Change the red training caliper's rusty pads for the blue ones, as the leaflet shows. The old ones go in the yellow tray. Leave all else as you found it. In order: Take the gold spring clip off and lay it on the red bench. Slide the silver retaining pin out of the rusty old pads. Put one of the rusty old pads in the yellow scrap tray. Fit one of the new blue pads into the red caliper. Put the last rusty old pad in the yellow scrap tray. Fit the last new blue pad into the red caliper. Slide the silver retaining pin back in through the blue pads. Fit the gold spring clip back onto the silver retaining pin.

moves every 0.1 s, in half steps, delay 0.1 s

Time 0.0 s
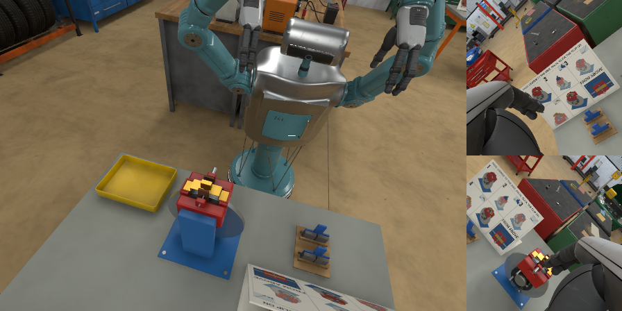C547 R517566396500600500492500400096t515488623i521606624m504606625e476571445 L594561376500600500508500600096t515512623i521394624m504394625e642565419

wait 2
R500502500 L500502500
Re495496502 Le508496497
Re491492504 Le511492496
R500500500e490490506 L500500500e513490497
Re488490505 Le513490496
Re488488505 Le516488495
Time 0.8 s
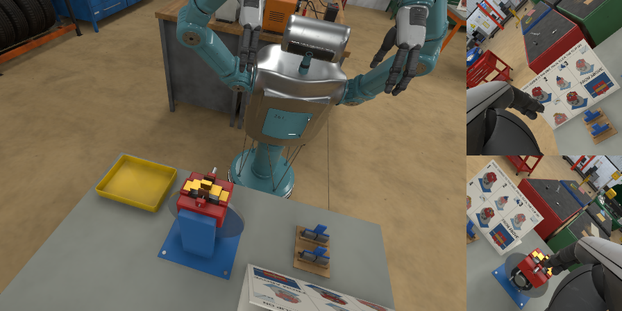C547 R517566396500600500492500400096t515488623i521606624m504606625e474570446 L594561376500600500508500600096t515512623i521394624m504394625e645563419

Re487486509 L501502498e518486496
R500502500e486484511 Le520484497
Re486482511 Le519482498
Re485480512 Le521480499
Re485478512 Le521478499
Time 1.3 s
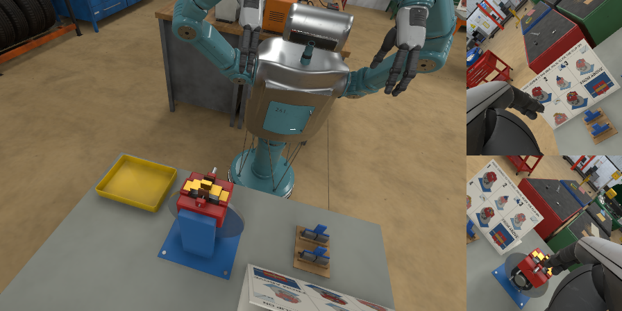C547 R517566396500600500492500400096t515488623i521606624m504606625e471565449 L594561376500600500508500600096t515512623i521394624m504394625e650559418

Re485478512 Le521478499
Re485478512 Le519478498
Re485476512 Le518478500
Re486476513 Le518476500
Re486476513 Le517476502
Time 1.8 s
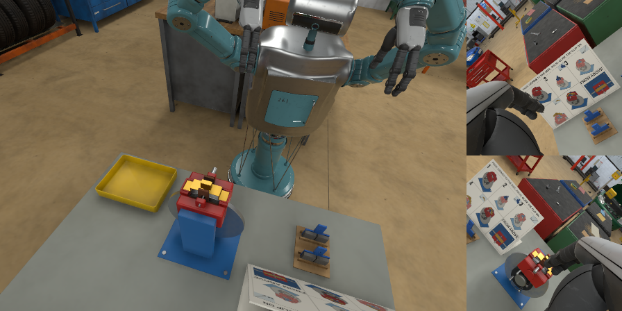C547 R517566396500600500492500400096t515488623i521606624m504606625e467559452 L594561376500600500508500600096t515512623i521394624m504394625e655553418

Re488476514 Le517476502
Re488476514 Le514476503
Re489476512 Le514478503
Re489476512 Le513478502
Re489474512 Le513476502
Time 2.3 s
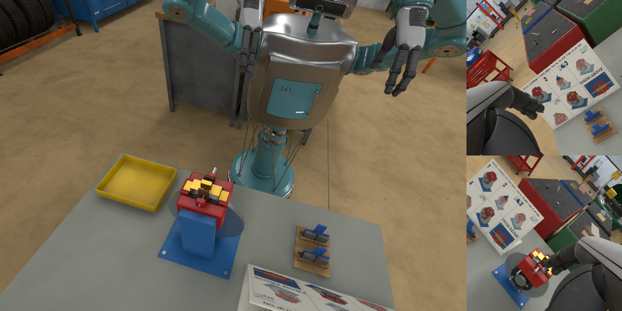C547 R517566396500600500492500400096t515488623i521606624m504606625e464553455 L595561376500600500508500600096t515512623i521394624m504394625e659547419

Re491472513 Le513474505
Re492474512 Le512476504
Re493476510 L499500502e510478503
R500498500e493476510 Le510478503
Re493474510 Le510476503
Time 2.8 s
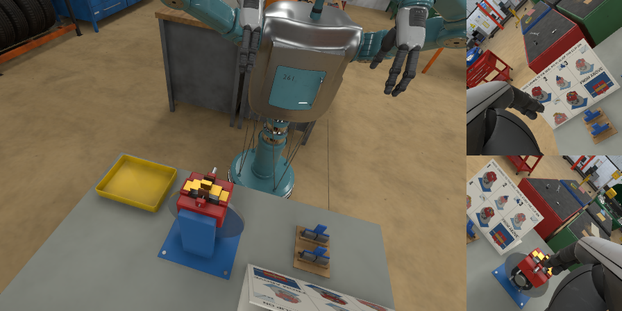C547 R517567396500600500492500400096t515488623i521606624m504606625e462546458 L594561376500600500508500600096t515512623i521394624m504394625e661541420

Re492472512 Le510474503
Re493474510 L500498500e509476505
Re495480509 Le507480504
Re497484505 Le505486503
R500498500e497488505 Le504488502
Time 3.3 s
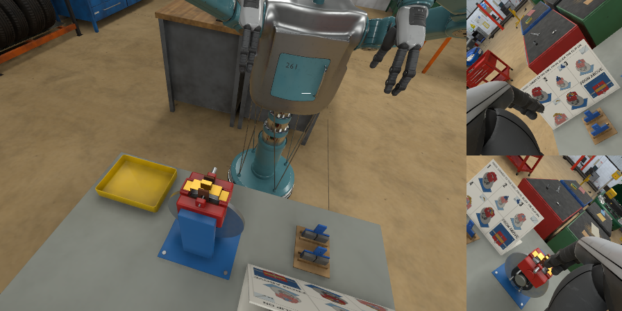C547 R517566396500600500492500400096t515488623i521606624m504606625e461540460 L594561376500600500508500600096t515512623i521394624m504394625e663535420

Re498490504 Le504490502
hold
Re499494502 L500498500e502496501
hold
hold
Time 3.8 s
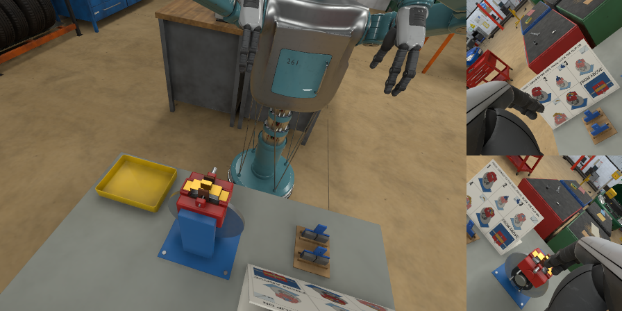C547 R517566396500600500492500400096t515488623i521606624m504606625e460538461 L594561376500600500508500600096t515512623i521394624m504394625e664534421

hold
hold
B501499499
B507496496
B517490491
B528482485
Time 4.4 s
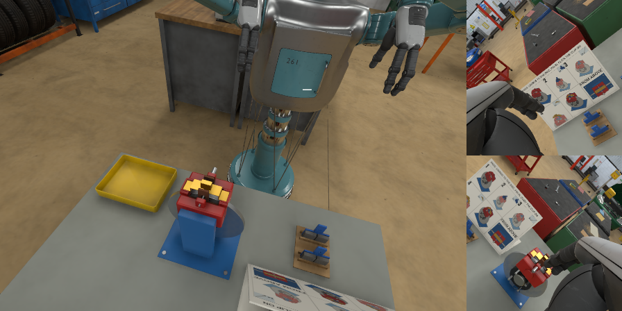C547 R514566395500600499490499400096t515488623i521606624m504606625e458538460 L591560373500600500510500600096t515512623i521394624m504394625e661534417

B538475480
B545470475
B550467472
B552466471
B552466472
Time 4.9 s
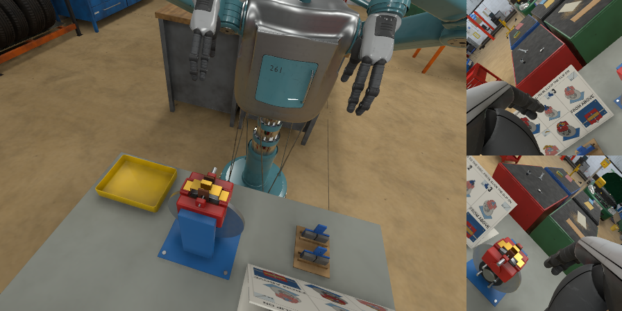C547 R484566378500600500481500402096t515488623i521606624m504606625e436538449 L560561350500600500519500598096t515512623i521394624m504394625e634534387

B548468474
B542472477
B534478481
B525485486
B514492492
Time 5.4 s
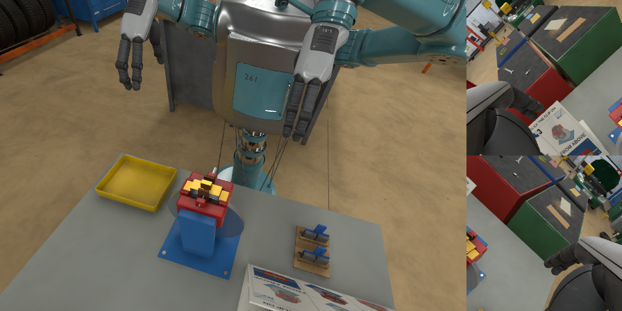C547 R458566366500600500473500404096t515488623i521606624m504606625e416538441 L531561332500600500527500596096t515512623i521394624m504394625e608534363

hold
hold
hold
hold
hold
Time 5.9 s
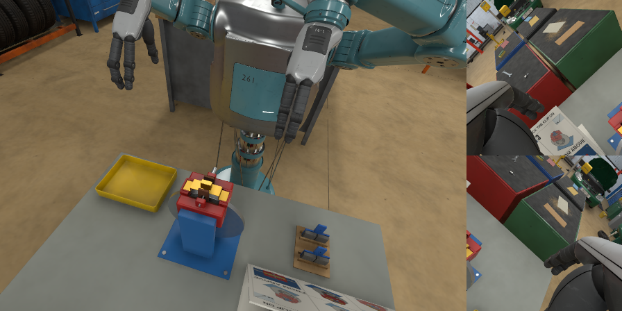C547 R458566366500600500473500404096t515488623i521606624m504606625e415538441 L530561332500600500527500596096t515512623i521394624m504394625e607534363

hold
hold
hold
Li499500500m500505500
Li497500500m500529496
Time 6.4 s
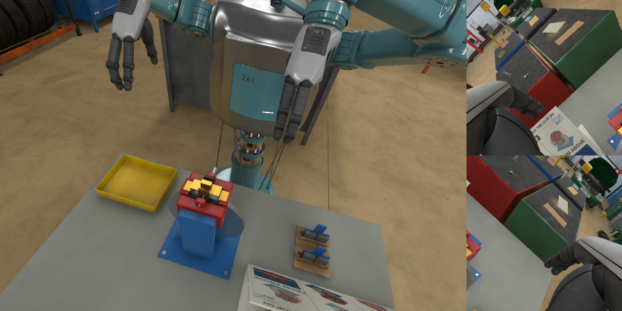C547 R457566366500600500473500404096t515488623i521606624m504606625e415538441 L530561331500600500527500596096t515512623i521394624m504395625e607534362

Li496500500m501553477
Li496500500m502551460
Li497500500m501529456
Lm501510473
hold
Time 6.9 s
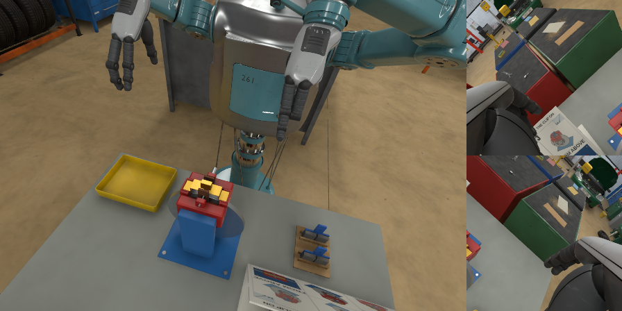C547 R457566366500600500473500404096t515488623i521606624m504606625e415538441 L530561331500600500527500596072t515512623i516395624m506456578e607534362

Lm500501497
Rt500502501i500498501m500498500 L500502500t500498501i500503501
R500506496500492500500t500507501i500493501m500492500 L494508499500508500500t500493501i500506501
R500514491500482500500t500504501i500495501m500499500 L487516500500518500500t500489501
R499522484500474500500t500519503i500488502m500492500 L479526498500528500500t500494501i500503500
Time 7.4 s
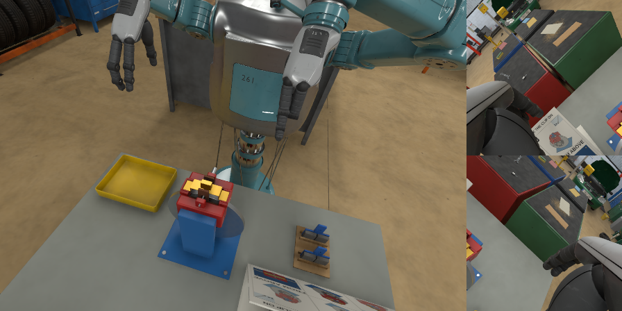C547 R458567365500600500479500402092t515493624i521600625m504601625e414539441 L529562331500600500533500595062t515507624i516404627m506457575e607535362

R501524480500468500500t500504500i500497500m500496500 L472532497500536500500
R501528480500464500500t500501499i500498499m500495500 L470536498500538500500t500500499
R501528480500462500500t500503500i500498500m500498500 L471536499500538500500t500499499i500498498
R501528480500462500500t501521500i500486501m500491500 L471536499500538500500t500493499i500503498
R501528480498462499500t500502500i500497500m500496500 L472536497501540503500t500489500
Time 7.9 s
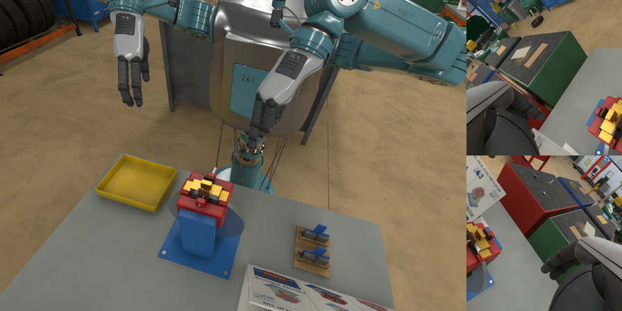C547 R458574360500600500510500401070t515507626i521590626m504594625e412546440 L521571331501600500562500579053t516500625i516407626m506457575e606543358

R501528480498462499500t500498499i500496499m500495500 L471536496501540503500t499490500i499508499
R500528478500464500500t499497499i500501499m500495500 L472534497500538500500t499495500i499505500
R502528479500464500500t500500499i500498499e500512487 L471534499500538500500t500497500i500505500e488524494
R501528480500462500500t500504500i500496500m500494500 L470536498500538500500t501491500i501509500m500500499
R501528480500462500500t500508500i500491500m500490500 L470536498500538500500t501500500i500501500
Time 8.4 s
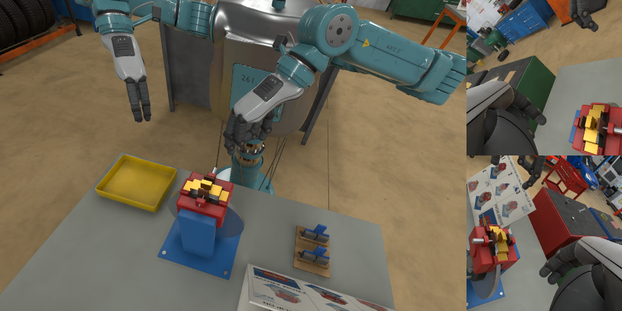C547 R458582355500600500543500410063t515508624i521585625m504586625e412550437 L514580330500600500585500553037t515489625i515417625m506457574e604551355

R501528480500462500500t500511500i500489500m500489500 L470536498500538500500t500493500i500508500
R502528479500464500500t500507500i500495500m500498500 L472536497499538502500t501480497i502521497m500500497
R501528480500464500500t501520496i500487498m500493498 L472536497499538502500t500498500i500504500m500500501
R503528481500462500500t500501500i500498500m500497500 L471536499500538500500t499499500i499500500
R501528480500462500500t500506499i500494499m500496499 L470536498500538500500t500494499i500506499m500500501
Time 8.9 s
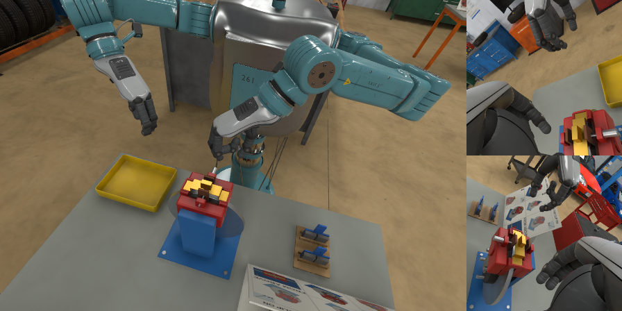C547 R459589350500600500570500429031t516526623i521570625m504574625e413555429 L506590330500600500598500521023t515480624i516427625m506457574e596559353

R502530479500462500500t499494501i500504501m500500501 L470536498500540500500t502476494i503524493m500500497
R501528480500464500500e516514463 L471536499500540500500t500501500i500499500m500499500
R501522485500470500500e515510470 L471536499500538500500t499509502i498489503m500500501
R499516488500478500500e513508475 L472534497500536500500
R502510492500486500500t500499500e508504488 L477526497500532500500i499495501
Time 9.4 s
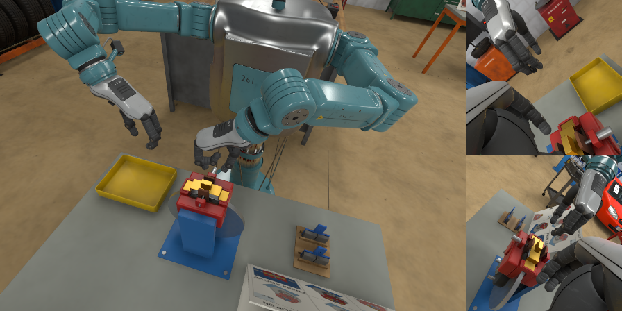C547 R459595345500600500587500451039t515520624i521574626m504574625e417559421 L499599329500600500599500487019t515477624i515429626m506457574e584566354

R500508496500494500500 L482524500500524500500
L489512499499514502500
L495508502500508500500
L498502499
hold
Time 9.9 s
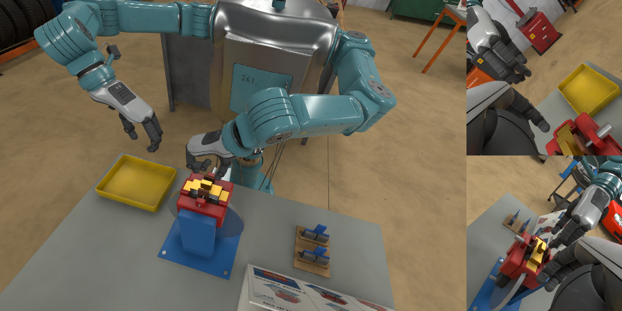C547 R459596345500600500589500454039t515520624i521574626m504574625e418559420 L496602329500600501596500474021t515479624i515428626m506457574e578568355

R499500502500498500500
hold
R500500500500500500500
L500506500
L500516500
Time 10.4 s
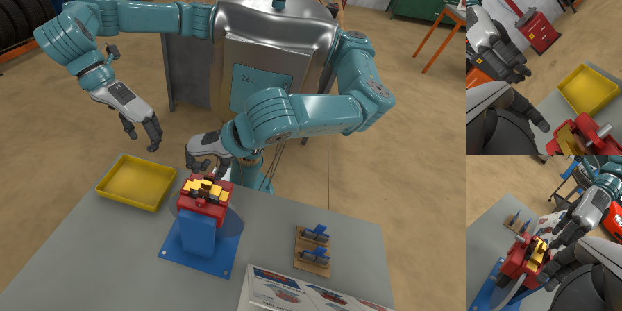C547 R459596345500600500589500454039t515520624i521574626m504574625e418559420 L496602329500600500596500474021t515479624i515428626m506457574e578568355

L502530501
L502542501
L500544500
L500536500e506516501
L500522500e504506500
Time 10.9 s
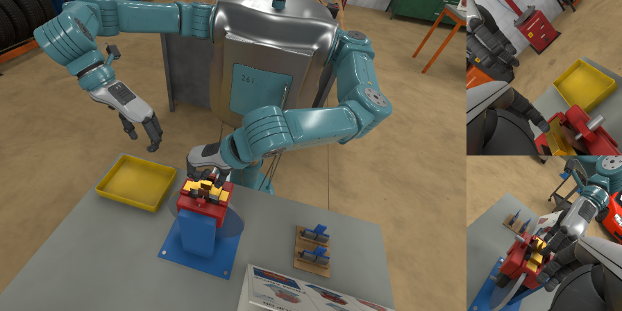C547 R459596345500600500589500454039t515520624i521574626m504574625e418559420 L496612329500600501597500474021t515479624i515428626m506457574e579573355

L500510500
L500504500
hold
Lt500494500i500506500
hold
Lt500495500i500506500
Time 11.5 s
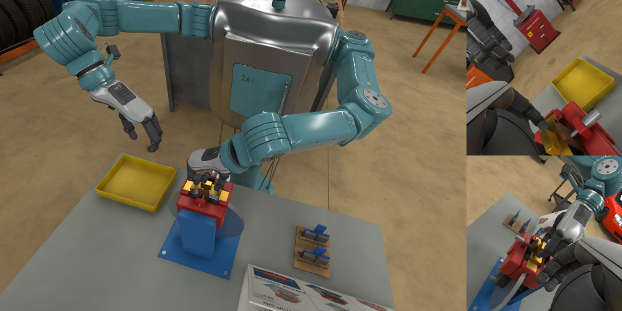C547 R459596345500600500589500454039t515520624i521574626m504574625e418559420 L496613329500600500596500474017t515476624i515431626m506457574e579574355

Lt500496500i500506500
Lt500496500i500502500
Lt500500499i500503499
Lt501487496i502516495m500500499
Lt503472490i505530488m500500497
Lt505462482i508539479
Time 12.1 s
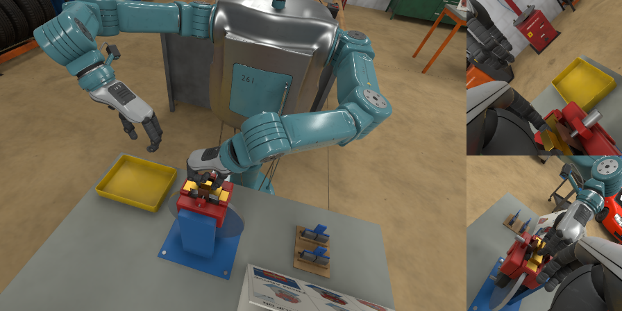C547 R459596345500600500589500454039t515520624i521574626m504574625e418559420 L496613329500600500596500474009t515471624i515436625m506457572e579574355

Lm500500497
Lt505462482i508538479m500500497
Lm500500497
Lm500500497
hold
Lm500500497
hold
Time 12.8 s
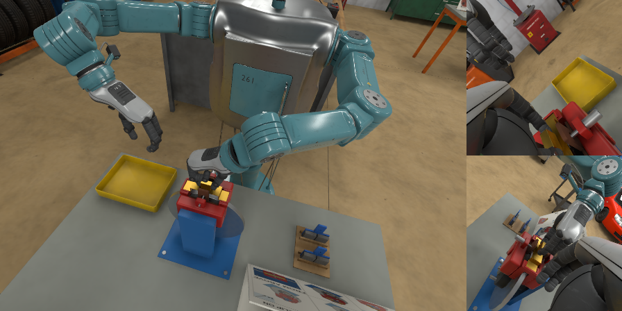C547 R459596345500600500589500454039t515520624i521574626m504574625e418559420 L496613329500600500596500474009t515470624i515436625m506456566e579574355

L500492500m500500497
L500482500
L500464500
L504454502m500499499
L521444499
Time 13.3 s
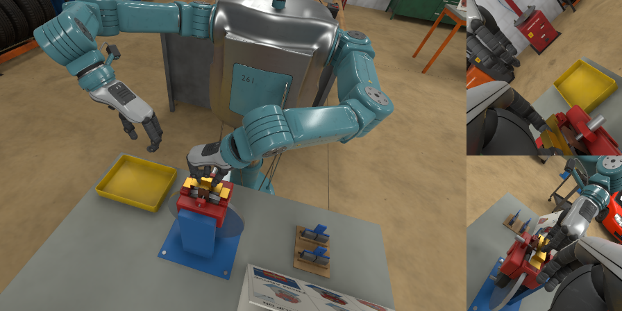C547 R459596345500600500589500454039t515520624i521574626m504574625e418559420 L496607329500600500597500474009t515470624i515436625m506456563e579571355

L546440499
L577458499e578480488
L600484497e599498490
L614498497500500500500e606512495
L615500498e606516504
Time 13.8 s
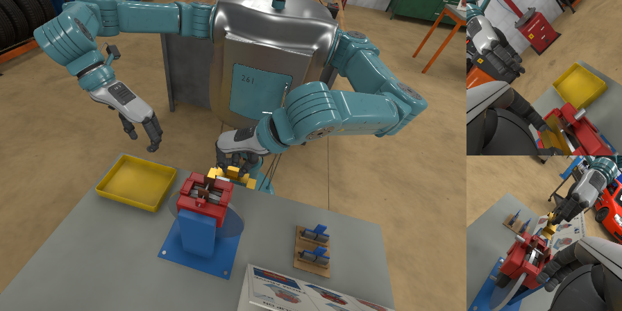C547 R459596345500600500589500454039t515520624i521574626m504574625e418559420 L516598328500600500597500474009t515470624i515436625m506456563e599568353

L615504498e602512511
L614510497e598514519
L600534497e586522521
Rt500502500i500497500m500497500 L584562498
R509502500500498500500t500505500i500494500m500495500 L554588500
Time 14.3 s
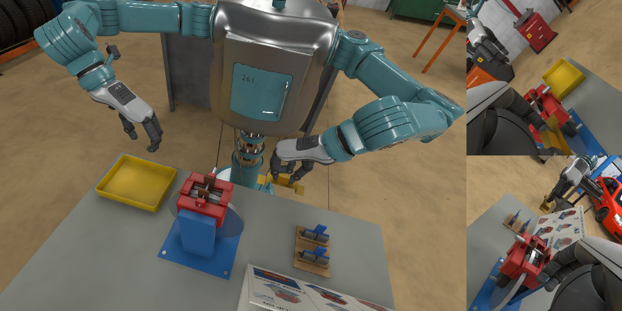C547 R459596345500600500589500454038t515520624i521573626m504573626e418559420 L543605328500600500597500474009t515470624i515436625m506456563e623574357

R523504498500496500500m500495500 L525604499
R548510498500494500500t500504500i500494500m500495500 L507612499
R569514497500490500500t500503501m500496500 L501614498e503544508
R589516498500486500500t500503501 L500614500
R600518497500486500500t500502499i500497499m500498499e532496460 L500614500
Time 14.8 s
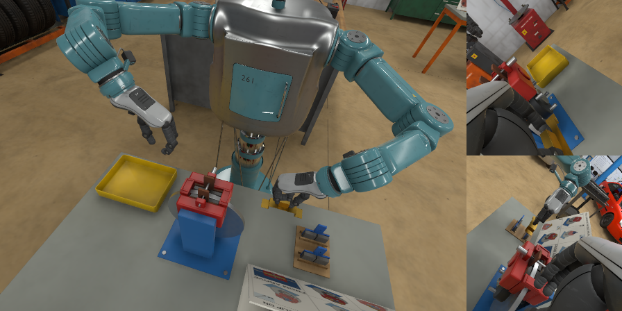C547 R473599344500600500592500461025t515526625i521565626m504566626e421560415 L546633328500600500596500474009t515470624i515436625m506456563e626586360

R606520495500486500500t500502500i500500499m500499500 L500614500
R603522496500484500500t500501500i500501500 L500614500
R596536497500486500500 L502612501
R580550498500488500500 L500608500
R550560499e523522478 L500590500e478536507
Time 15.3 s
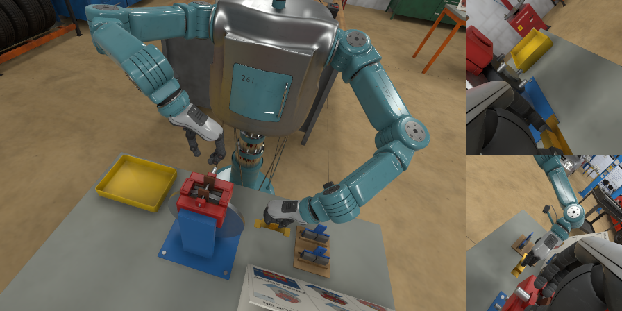C547 R498607343499600500596501473023t515528625i521566625m504565625e431562404 L547663328500600500596500474009t515470624i515436625m506456563e621599363

R520560501e506524492 L499570502
R502548501e497522501 L499546502
R497534501e497518501 L500528500
R498516499e500506500 L498510499
L500504500
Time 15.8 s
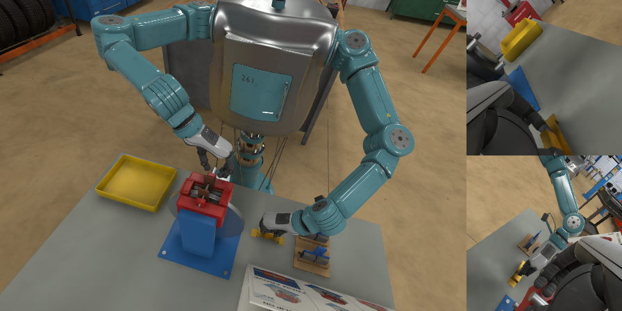C547 R500618344499600500596501474022t515528625i521566625m504565625e432567403 L546674328500600500597500474009t515470624i515436625m506456563e618604364

hold
R500500500
hold
Rt500506500i500495500m500495500 Lt502478492i504523491
Lt500498500i500502500
Rt500506500i500495500m500494500 Lt500501500i500499500
Rt500505500i500495500m500494500 Lt500501500i500499500
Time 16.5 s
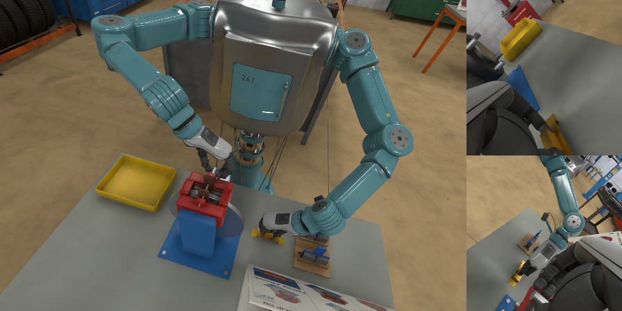C547 R500618344500600500596500473013t515533625i521562625m504561626e432567403 L546674328500600500597500474011t515472624i515435626m506456563e618604364

Rt500503500i500495500m500494500 Lt500501500i500499500
Rt500500499i500494500m500499499 Lt500502500i500499500
Rt500508497i500496498m500497498 Lt500508500i500493500m500501503
Rt501516495i499493497m500495497 Lt500507500i500492499m500501507
Rt502522492i499490495m500493497 Lt500504500i500493499m500501508
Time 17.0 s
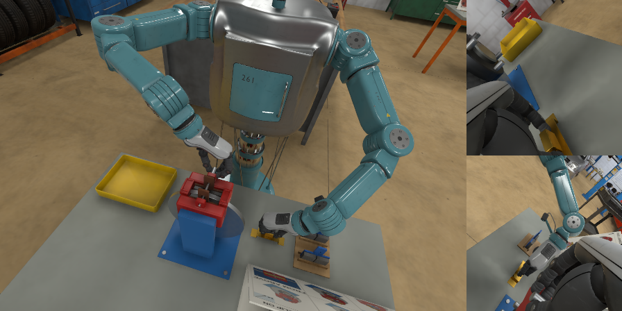C547 R500618343500600500596500474009t515534624i521557626m504558626e432567403 L547674328500600500597500474019t515477624i515430626m506456565e618604364

Rt502520493 Li500499500m500500506
R502500505 L500494500i500502500m500500504
R505500516 L500484500m500500503
R509500531t502516494i499491496 L500464500
R512500547t501513496i500493498m500495498 L500440500
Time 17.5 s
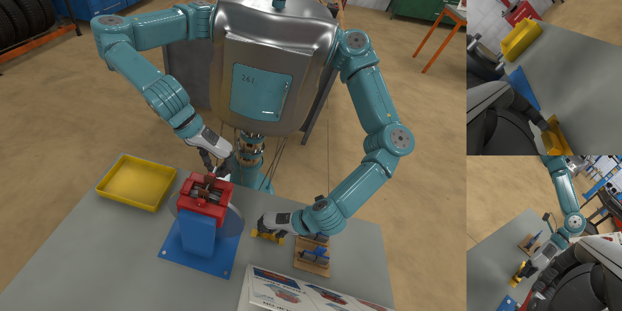C547 R501618346500600500596500473007t515536624i521558625m504558626e431566404 L546672328500600500596500474022t515479624i515427625m506457573e619602364

R516500557 L500422500
R517500560i500492497 L500414500
R515502555496500500500e480488521 L500412500
R511508544490500502500i499492497e484486519 L500414500
R508514529485500503500 L500428500
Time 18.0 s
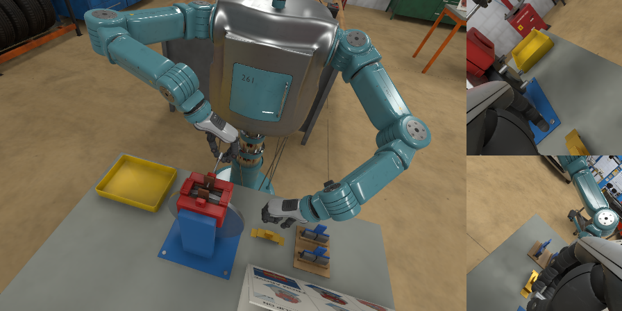C547 R504618359499600498596500473008t515535624i521558625m504558626e425564410 L546651328500600499597500474022t515479624i515427625m506457574e625593362

R503518515481498506500 L500448500
R502514505482498504500t501507498i500496499m500497499 L500470500
R501508503t500501500i500499500m500499500
Rt500499500i500501500m500501500 L500498500
Rt500499500i500501500m500502500
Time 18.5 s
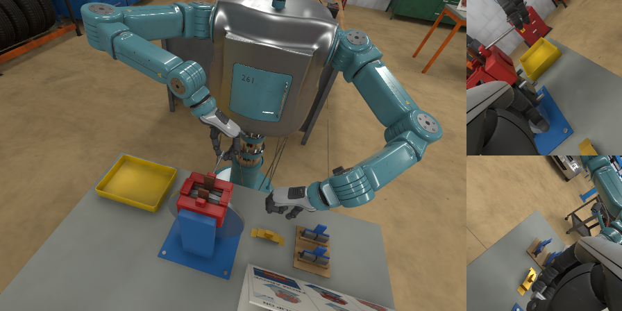C547 R505621362496599485597500474010t515534625i521559625m503559626e424564411 L546642328500600500597500474022t515479624i515427625m506457574e625590361

Rt500498500i500502500m500502500
Rt500498500i500503500m500503500
Rt500495500i500505500m500506500
Ri500504500
Rm501503500
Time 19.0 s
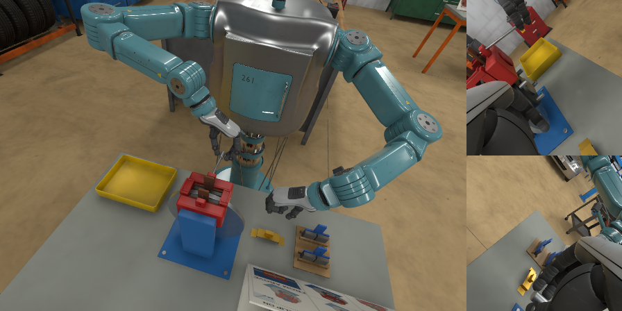C547 R505621362496599485597500474019t515530625i521564625m503564626e424564411 L546642328500600500597500474022t515479624i515427625m506457574e625590361

Rm501500499
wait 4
Li500499501
Lt500506502i501492502m500499507
Lt500518502i502482502m498490531
Lt500527499i502477499m497462547
Lt501525497i505477497m498447540
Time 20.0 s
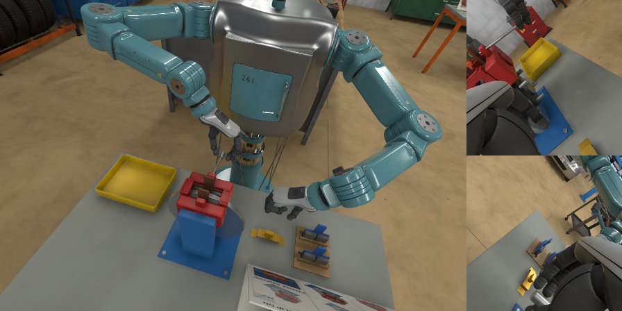C547 R505621362496599485597500474022t515528625i521565625m504565625e424564411 L546642328500600500597500474043t515491626i516413627m505453596e625590361

Lm500451518
Lm501471502
Lm500487499
hold
Lt500494501i500504501m500503500
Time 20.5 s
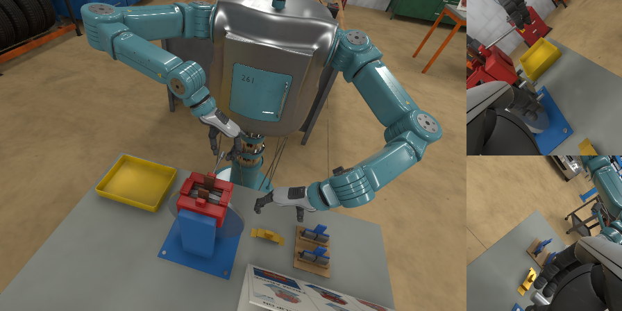C547 R505621362496599485597500474022t515528625i521565625m504565625e424564411 L546642328500600500597500474096t516512623i521395624m504395625e625590361

R500490500 L504500500500506500500t500489501i500509501m500510500e499492497
R500476500t500503500i500498500m500499500 L513502500500516500500t500485501i500514501m500512500
R501450498500502500500t501503499m499500500 L521502499500524500500t499487500i500511500m500512500
R499428497500504500500t501508498i500496499m500498500 L525504499500530500500t499488500i500510500m500512500
R497426492500512500500t500502500i500498500m500497500 L527502500500532500500t500487500i500510500m500512500
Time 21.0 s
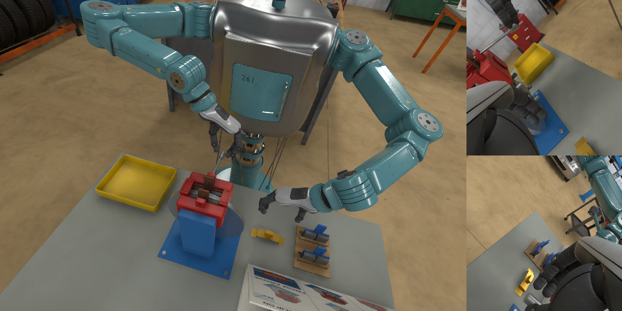C547 R505614362496599485596500473018t515531624i521563625m504565625e424559412 L549642328500600500593500462070t515495624i521410626m504409625e625590361

R495440484501524498500t500503499i500497499m500499499e504458506 L527502500500532500500t500487500i500511500m500512500
R496460478502534496500t500507498i500494498m500498499 L527504500501532498500t500489500i500510500m500512500
R495478475502538496500t500499500i500500501m500500501 L527504500501534498500t500491500i500512500m500512500
R495490475502538496500t500502500i500499500m500499500 L527504500500534500500t500491500i500513500m500512500
R492494476502538496500t500495502i500503501m500500501 L525504499500532500500t500491500i500513500m500511500
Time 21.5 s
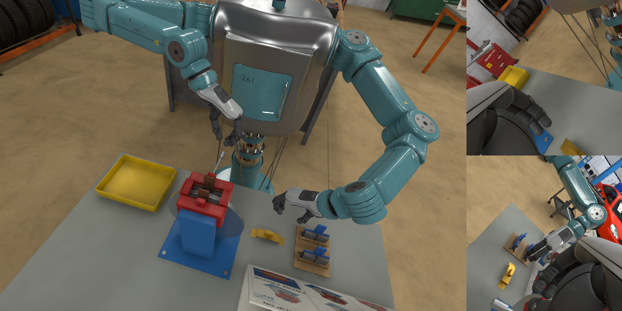C547 R504602357495599488587498450010t515536623i521559625m504562625e425552413 L557643328500600500577500436035t515478625i521428626m504429625e622590360

R494496477502540496500 L527504500501532498500t500494500i500507500m500505500
R495498475502540496500 L527504500501532498500t500496500i500504500m500504500
R495498475502538496500 L527504500500532500500t500499499i500503499m500501500
R493498474502538496500e513486491 L527504500500532500500t501495498i500505498m500503499
R492498476502538496500e516484490 L527504500500532500500t500499500i500501500m500501500
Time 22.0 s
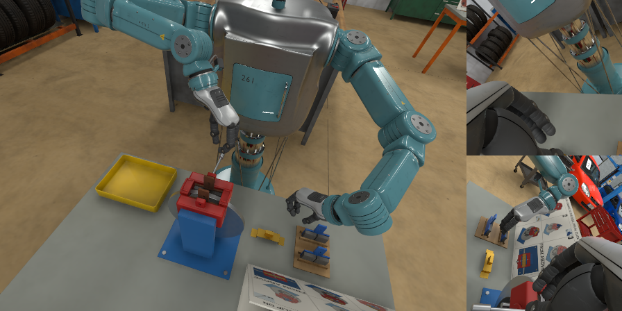C547 R502602351495600492564497423014t515533624i521561625m504562626e428549411 L564644328500600500556501417017t515470624i521439625m504437625e619590359

R492498476502540496500 L528504498499532497500t500495499i500502499m500502499
R495498475501540498500 L528504498499534497500t501491498i500505498m500503499
R495498475501538498500 L527504500500534500500t500501501i500498501m500500501e491490495
R495498475502538496500 L527504500500532500500
R492498476500538496500 L527504500500532500500m500498501
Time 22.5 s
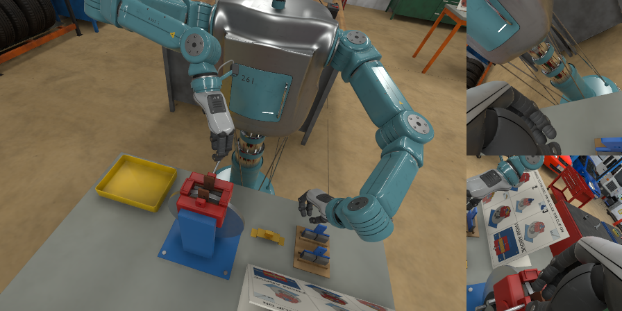C547 R501601344495600496534498406014t515533624i521561625m504562626e433546407 L571645328500600500529500404010t516465624i521441625m504439625e616588358

R492498476502538496500 L527504500500532500500
R492498476502540496500 L527504500501532498500
R495498475502540496500 L529504501501532498500e499488497
R495500475501538498500 L527502500500532500500e502480496
R492506476501538498500 L528502498500532500500e504480497
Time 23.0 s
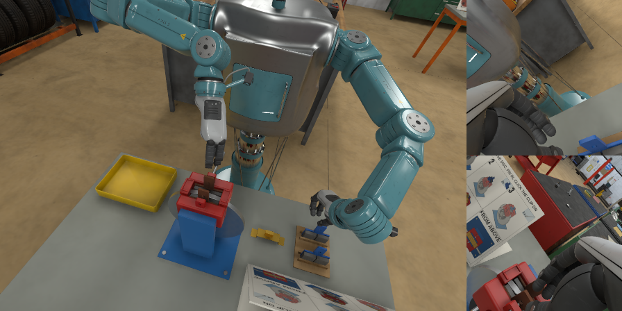C547 R499601338498600499499499400014t515533624i521561625m504562626e439544403 L578646328500600500500500400015t515468625i521439626m504438626e616586357

R494514477502538496500 L527504500500532500500e504480497
R496534482502530496500 L524504501500530500500e505484498
R496550489501518498500 L520502501500524500500
R497550496500508500500e508518488 L513502500500516500500
R499538497
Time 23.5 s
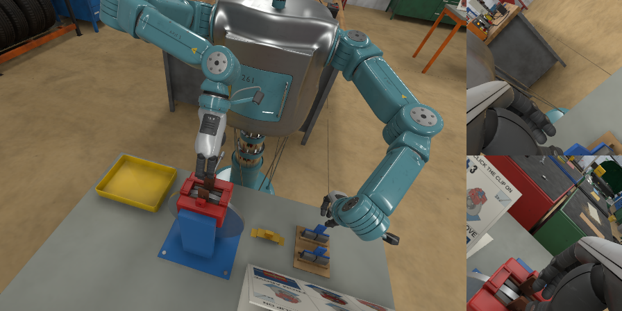C547 R498608334500600500474501403014t515532625i521561625m504562626e444548398 L584647329500600500475500403015t515468625i521439626m504438626e617583357

R502520501
R500508500
hold
Rt500502500i500499500m500498500
Rt500506500i500495500m500494500
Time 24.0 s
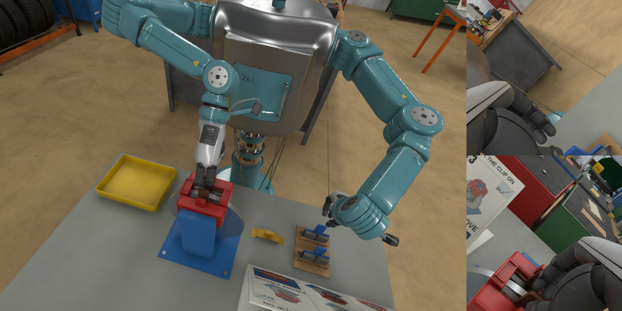C547 R498612333500600500474500404014t515533625i521561625m504562626e444549398 L584647328500600500474500404015t515468625i521439626m504438626e617583357

hold
Rt500505500i500495500m500494500
Rt500505500i500495500m500494500
Rt499500500i500495500m500494500
Rt500504499i500498499m500498499
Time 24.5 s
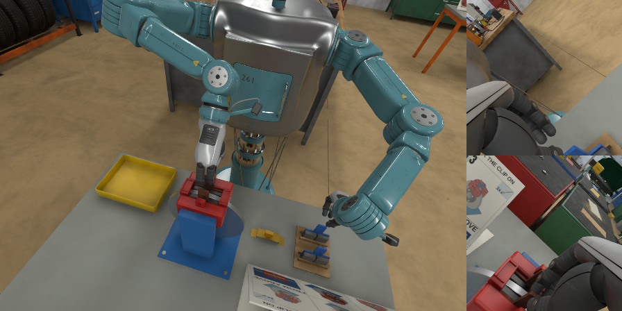C547 R498612333500600500474500403002t515537625i521554626m504554627e444549398 L584647328500600500474500404015t515468625i521439626m504438626e617583357

Rt501510496i499496497m500498497
Rt502516494i499494497m501497497
Rt501516494i499492497m501495497
Rt501514495
R500500500
hold
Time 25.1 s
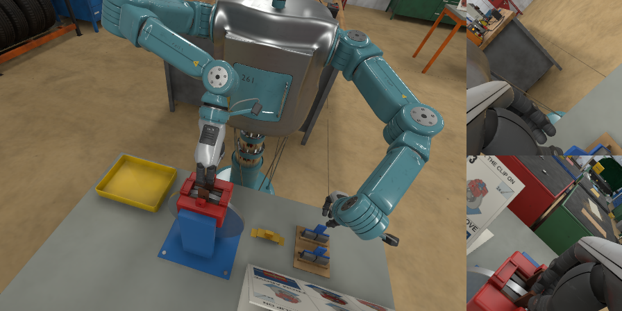C547 R498612333500600500474500403000t515540624i521555625m505555625e444549398 L584647328500600500474500404015t515468625i521439626m504438626e617583357

hold
R500488500
R500472500
R500454500
R500440500
R500432496
R495428493e505466512
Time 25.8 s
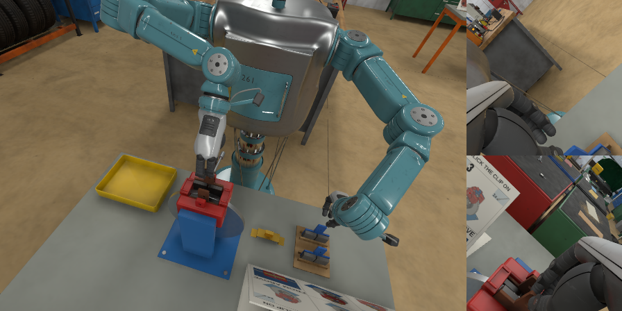C547 R498602333500600500474500404000t515540624i521555625m505555625e444544400 L584647328500600500474500404015t515468625i521439626m504438626e617583357

R484422501e496462521
R469418513e479464532
R440444530e452478545
R411478542e427498559
R397498548e415514569
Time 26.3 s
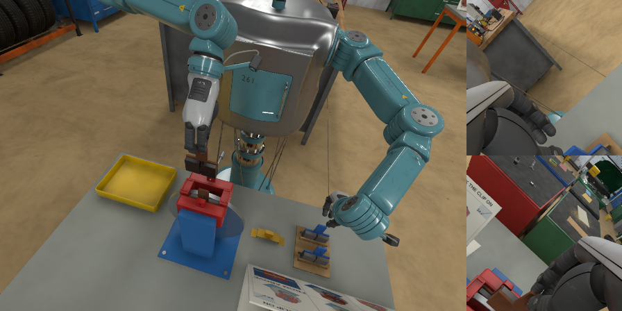C547 R489586337500600500474500403000t515540624i521555625m505555625e435538409 L584647328500600500474500404015t515468625i521439626m504438626e617583357

R396502550e421514576
R399500549
R399500549
R397500548
R396500550
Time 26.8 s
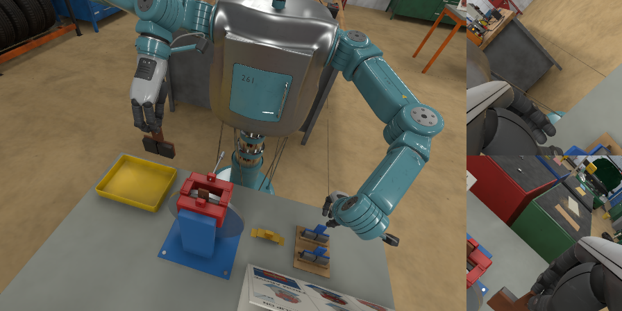C547 R462586349500600500474500403000t515540624i521555625m505555625e417544430 L584647328500600500474500404015t515468625i521439626m504438626e617583357

R398500551
R399502549e464530589
R399508548499500502500
R401516548496500503500
R410540544492500503500
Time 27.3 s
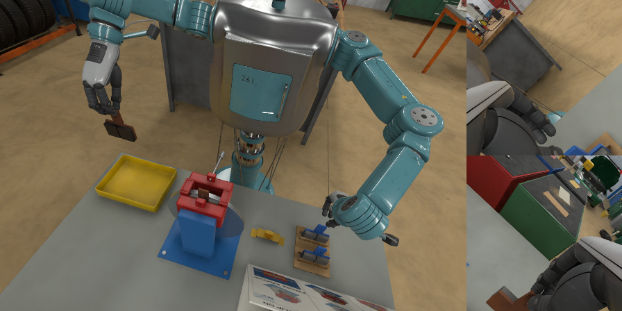C547 R435588362500600499474499403000t515540624i521555625m505555625e407554452 L584647328500600500474500404015t515468625i521439626m504438626e618583357

R424566540487500503500
R448590527484502505500
R470602519478502507500
R488610510476500508500
R497612505476500508500 L500502500
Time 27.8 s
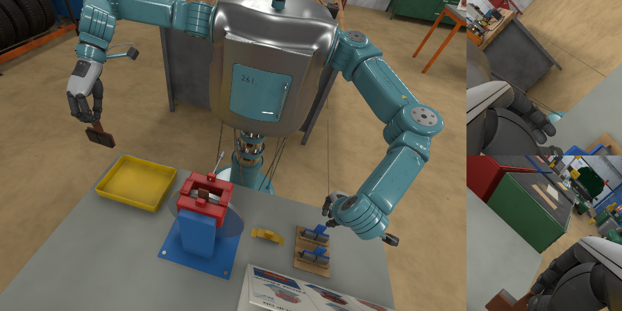C547 R420608369496599485474484405000t515540624i521555625m505555625e405568470 L584647328500600500474500404015t515468625i521439626m504438626e617583357

R503614504476500508500 L500510500
R503612504477500506500 L501524498
R503606504477500506500 L504538497
R503594504479500505500 L502544496
R504568502485498503500 L501540498
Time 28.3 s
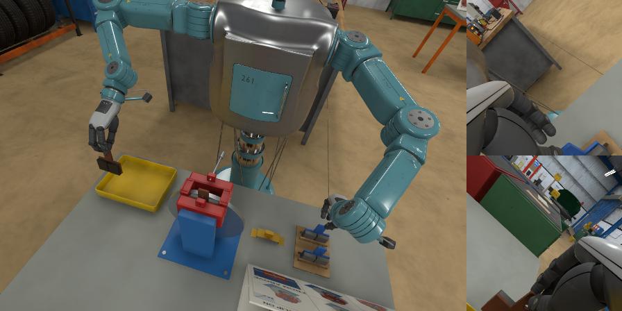C547 R420637369490593465475464410000t515540624i521555625m505555625e406574470 L585653328500600501474500403015t515468625i521439626m504438626e616586357

R502542501489498504500 L500528500498500499500
R500518500 L502516501
R502504501497500501500
Ri500490496
hold
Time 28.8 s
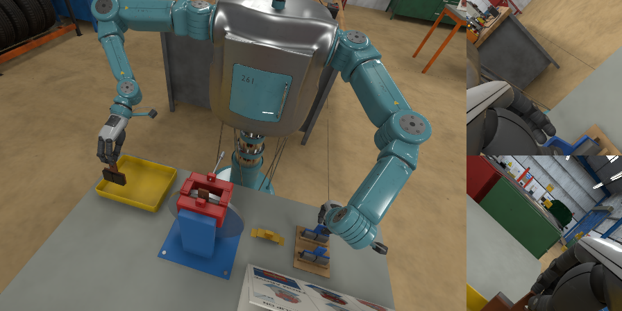C547 R420645369489591459476458412000t515540624i521555625m505555625e405575468 L585658328500600500474500404015t515468625i521439626m504438626e615588357

hold
R500506500 Lt500494500i500507500m500506500
R502520501
R504540502 Lt500494499i500508499m500506499
R503554504 Lt500494499i500506499m500506499
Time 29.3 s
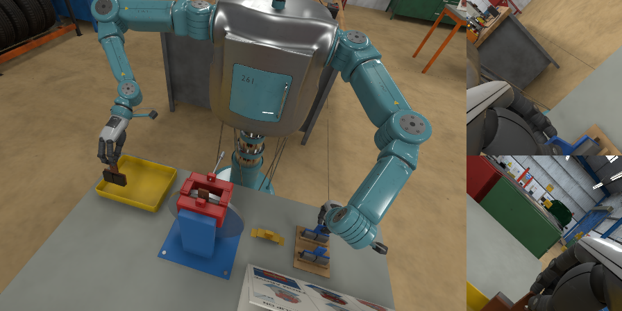C547 R420648370489591459476458413000t516540624i522555625m505555626e405576466 L585658328500600500474500404005t515464625i521444626m504443626e615588357

R504550506 Lt500498500i500502500m500505500
R504540509497502501500e501510476 Lt500499500i500503499m501500500
R506528519495502502500 Lt501493498i500506498m500500499
R509522527492500503500 Lt501487495i500509496m500502497
R510522537492500503500 Lt501485494i499510496m500504498
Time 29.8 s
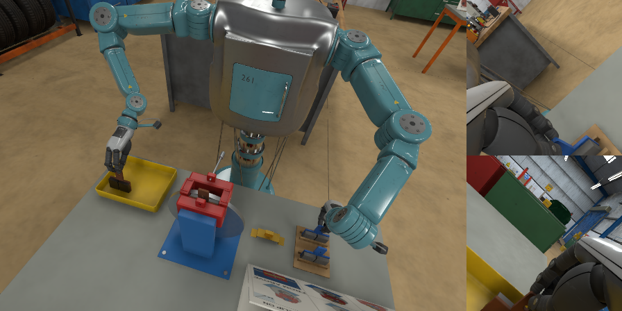C547 R422659372488590457476455414000t516540624i522555625m505555626e406579462 L585658328500600500474500403002t515463625i521447626m504445625e614588357

R511528539490500502500
R510534539490500502500 Lt501486495i499511496m500505498
R508538533492500503500
R505534525492500503500
R504528518495500502500t501511496i499494498m500497499
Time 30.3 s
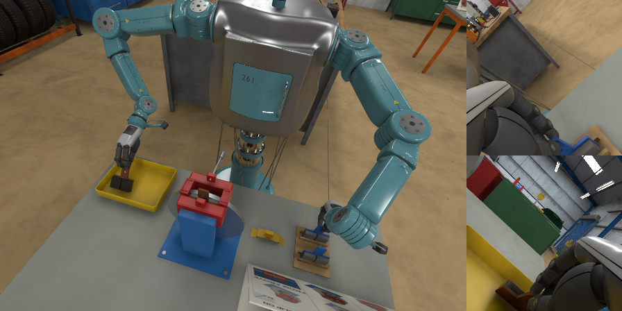C547 R424665381486585449477447418001t515538625i522553625m505554625e406584462 L585658328500600500474500404000t515462624i522447626m504446625e614588357

R502518510497500501500t500504499i500498500m500499500
R501508503t500501499i500501500m500501500
Rt500501499i500502500m500502500
Rt500501499i500503500m500503500
Rt500500499i500503500m500503500
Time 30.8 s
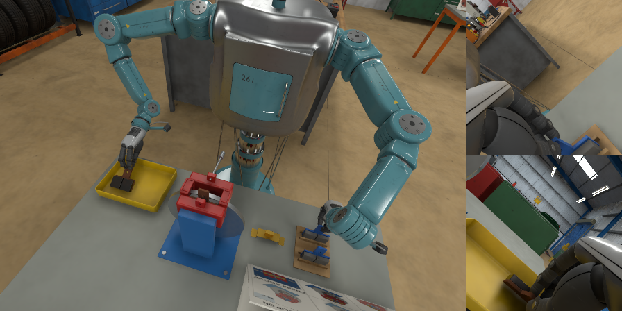C547 R425668383485584447478445419005t515535625i521555625m505555625e407585461 L585658328500600500474500403000t515462624i522447626m504446625e614588357

Rt500496500i500506500m500506500
Rt500494500i500507500
Rt500495500i500505501m500504501
Rt500497499
hold
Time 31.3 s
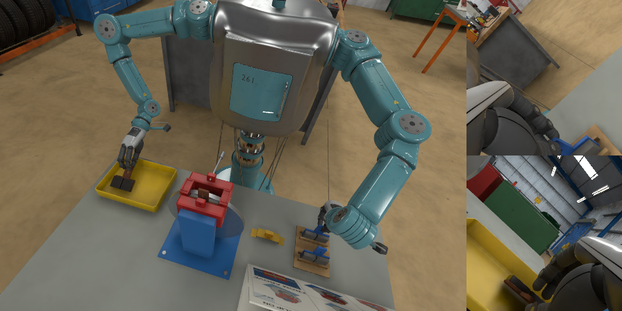C547 R425668383485584447478445419018t515529625i522563626m505562625e407585461 L585658328500600500474500403000t515462624i522447626m504446625e614588357

hold
Rt500501500
Rt500502500
Rt500503500
Rt500503500
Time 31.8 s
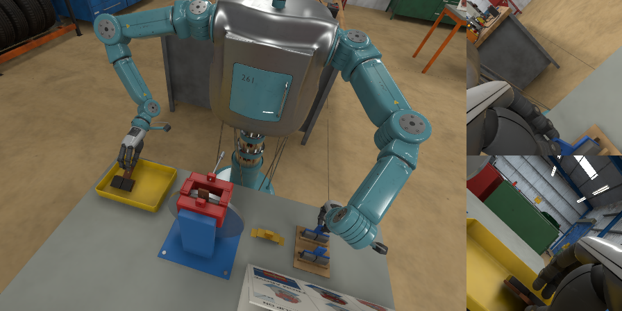C547 R425668383485584447478445419019t515528624i522563626m505562626e407585461 L585658328500600500474500403000t515462624i522447626m504446625e614588357

R502500505t500503500 L500492500
R504500518t500503500e500502518 L498480499t502485495
R506486519e499494533 L498458499500498500500
R502462510503500499500t500501500 L497438501500496500500
R494438486508500497500t500499500 L494428499500486500500
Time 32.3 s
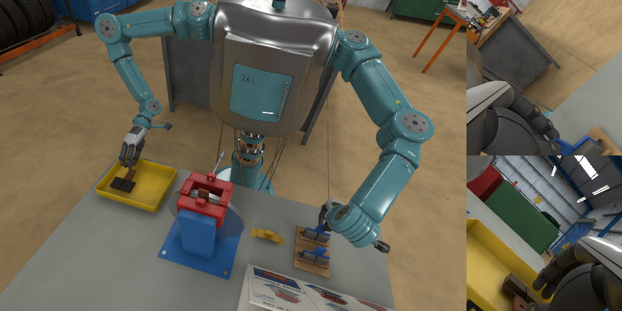C547 R425666385485584448478446419016t515532624i522563626m505562626e406583467 L584652328500600500475500403000t515462624i522448626m504446625e617585357

R487420460515500497500 L486434497500474500500e507466495
R486408452521500495500 L480444494500466500500e503462495
R490400466522500493500 L479454494502464501500e502470496
R494398481522500491500 L480462494502464501500e503480499
R498400490524500492500 L481466497500466500500
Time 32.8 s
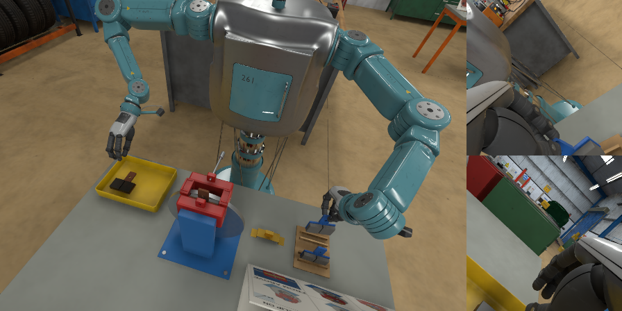C547 R423644378489591461475460412017t515531624i522563626m505562626e407574476 L580638327500600500499500400000t515462624i522448626m504446625e618577356

R501402494524498492500t500501500i500499499 L480464494500466500500
R503400495526498493500 L479464496500464500500
R505392491529500492500m500499500 L478462495500462500500
R520392483529498492500 L478460495500462500500
R536398473529498492500 L479458494500460500500
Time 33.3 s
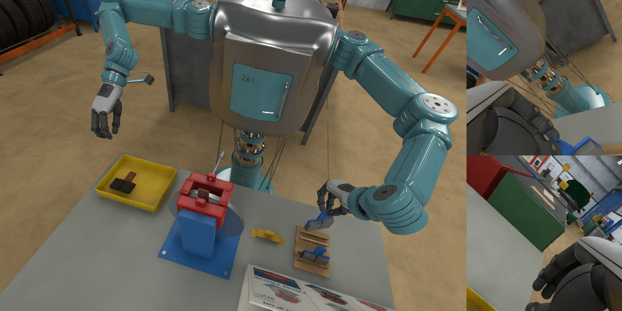C547 R423617376495598483473482405015t515532624i521562625m505562626e406570475 L575628326501600500532500405000t515462624i522448626m504446625e620574357

R555414458524498492500 L479458494499460502500
R570432446519500494500e497474377 L478460495499460502500e518480505
R584458437513500497500e507472376 L478460495500460500500
R590478434507500499500 L478458495500462500500
R591494432 L478458495499462502500
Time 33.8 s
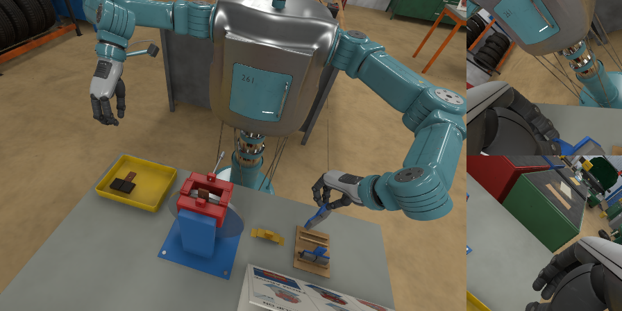C547 R440599364500600499474499403015t515532624i522562625m505561626e407564445 L569618324501600500563500422000t515462624i522448626m504446625e624570358

R592500430 L479458494499460502500
R594502431 L478460495500460500500
R593502433e551486400 L478460495500460500500
R593504433 L476458494499460502500e518478509
R591502432 L478458495499460502500
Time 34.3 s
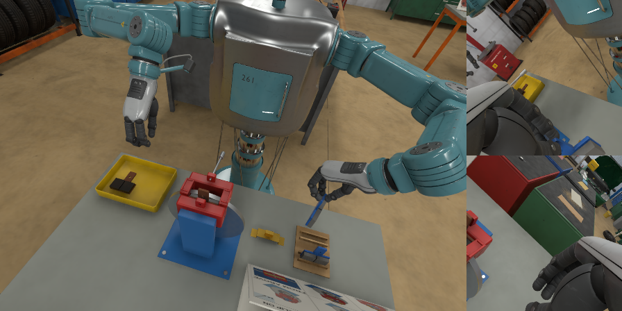C547 R464599347500600500474500403015t515532624i522562625m505561626e419561418 L563608323501600500586499449000t515462624i522448626m504446625e629566360

R594502431 L478458495500460500500
R593504433 L478460495500460500500
R591508432 L478458495500462500500
R587514434e586502436 L478458495499462502500
R565534452e561508459 L480462494499466502500t503485494i498511495
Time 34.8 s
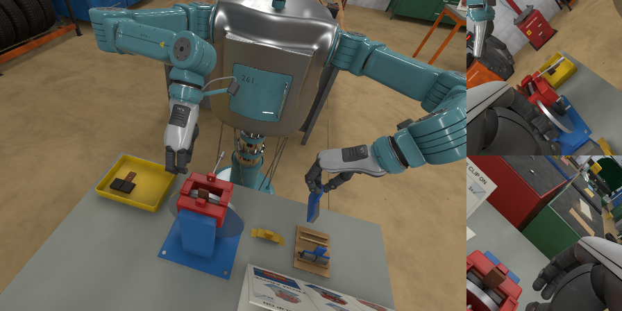C547 R488601329500600501474501403015t515532624i522562625m505561626e440561397 L558597321501600500598499482000t515462624i522448626m504446625e631560362

R533556474 L484470496500472500500
R509558491 L489482499500482500500
R501542498
R500520500 L500498500
R501508503
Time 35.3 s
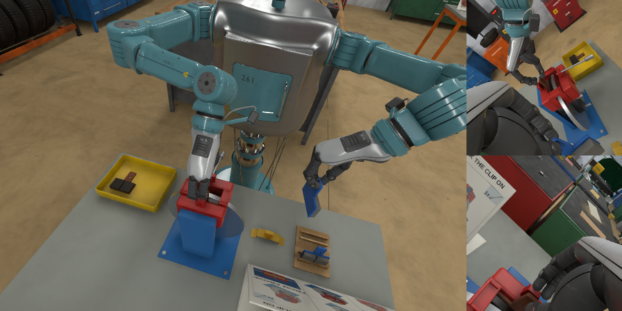C547 R495612324500600500474500403015t515532624i522562625m505561626e445566394 L555592321500600500600500500000t516462624i521448625m504446625e632558362

hold
Rt500501500m500498499
Rt500504500i500497500m500494499
Rm500495500
Rt500504500i500496500m500496500
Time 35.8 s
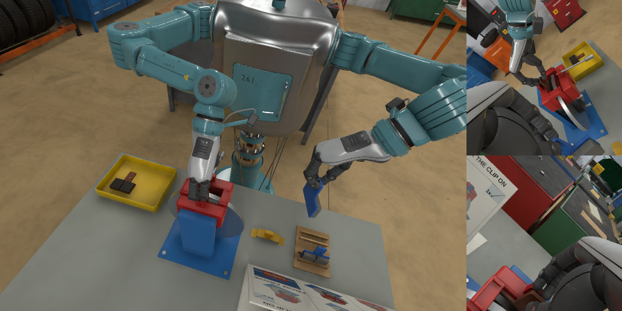C547 R495612324500600500474500403010t515534624i522560625m505558625e444566395 L555592321500600500600500500000t516462624i521448625m504446625e632558362

Rt500504500i500496500m500496500
Rt500504500i500496500m499495500
Rt500504500i500496500m499500500
Rt500499500i500496501
hold
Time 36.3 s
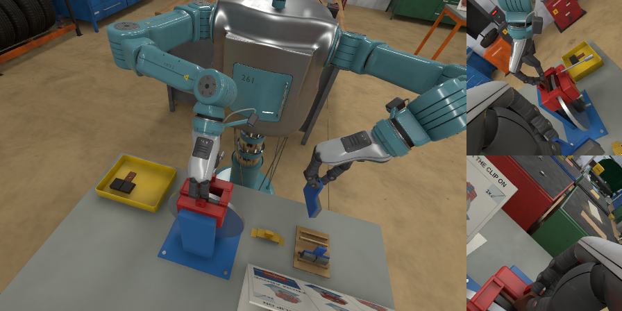C547 R495612324500600500474500403003t515537625i522555625m504555626e444566395 L555592321500600500600500500000t516462624i521448625m504446625e632558362

Rt500506498i499498498m501496499
Rt501513496i499495496m501494498
R500500500t501517495i499493496m501494498
Lt501485495m501503499
Rt501514495i499492497m500494497
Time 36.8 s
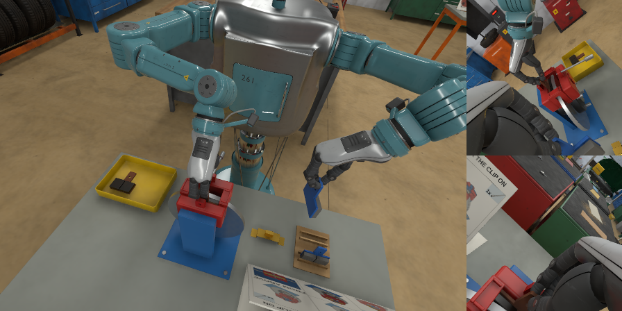C547 R495612324500600500474500403000t515539624i521554625m505554626e444566395 L555592321500600500600500500000t516462624i521448625m504446625e632558362

Rm500493497
hold
hold
R500486500
R500472500 L497498501500498500500
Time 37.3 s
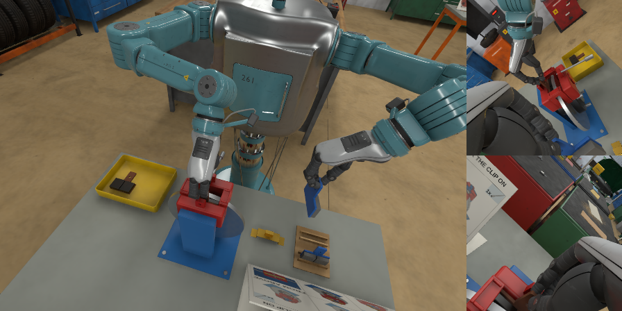C547 R495612324500600500474500403000t515539624i521555625m504554626e444566395 L555592321500600500600500500000t515462624i521448625m504446625e632558362

R500454500 L488496501498492499500
R502442501 L476496503496482498500
R502432505 L460496504496472495500e488478496
R499428511 L451496504496466495500e479472496
R488420514 L446492504493464496500e475466496
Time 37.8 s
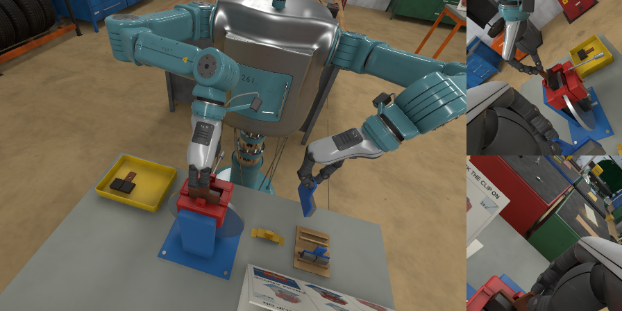C547 R495599324500600500474500403000t515539624i521555625m504554626e445558395 L549592321503600498599498515000t515462624i521448625m504446625e629554362

R473420522 L445494506493462496500
R444444539e453474535 L444494505493462496500
R420476556e424490556 L444492505493462496500
R407498565e414504568 L444494505493462496500
R406502566 L444494505493462496500
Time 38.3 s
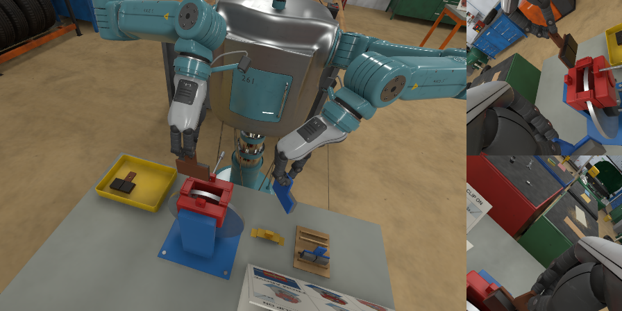C547 R483586334500600499474499403000t516539624i521555625m504554626e431554406 L535591322508600494588496546000t515462624i521448625m504446625e619545360

R408502566 L446494504493462496500t503485495i499510497m500504498
R407502565 L447494502493462496500
R407506565 L445494503493462496500
R409516564499502502500 L444494505493462496500
R418536559495502502500 L445494506493462496500
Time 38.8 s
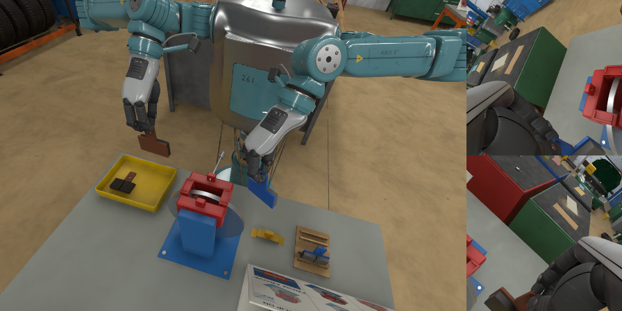C547 R458587351500600499474499403000t516539624i521555625m504554626e413559428 L521590322514599492568496574000t516462624i520447626m504446625e600538359

R428558553489500504500 L446494504494464495500e410476515
R449584539484500505500 L445494503494464495500
R467600526478500507500e481540578 L445494503493462496500
R486610513477500506500 L441500506493464496500
R498612508477500506500 L438506507493468496500e396520523
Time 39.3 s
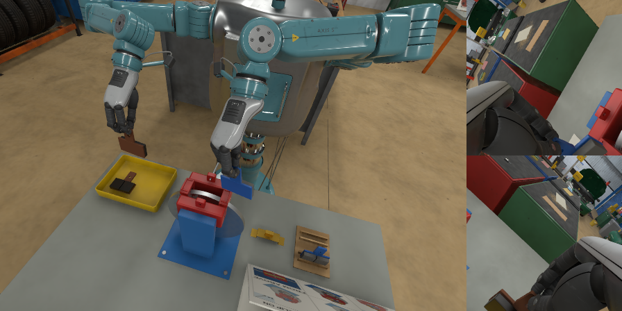C547 R444607360495599485474485405000t516539624i521555625m504553626e406570449 L506589323520598493539499592000t516462624i520447626m504446625e576535364

R502614505477500506500 L439518509496478495500e414546515
R501612503474500507500 L446524509496488498500e436552508
R503602504474500507500t500513495i500492497m500494496 L464522509e461540502
R504592505478500507500 L478516509e475528501
R503566504484500505500 L487506504e487518500
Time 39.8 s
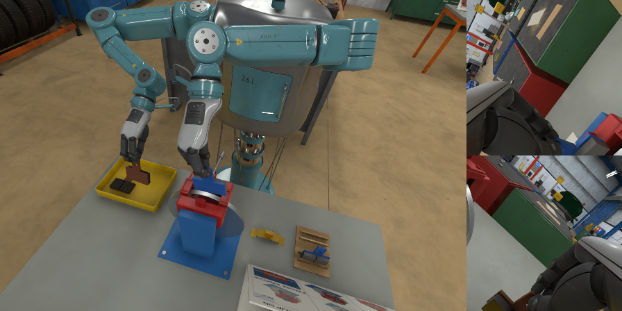C547 R444635361490593465475464410000t516539624i521555625m504553625e407583452 L494593325523597493526501597000t516462624i520447626m504446625e561545366

R501542503489500504500 L493504501e494512499
R500516500 L497500501e496508498
Le496506498
hold
R500498500
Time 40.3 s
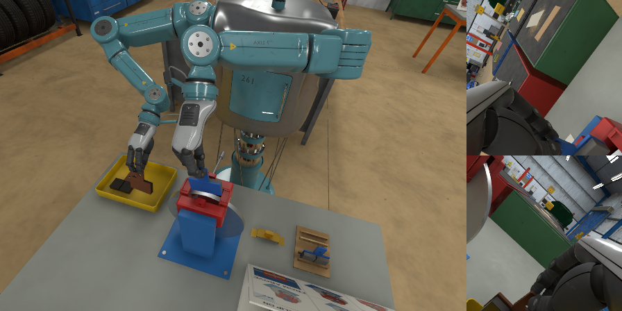C547 R444643361489591459476458413000t516539624i521555625m504553625e407586452 L492594326523597493526501597000t516462624i520447626m504446625e560547366

L500500500
R500504500 L500504500499500497500
R498514499 L497510501494500495500
R499532497e504508488 L496512503492500494500
R497550496 L496514503e495518497
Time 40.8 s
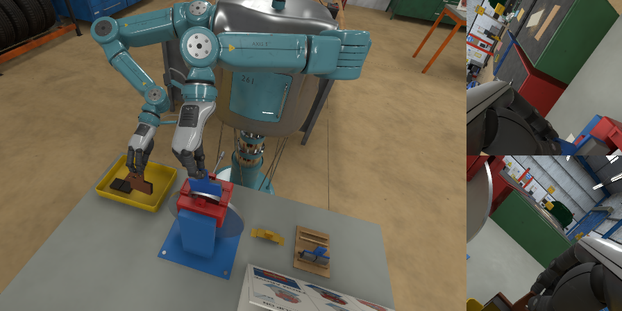C547 R444646361488591459476458413000t516539624i521555625m504553625e408587451 L492596326526596490526503596000t516462624i520447626m504446625e558548366

R499552497 L497512501498500499500e495524493
R501546503498502499500 L495508502e496518495
R503534513496502500500e503516499 L492502503e492512503
R507522526493500501500e504516511 L489498504e489510504
R510516537491500504500e501508512 L494502504e496510500
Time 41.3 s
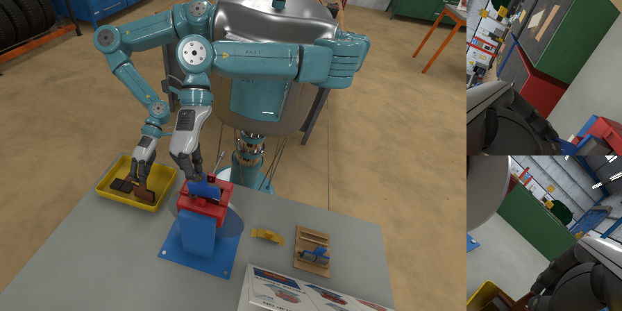C547 R444657361488590458475456414000t516539624i521555625m504553625e409592450 L490598326526596489526504596000t516462624i520447626m504446625e557553366

R512518542491500504500e503516521 L501506503500500504500
R511520539489500504500 L507506499504500511500
R511528539490500502500 L511504496505500516500
R510532534492500503500t499512496 L514502494504500518500
R504530527494500504500 L518504491504500518500
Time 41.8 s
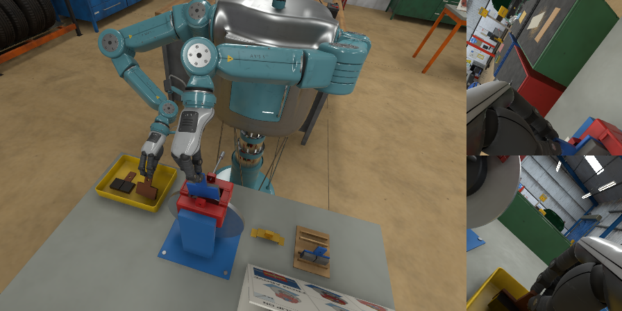C547 R447662371486585450477448418000t515539624i521554625m504553624e410597455 L491600326518598491526504597000t516462624i520447626m504446625e563554362

R503520517 L516504490505500516500
R501512507t500515495i500494498m500495499 L511502488504500511500t501485495i500511495
L504502488502500505500
L501506494
L501508498
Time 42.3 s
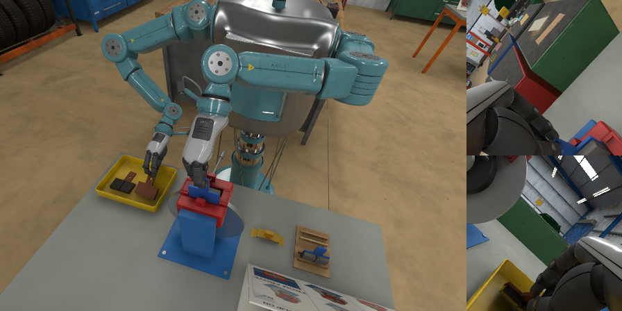C547 R448665374485584447477445419001t515537625i522553625m504553625e411598455 L494601323508599493526504597000t515462625i521448626m504446625e569556359

R500502500 L500510500
L499510502
hold
hold
hold
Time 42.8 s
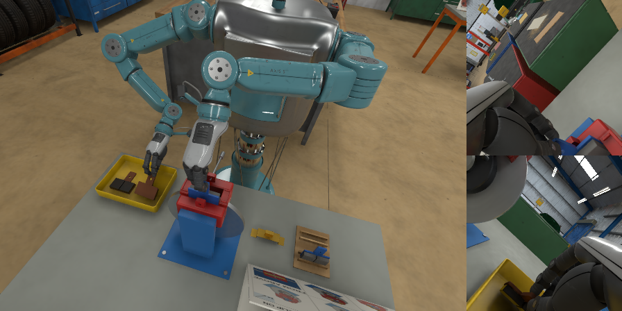C547 R448665374485584448478445419001t515537625i522553625m504553625e411598455 L494603324508599493525504597000t515462625i521448626m504446625e569557359

Rt500508498i500498499m500498499 L500508500
Rt500501500i500499500m500499500 L502518501501500503500
Rt500499500i500501500m500501500 L502532501
Rt500499499i500502500m500502500 L501538503501500503500
Rt500499499i500503500m500503500 L499534502
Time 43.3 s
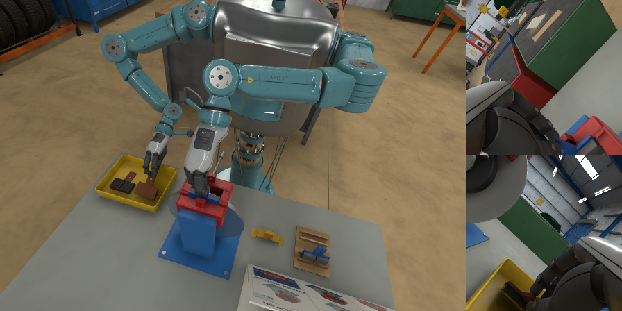C547 R448665374485584448477446419005t515534625i522554625m504554625e411598455 L494609324507600494525504597000t515462625i521447626m504446625e570561358

Rt500498499i500503500m500504500 L500522500t501489496i499508497m500503499
R500500500498500499500t500495499i500507500m500508500 L500512500t500496499i500503499m500501500
Lt500501500i500499500m500499500
Lt500501500i500499500
Ri499502501 Lt500502500i500498500m500498500
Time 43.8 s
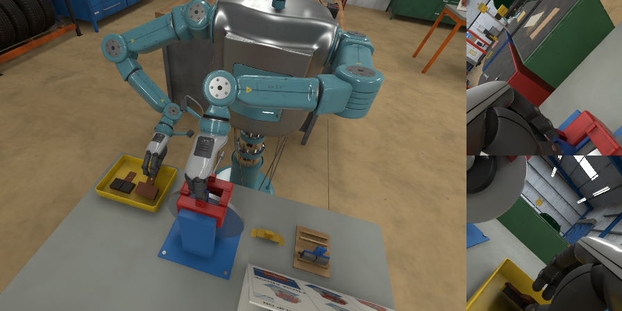C547 R447665374485584447477445419018t515528624i522562625m504562625e411598455 L494612324507600494525504597003t515464625i521446626m504445625e570562358

Lt500502500i500498500m500497500
Rt501501500 Lt500505500i500493500m500494500
Rt501502500m501500500 Li500493500
Lt500502500
Rt500503500
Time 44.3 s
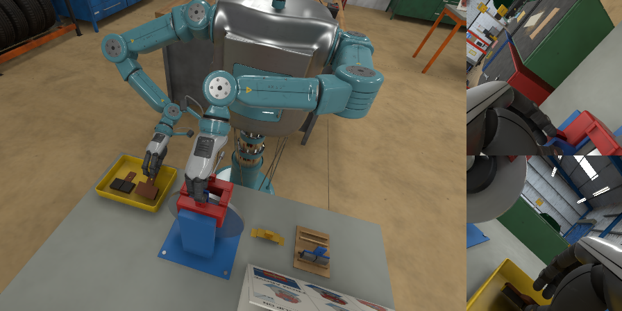C547 R447665374485584447477445419018t515529624i521563626m504562625e411598455 L494612324507600494525504597015t515469625i521439626m504439625e570562358

Lm500499500
hold
Rt500502500
hold
hold
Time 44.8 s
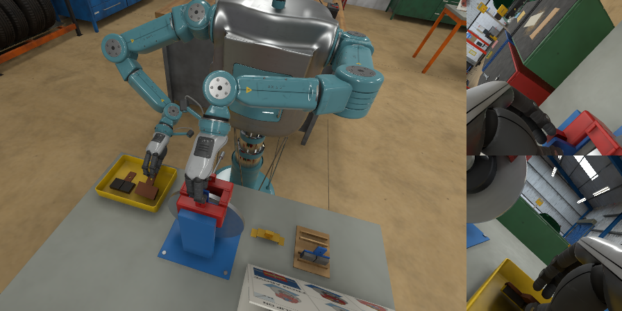C547 R447665374485584447477445419016t515531624i521563626m504563625e411598455 L494612324507600494525504597015t515468625i521438626m504438625e570562358

R504500511 L500488500
R506496519 L503474499e504478502
R505478516 L512452499
R499454502504500500500t500498500i500503500m500503500 L528440498502500501500
R493432474510500498500t500497500 L562458493503500504500
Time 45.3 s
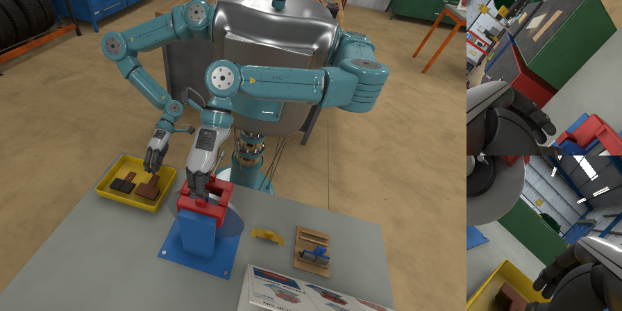C547 R448661377485584448477446419017t515531624i521563626m504563625e410596458 L496604324506600494525504597015t515468625i521438626m504438625e573557357

R489418452517496497500 L591484488504500505500
R493418447519484498500t500498500 L608504486e613500481
R500424455520474501500 L610506486505500503500e615504489
R506436467516468504500 L609508488505500503500e614508497
R509446473513466505500 L609514488505500503500e612514505
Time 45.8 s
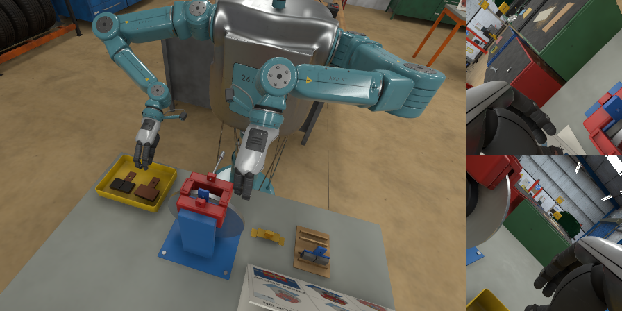C547 R447642366492591460491459409022t515528624i521565626m504565625e406583458 L522602321503600497526502597015t515468625i521438626m504438625e601557354

R510452476512464504500 L608524486504500502500e610518513
R510452476513464505500 L604532486504500502500e600520520
R509452478513466505500 L599542486504500502500
R510452476513466505500 L596550484
R512454477513464505500 L590560483
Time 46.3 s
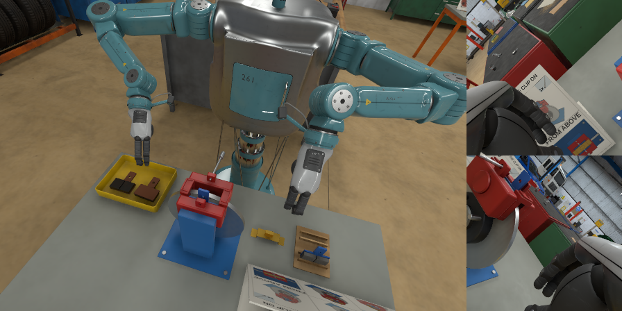C547 R450629360499595469522470407022t515528624i521565626m504565625e405575456 L549612317500600499526500597015t515468625i521438626m504438625e627563359

R512454477511464505500 L585568483
R511454479512464504500 L581572483
R512452477513464505500 L580574484
R512452477513464505500e507466456 L578576484
R512454477513464505500 L575576484e544522533
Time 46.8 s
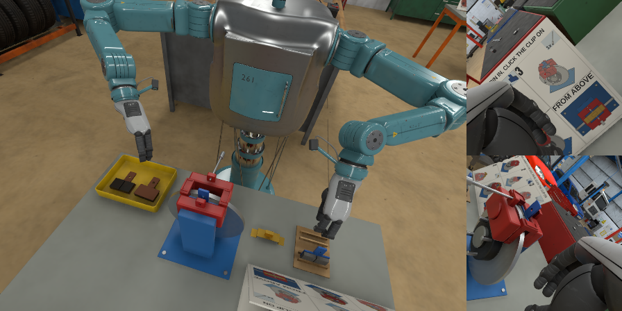C547 R453617354502598480551481416022t515528624i521565626m504565625e406567447 L570630313501600500526500597015t515468625i521438626m504438625e642572368

R512452477513464505500 L557578489e528518523
R514452476513464505500 L538574492
R513452475512464506500 L518560496
R513454475512464506500 L507538499
R514452478512464504500 L500518500
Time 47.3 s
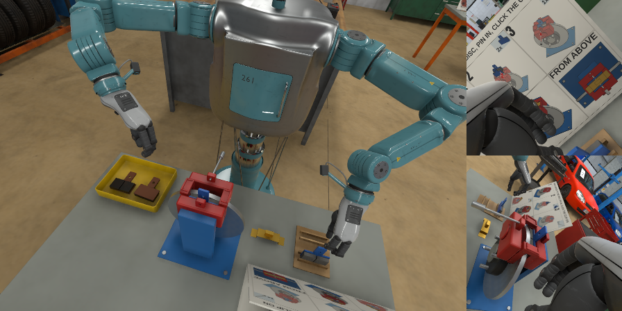C547 R456605349502600492576493435022t515528624i521565626m504565625e411562433 L579646312501600500526500597015t515468625i521438626m504438625e646577371

R514454478512466504500
R510462480509470505500
R508470484507478504500
R504484493505488503500
R501494498
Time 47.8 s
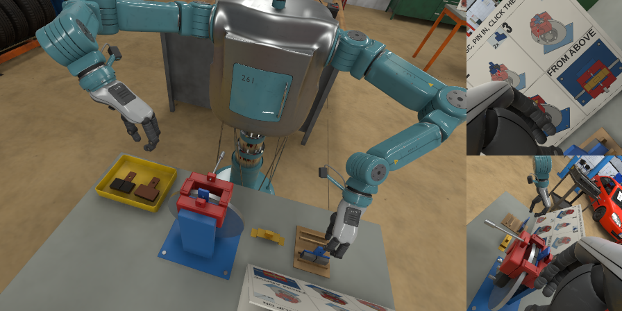C547 R459596345500600500589500454022t515528624i521565626m504565625e418558420 L579647311501600500526500597015t515468625i521438626m504438625e646578371

hold
R500500500
hold
L500506500
L500516500
L500530500502502501500
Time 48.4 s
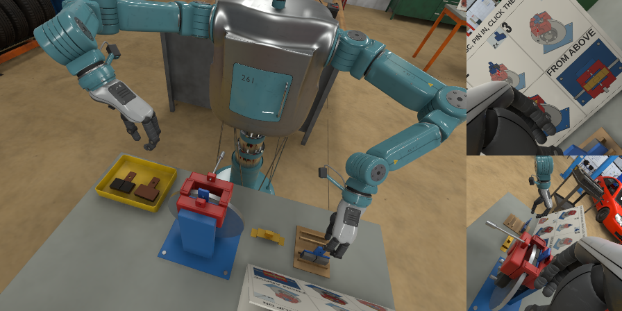C547 R459596345500600500589500454022t515528624i521565626m504565625e418558420 L579648312501600500526500597015t515468625i521438626m504438625e645578371

L500542500
L500544500
L500536500
L499522502
hold
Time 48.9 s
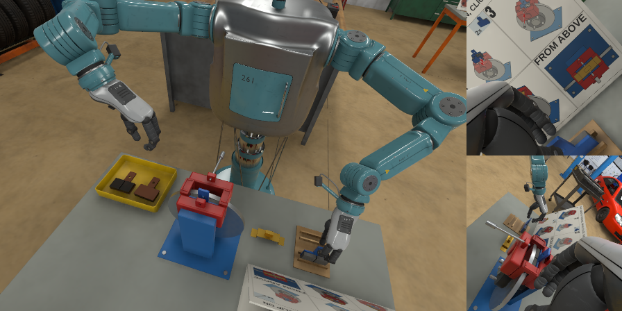C547 R459596345500600500589500454022t515528624i521565626m504565625e418558420 L579657312500600501527499596015t515468625i521438626m504438625e644582371

L500502500
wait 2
Lt500495499i500505499m500503500
Lt500493499i500507499m500505500
Lt500494500m500505500
Lt500496500i500505500m500505500
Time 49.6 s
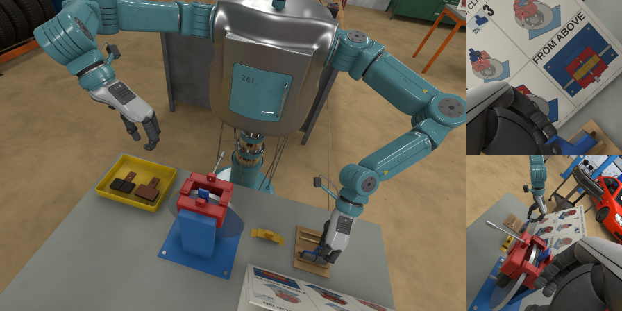C547 R459596345500600500589500454022t515528624i521565626m504565625e418558420 L579658312500600500527500596005t515463624i521444625m504442625e644582371

Lt500496500i500504500m500505500
Lt500501500i500499500m500505500
Lt500496499i499502499m500501499
Lt501490497i499505498m500501498
Lt502484495i499509497m500503498
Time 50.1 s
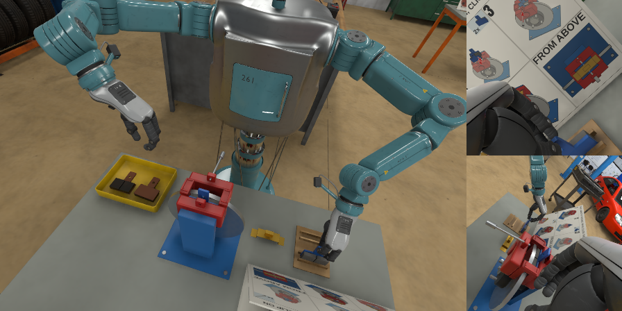C547 R459596345500600500589500454022t515528624i521565626m504565625e418558420 L579658312500600500527500596002t515462625i521445625m504445625e644582371

Lt502485495i499509497m500505498
L500498500t501486495i499510497
L500488500i499510496
L500474500i500510496
L498452499
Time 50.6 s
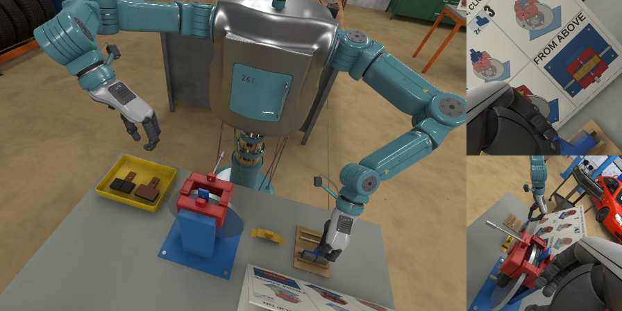C547 R459596345500600500589500454022t515528624i521565626m504565625e418558420 L579656312500600501526499596000t515461624i521446625m504445625e644581371

L496432500e510470503
L485414503e505462498
L474406507e500464496
L461402510e488462487
L454400510
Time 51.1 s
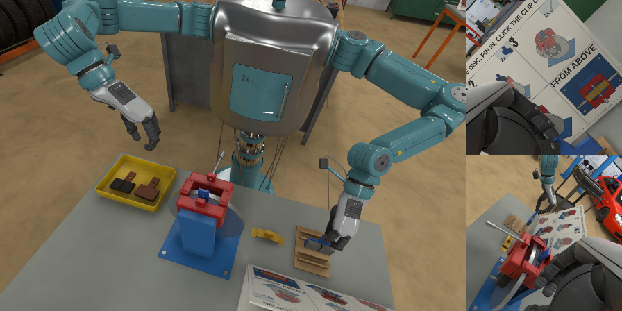C547 R459596345500600500589500454022t515528624i521565626m504565625e418558420 L574635313500600500526500596000t515461624i522446625m504445626e645573370

L453398512
L453396512
L453396512
L451398513
L446402513499500497500e457450478
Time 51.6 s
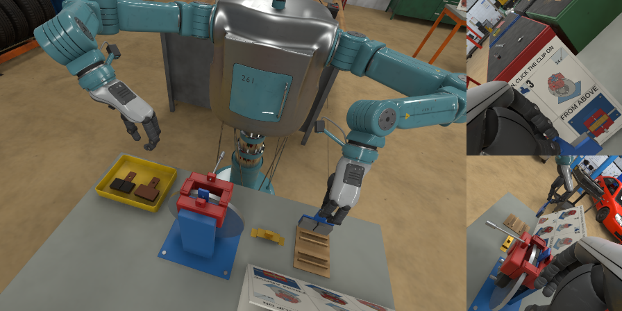C547 R459596345500600500589500454022t515528624i521565626m504565625e418558420 L562608316500600500527500596000t515461624i522446625m504445626e638563365

L438408516e443446475
L427418519497500496500e431452472
L415434522496500494500e417454473
L402452524494500490500
L394468527493500487500
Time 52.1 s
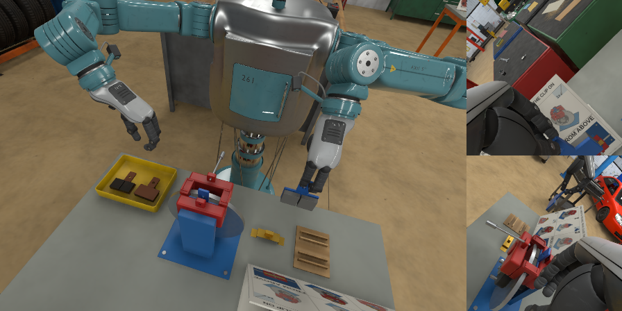C547 R459596345500600500589500454022t515528624i521565626m504565625e418558420 L542590321505600498527501596000t515461624i522446625m504445626e618551358

L391484530493500487500
L390496531493500487500
L390502531491500487500e374476505
L391502530491500487500
L396504528493500487500m501506497
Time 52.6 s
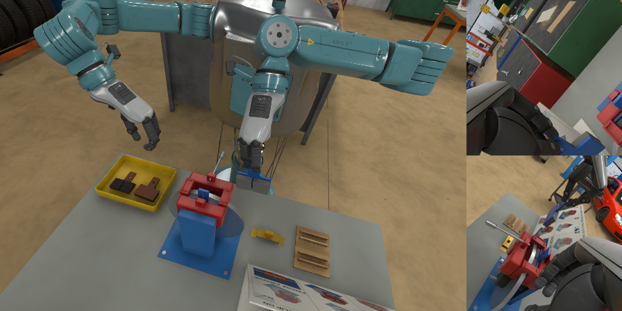C547 R459596345500600500589500454022t515528624i521565626m504565625e418558420 L514588328517598491527504596000t515461624i522446625m504445626e586545357

L406512526494502490500
L425520520496502494500
L444524517
L463522510
L477516506
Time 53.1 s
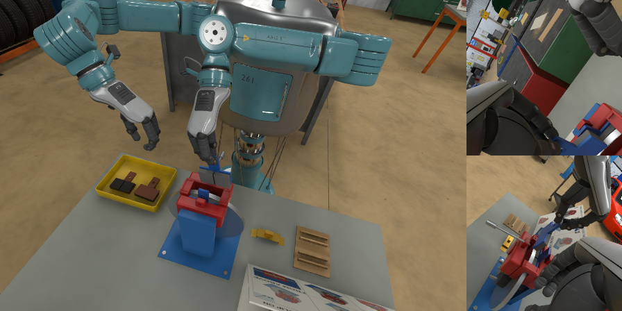C547 R459596345500600500589500454022t515528624i521565626m504565625e418558420 L496593333523597489527504596000t515461625i522446625m505445626e566548362

L487508503
L492504503
hold
hold
L500500500
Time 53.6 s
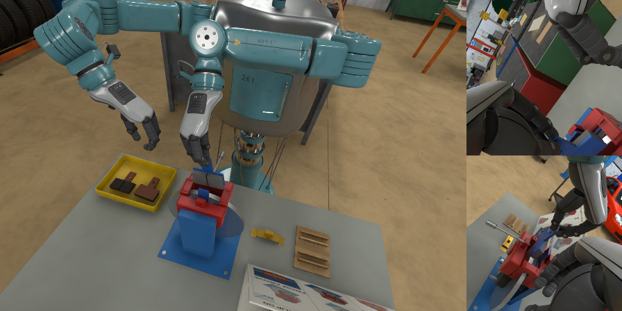C547 R459596345500600500589500454022t515528624i521565626m504565625e418558420 L494594333522597489527505596000t515461625i522446625m505445626e564549363

hold
hold
L500506500496496500500
L499512502491492500500
L501516503e492514498
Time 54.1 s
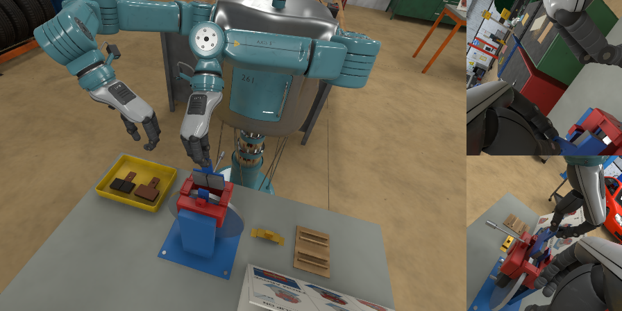C547 R459596345500600500589500454022t515528624i521565626m504565625e418558420 L494596333522597487525507597000t515461625i522446625m505445626e563550363

L499514502496498500500e497520496
L497508501
L492504503
L491500504
L491502504
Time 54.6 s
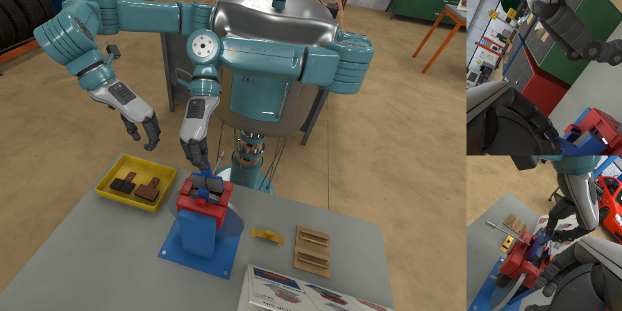C547 R459596345500600500589500454022t515528624i521565626m504565625e418558420 L493598334522596485524509597000t515461625i522446625m505445626e562553363

L497502501501500503500
L503506499503500508500
L509504496504500513500
L513504496505500516500
L517504497504500518500
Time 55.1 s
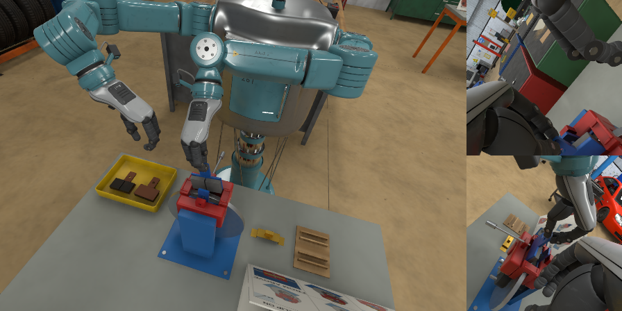C547 R459596345500600500589500454022t515528624i521565626m504565625e418558420 L494600333515598488523509597000t515461625i522446625m505445626e566554361

L519504498504500518500
L518502505504500513500
L513500509503500508500
L507504508t503486495
L503508504
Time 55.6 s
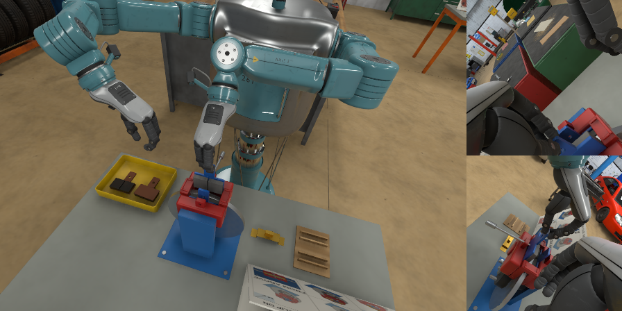C547 R459596345500600500589500454022t515528624i521565626m504565625e418558420 L497601334504599490522509597000t515461625i522446625m505445626e574556357

L500510500
L499510497
L499506497
L500502500
hold
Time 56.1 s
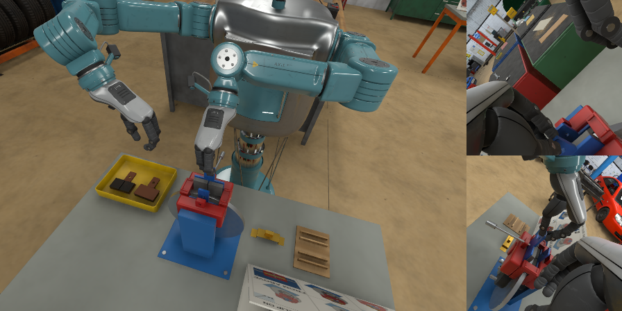C547 R459596345500600500589500454022t515528624i521565626m504565625e418558420 L497603334505599490522509597000t516461625i522446625m505445626e574557357

hold
hold
L500508500
L500518500501500503500
L501532498
L499540497501500503500
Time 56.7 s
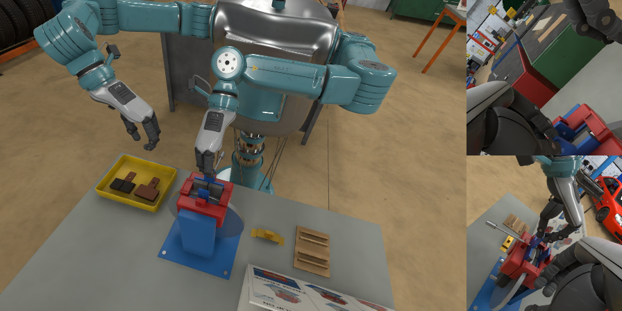C547 R459596345500600500589500454022t515528624i521565626m504565625e418558420 L497607334503599491522508597000t516461625i522446625m505445626e574560357

L498534499e501514498
L500522500t501489496i499507497m500504498e503504499
L502510501t500496499i500502499m500501499
Lt500501500i500499500m500499500
Lt500501500i500499500m500499500
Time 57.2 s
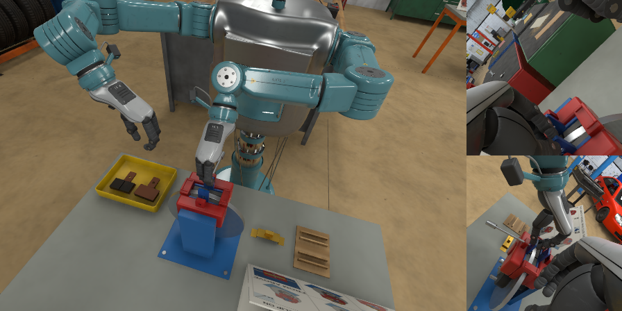C547 R459596345500600500589500454022t515528624i521565626m504565625e418558420 L497612334503600491522508597003t516462625i522445626m505444626e575562356

Lt500502500i500498500m500498500
Lt500502500i500498500m500498500
L500500500t500506500i500495500m500495500
Li500495500
Lt500503500
hold
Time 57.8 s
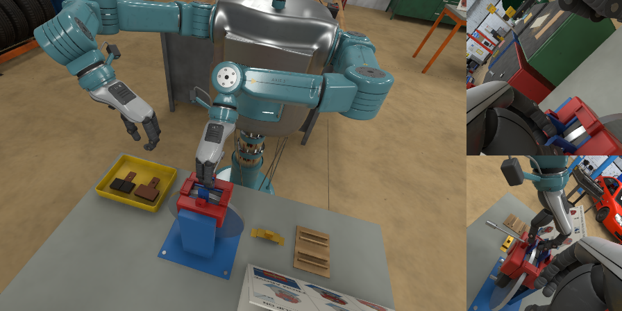C547 R459596345500600500589500454022t515528624i521565626m504565625e418558420 L497612334503600491522508597015t515468625i522439625m505439626e575562356

hold
Li499500500
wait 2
L500488500
L503472499
L513454497500506500500
L529448497502516501500
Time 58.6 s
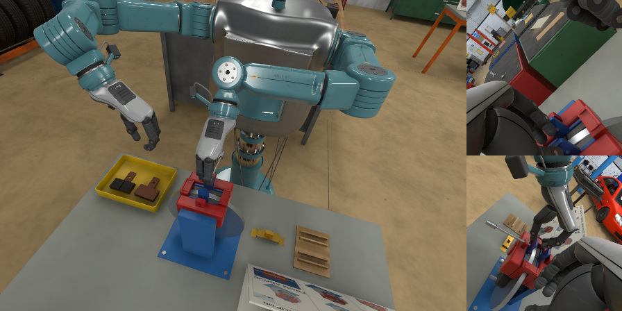C547 R459596345500600500589500454022t515528624i521565626m504565625e418558420 L498607334503600491524508597015t515468625i521439625m505438626e576559356

L550462494504526500500
L565484491504534500500
L573498490504538497500
L573500490504538497500e605502497
L572500492505538498500
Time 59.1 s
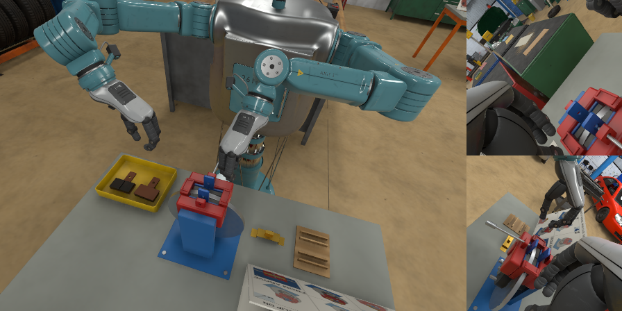C547 R459596345500600500589500454022t515528624i521565626m504565625e418558420 L514602332501600493551505586015t515468625i521439625m505438626e599558353

L574500491504538500500
L574502491504538500500
R502500501 L572504492505538498500
R510502503 L565506491505538498500
R521506508497498501500e498494504 L563514492505538498500
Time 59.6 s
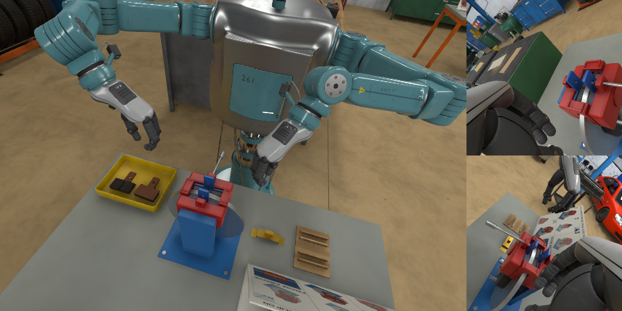C547 R460596345500600500589500454022t515528624i521565626m504565625e418558420 L532603330500600497577502564015t515468625i521439625m505438626e623562358

R544512516495494502500e496494507 L558524491505538498500
R564516524495492502500 L551532492503540499500
R581522530495490502500 L543544495503540499500
R591522533492488503500 L537556494503538499500
R596524536492488503500 L524572497501538498500
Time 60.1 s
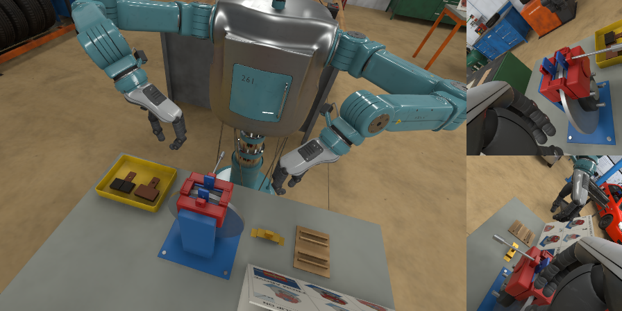C547 R477600351498600495592500461022t515528624i521565626m504565625e417558421 L544612328500600500594500534015t515468625i521439625m505438626e634570362

R596524536492488503500e513492484 L514586498500538500500e501536503
R595524535492488503500e517486480 L507598499500538500500
R594526536492488503500 L503606499500538500500
R583542531492488503500 L500610500500540500500
R566556525495490502500 L500608500500540500500
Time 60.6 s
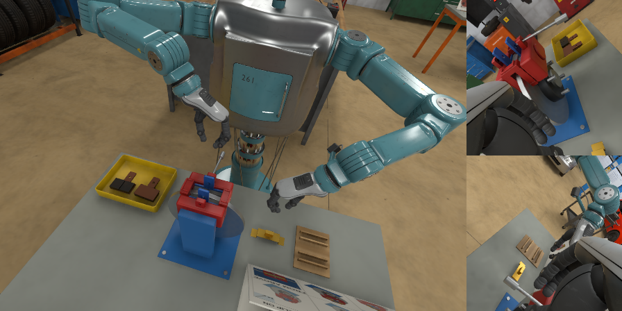C547 R501608360496599487596500471022t515528624i521565626m504565625e422556414 L546638328500600501600500500015t515468625i521439625m505438626e631582362

R537562515 L500602500498536499500
R512558506498498499500 L500592500498532499500
R499544502 L500568500498524499500e471530496
R498530499 L500544500500516500500e479516496
R500514500 L500520500500508500500
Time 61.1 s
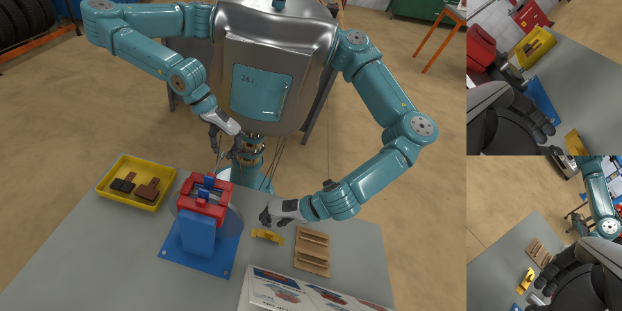C547 R505621362496599485596500473022t515528624i521565626m504565625e424562411 L546658328500600500597500475015t515468625i521439625m505438626e623592361

hold
R500500500
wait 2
Lt499501500i500497501m500500499
Lt499510502i499487503m500508493
Lt499526502i497472502m501518476
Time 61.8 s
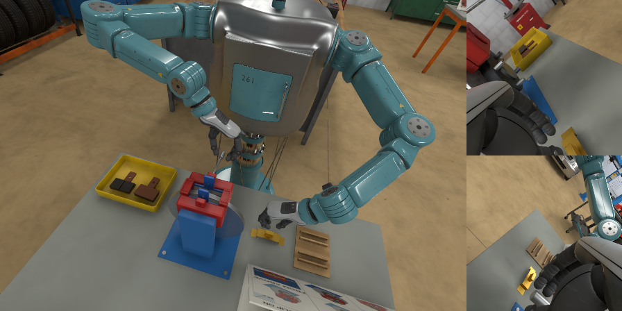C547 R505621362496599485596500473022t515528624i521565626m504565625e424562411 L546659328500600500597500474019t515471625i521433627m505441623e623593361

Lt500537499i495464498m501517461
Lt501533496i496471495m502509464
Lm501499476
Lm500499489
hold
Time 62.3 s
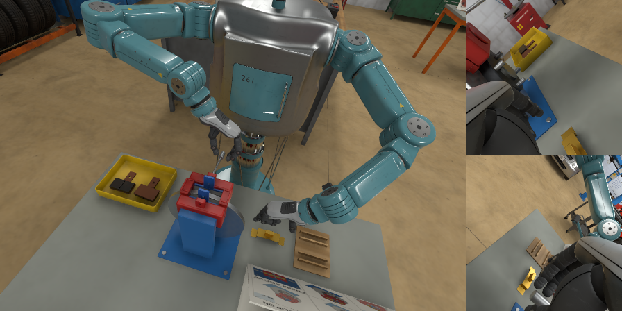C547 R505621362496599485596500473022t515528624i521565626m504565625e424562411 L546659328500600500597500474069t515511623i516399625m506456576e623593361

Lm500500498
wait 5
Rt500503500i500496500m500498500 L500504500t500492501i499502500
Rt500505500i500494500m500496500 L500506500t500487501i499507500
Rt500505500i500494500m500496500 L500508500t500484501i500509500
Rt500505500i500494500m500496500 L500508500t500486500i500507499
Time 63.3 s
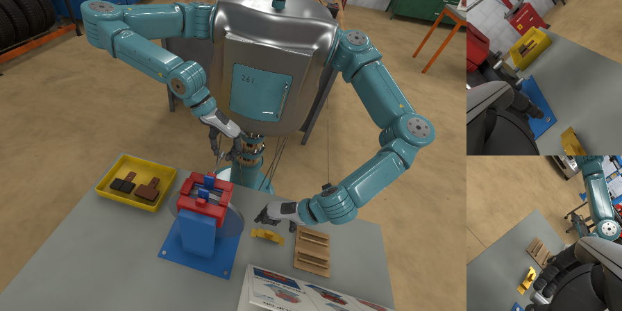C547 R505621362496599485596500473015t515532624i521561626m504563625e424562411 L547660328500600500597500474056t515502624i515405626m506456574e622593361

Rt500504500i500494500m500496500 L500508500t500487500i500509499
Rt500499500i500499499m500496500 L501508498t500487500i500511500
Rm500496500 L501508498t500488500i500512500
Rt500505499i500495499m499500500 L500508500t500491500i500512500
Rt501513497i500490498m500499499 L500510500t500498500i500504500
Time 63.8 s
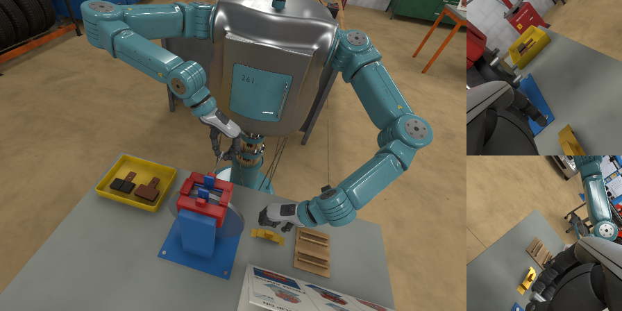C547 R505621362496599485596500473011t515532625i521558625m504558626e424562411 L547662328500600500597500474028t515482624i515422626m506456574e622594361

Rt502519494i499487496m500496498 L500510500t500502500i500501500
Rt502520493i499485494m500494497 L500510500t500502500i500501500
L500508500t500494499i501508499m500500499
R500496500505500498500e504494497 L500508500t500498500i500502500m500501500
R499492497510500498500 L500508500t500496500i500503500m500501500
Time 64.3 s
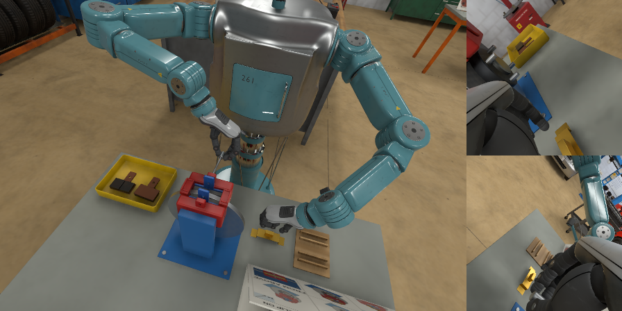C547 R505621362496599486596500473008t515535625i522557626m504558625e424562411 L547664328500600500597500474021t515479624i516429625m506456574e621595362

R499488497513500496500 L500508500t500500501i500499500m500500501
R499484497516500495500 L501506498497502501500i500499500
R499486497516498495500 Lt500501500
R499490497513498497500 L500502500500500500500
hold
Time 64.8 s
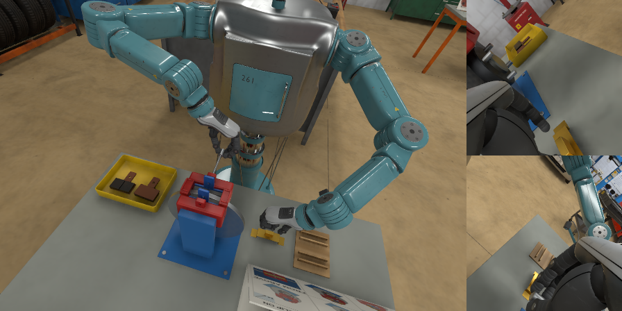C547 R505618361500600498597500474007t515534625i522556626m504558625e426562409 L547666328500600499596500473021t515478625i516428625m506457575e621596362

R500498500
hold
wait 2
R497498492 L500508500
R496498482 L500518500
R495500475 L500530500
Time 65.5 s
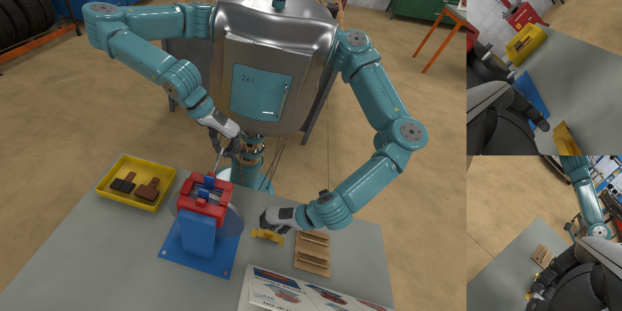C547 R505617360500600500597500474007t515534625i522556626m504558625e426563409 L547667328500600500596500474022t515479624i516428625m506457575e620597362

R494500472 L500534500
R492500471 L500530500
R492500471 L500524500
R492500471 L500514500
R492500471e513498488
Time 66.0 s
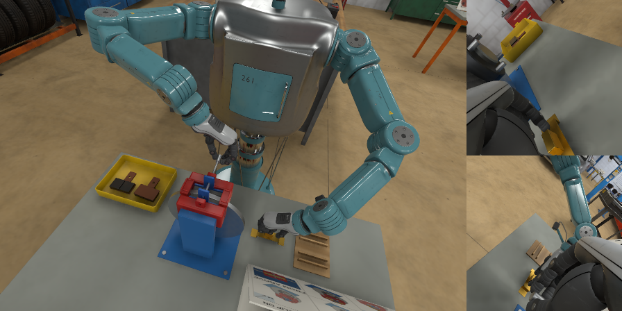C547 R503618353500600500597500474007t515534625i522556626m504558625e429564406 L547674328500600500596500474022t515479624i516428625m506457575e618601363

R492500471
R494500472
R495500475
R495500479
R497500487
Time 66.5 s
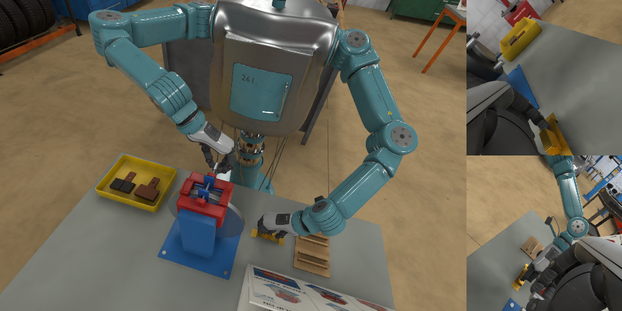C547 R501617346500600500597500474007t515534625i522556626m504558625e431565404 L547674328500600500596500474022t515479624i516428625m506457575e618601363

R498500495 Li499500500
hold
hold
R498500495 Lt500494500i500505500
R496500489 Lt500489500i501511500
R497500487 Lt500499500i501503500
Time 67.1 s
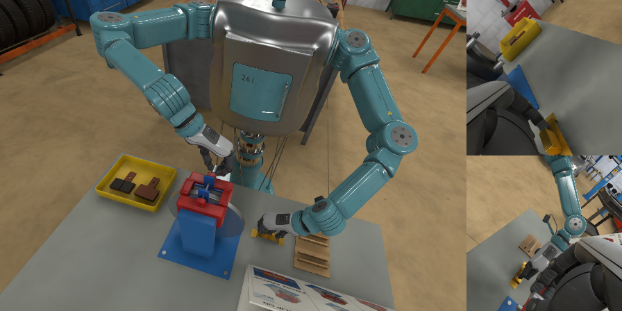C547 R501618345500600500597500474007t515534625i522556626m504558625e432565403 L547674328500600500596500474017t515476624i515430625m506457575e618601363

R497500487t501515495i499489496m501496499 L500500500t500493498i501508498m500500498
R497500492t500505499i499496499m500499500 Lt501487496i502513496m500500497
Rt500499500i500501500m500501500 Lt501481495i502517495m500500497
Rt500499500i500501500m499502500 Lt501483495m500500497
Rt500499500i500502500m499502500 Li502516495m500500497
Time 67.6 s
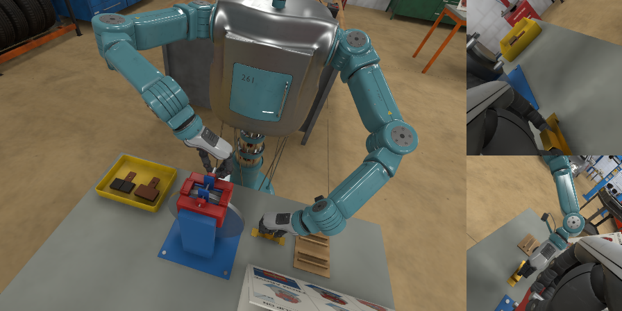C547 R500617343500600500597500474010t516533625i522558626m504558625e433566402 L547674328500600500596500474010t515471624i516435625m506456572e618601363

Rt500498500i500502500m499503500 Lm500500497
R498500495t500495499i500507499m500507500 Lm500500497
Ri500507499m500508500 Lm500500497
Rt500497500m501507500
Rt500499500i499502500m500502500 Lm500500497
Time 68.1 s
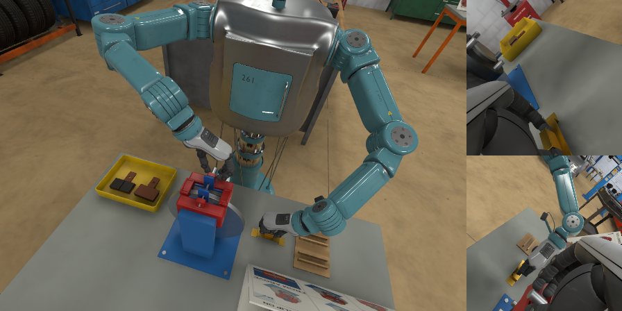C547 R500618342500600500597500474022t515528624i522565625m504566625e433566402 L547674328500600500596500474010t515470624i516435625m507456567e618601363

Rm500498500
Rt500501500
Lm500499498
hold
hold
R501490503 L500488500
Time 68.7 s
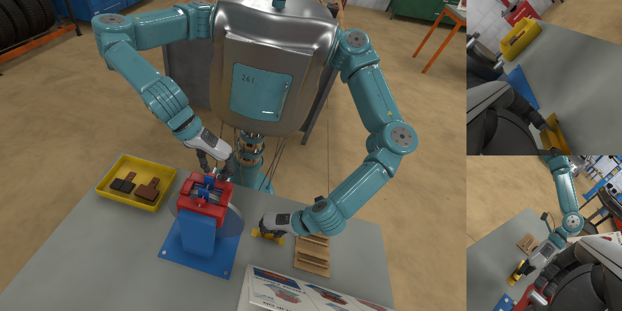C547 R500618342500600500597500474022t515528624i521566625m504565625e433566402 L547674328500600500596500474010t515470624i516435625m507455563e618601363

R501478507 L500470500
R499456511 L500442500
R488440514500502500500e488466514 L500418500e525456490
R458442512500508500500e475468528 L500398500e526446489
R425454507501512498500e462480539 L500388500e525444490
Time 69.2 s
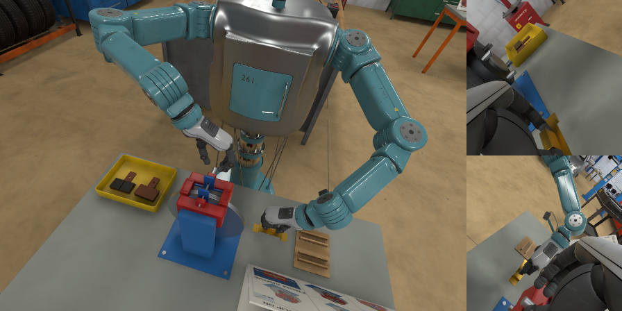C547 R498608345500600500596500473022t515528624i521566625m504565625e430560406 L547661328500600499596500474010t515470624i516435625m507455563e623592361

R405468501501514498500e460492543 L500384500e520446492
R402472499500514500500e463496542 L500386500e514448494
R402474499500514500500e468496540 L500386500e510448494
R403476500502514501500e472496537 L500384500
R409480498502512501500e478498529 L498384499
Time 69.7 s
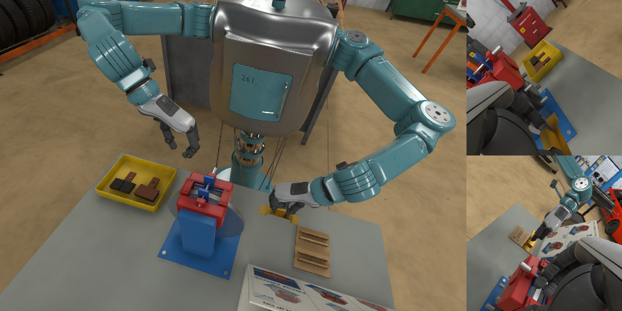C547 R474599345501600500592499461022t515528624i521566625m504565625e420558416 L547631328500600499596500474010t515470624i516435625m507455563e627578360

R422480499500510500500e485496521 L493386501t503484496
R445486499500508500500 L472394502
R467490499499506502500 L448404501
R484500501 L420436502
L399462500
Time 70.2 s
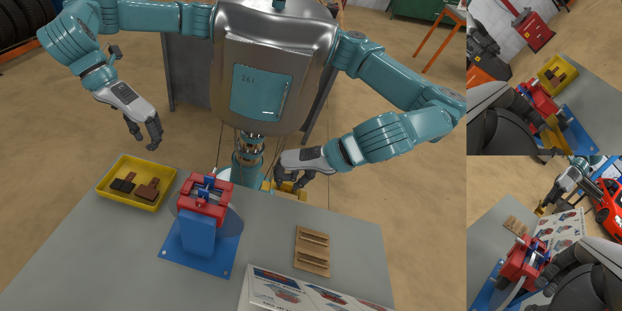C547 R459596345500600500589500454022t515528624i521566625m504565625e418558421 L539604328500600500596500474010t516471624i516435625m507455563e618568356

L389484502e404480481
L385494505
L384500504
L386502503
L398508502
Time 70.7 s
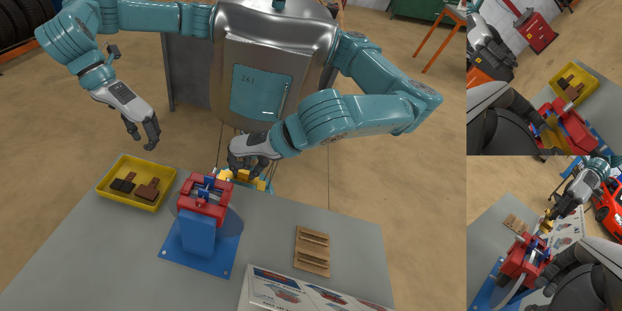C547 R459596345500600500589500454022t515528624i521566625m504565625e418558421 L510601329501600500596500474010t516471624i516435625m507455563e591565353

L418516503
L453530501500500500500t501484495
L481540497503500499500e477514506
L498536495506498496500
L500526496510498494500
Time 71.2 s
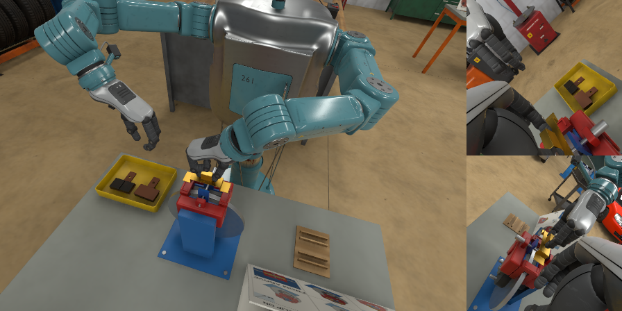C547 R459596345500600500589500454022t515528624i521566625m504565625e418558421 L496607329501600502596499474010t516471624i516435625m507455563e578567355

L499516497509500496500
L498508499505500498500
L500502500501500498500
hold
hold
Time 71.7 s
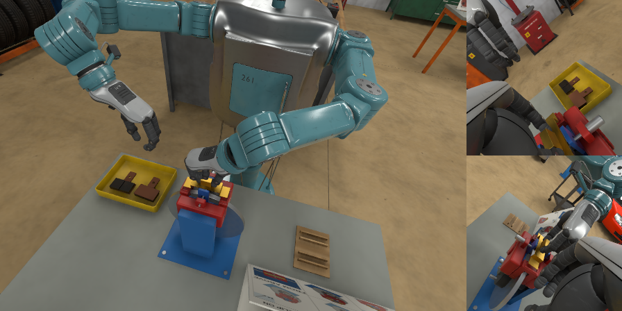C547 R459596345500600500589500454022t515528624i521566625m504565625e418558421 L496610329505600507597497474010t516471624i516435625m507455563e574568356

hold
L501504498
L501508498497502501500
L501510498
L500508500
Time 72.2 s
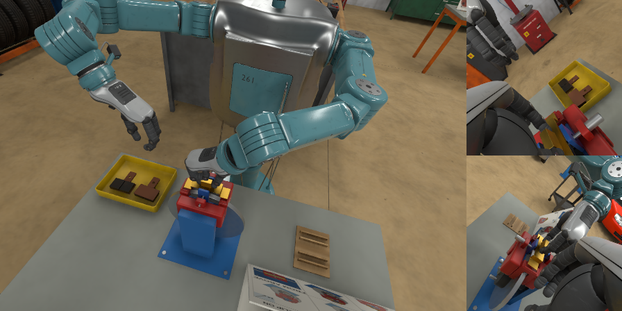C547 R459596345500600500589500454022t515528624i521566625m504565625e418558421 L496612328504600506596497473010t516471624i516435625m507455563e575569356

hold
L497502501
L500502500501500503500
L500502500502500505500
L502502496500500504500t500484495
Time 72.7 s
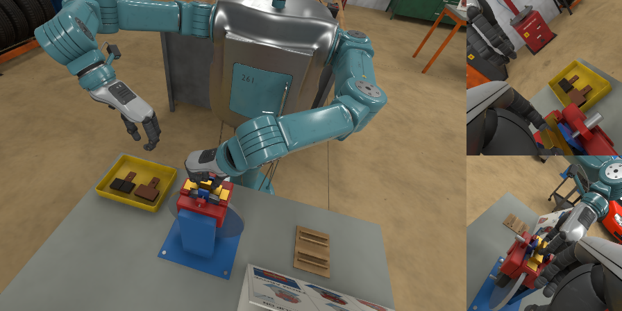C547 R459596345500600500589500454022t515528624i521566625m504565625e418558421 L496612329503600506596499473010t516471624i516435625m507455563e575570356

L500502496496500503500
L500502500490500502500
L503504504485500503500
L503504504487500503500
hold
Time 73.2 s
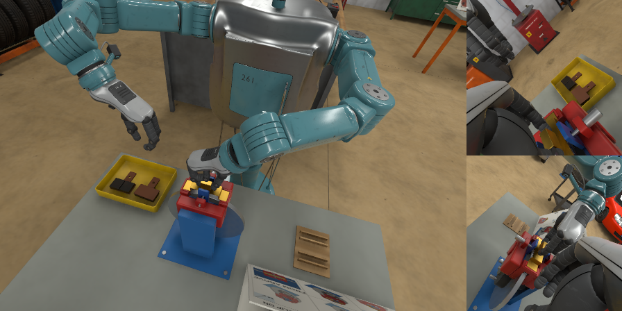C547 R459596345500600500589500454022t515528624i521566625m504565625e418558421 L496613329500600498596499473010t516470624i516435625m507455563e580570354

hold
hold
L501508498
L500516500
L502522501
L502528501
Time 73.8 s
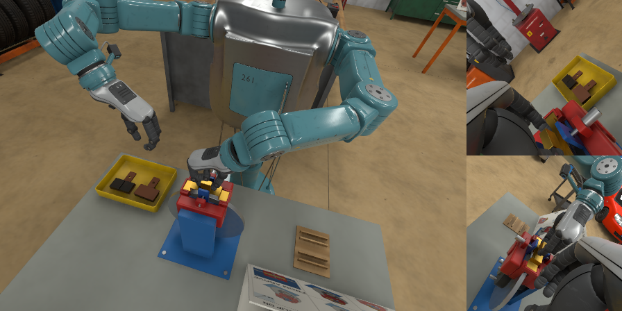C547 R459596345500600500589500454022t515528624i521566625m504565625e418558421 L496613329499600498596500473010t515471624i516435625m507455563e581571354

L502530501
L502528501
L503520499
L503510499
L503502499
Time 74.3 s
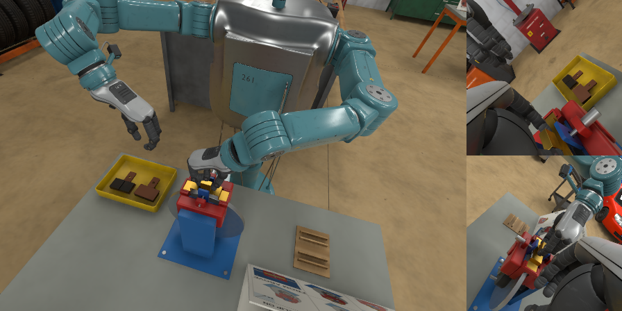C547 R459596345500600500589500454022t515528624i521566625m504565625e418558421 L496613329500600498596500473010t515471624i516435625m507455563e581571354

L503494499
L502492501
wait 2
L502498501
L502500501t501488497i502513496e503494499
L502500501t500496499i500504499
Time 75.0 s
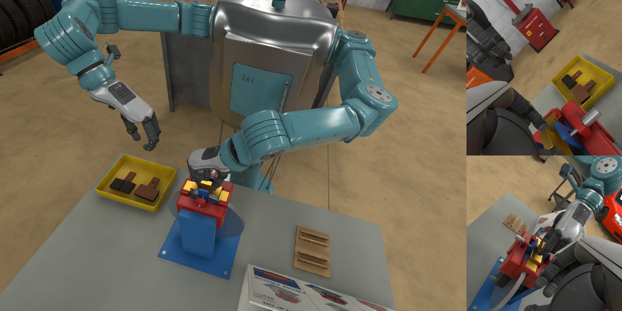C547 R459596345500600500589500454022t515528624i521566625m504565625e418558421 L496613329500600498596499473010t515470624i516435625m507455563e581570354

Lt500501500i500499500
Lt500502500i500499500
Lt500502500i500499500
Lt500503500i500499500
Lt500507500i500495500m500500502
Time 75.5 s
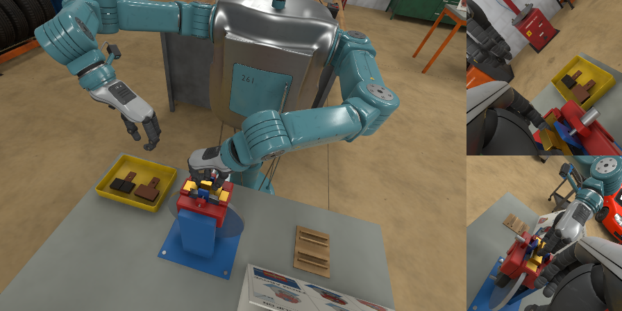C547 R459596345500600500589500454022t515528624i521566625m504565625e418558421 L497613329500600498596499473014t515473624i515431625m507455563e581570354

Li500494500m500501506
Lt500505500
Li500498500m500500506
Lm500500506
L500490500
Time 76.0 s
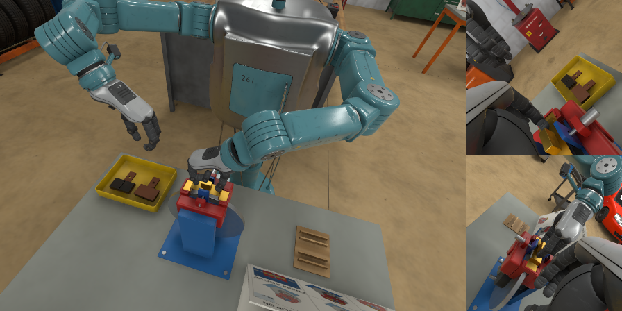C547 R459596345500600500589500454022t515528624i521566625m504565625e418558421 L497613329500600498596499473023t515479624i515426625m507456571e581570354

L500476500
L500452500i500501500
L509436500500498500500
L536434496500494500500
L567444492502490501500e565468491
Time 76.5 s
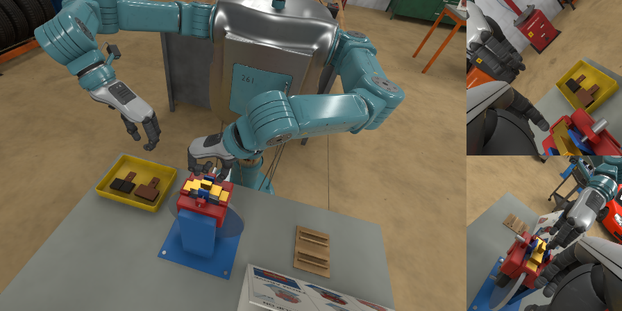C547 R459596345500600500589500454022t515528624i521566625m504565625e418558421 L499601329500600498597499475023t515479624i515426625m507456574e583564354

L588456486502486501500
L597466486502486501500
L598474487503486499500
L598474487503484499500
L590476487503486499500e580486514
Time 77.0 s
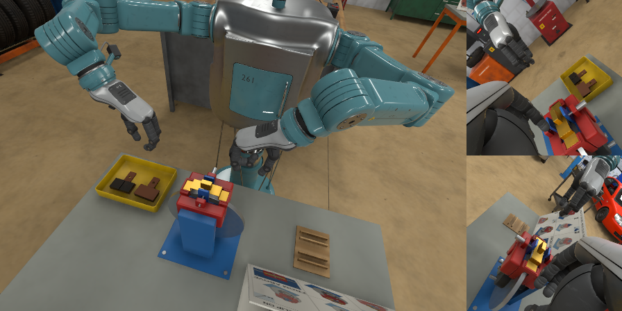C547 R459596345500600500589500454022t515528624i521566625m504565625e418558421 L523592326500600499599500488023t515479624i515427625m507456574e607561354

L577478490503488499500e566486516
L556486492503492499500e544496511
L534490495500496500500
L515498497500498500500
hold
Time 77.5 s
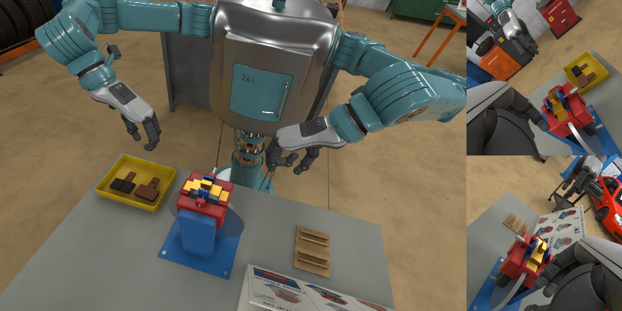C547 R459596345500600500589500454022t515528624i521566625m504565625e418558421 L536589324499600499600501494023t515479624i515427625m507456574e618559357

hold
hold
hold
hold
hold
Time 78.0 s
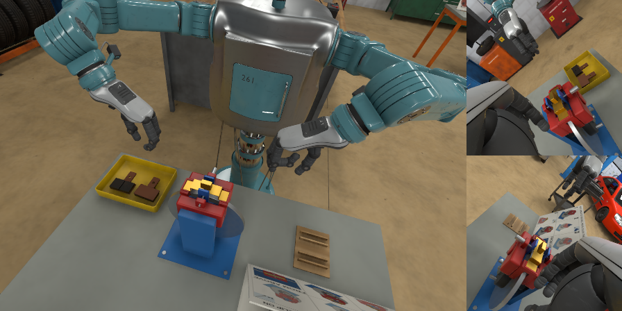C547 R459596345500600500589500454022t515528624i521566625m504565625e418558421 L536589324500600500600500494023t515479624i515427625m507456574e618559356

hold
hold
hold
hold
hold
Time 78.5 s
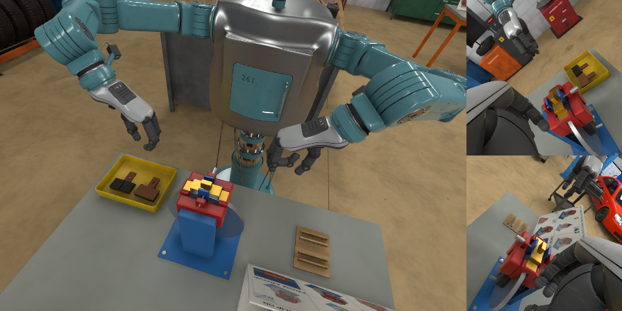C547 R459596345500600500589500454022t515528624i521566625m504565625e418558421 L536589324500600500600500494023t515479624i515427625m507456574e618559356

done
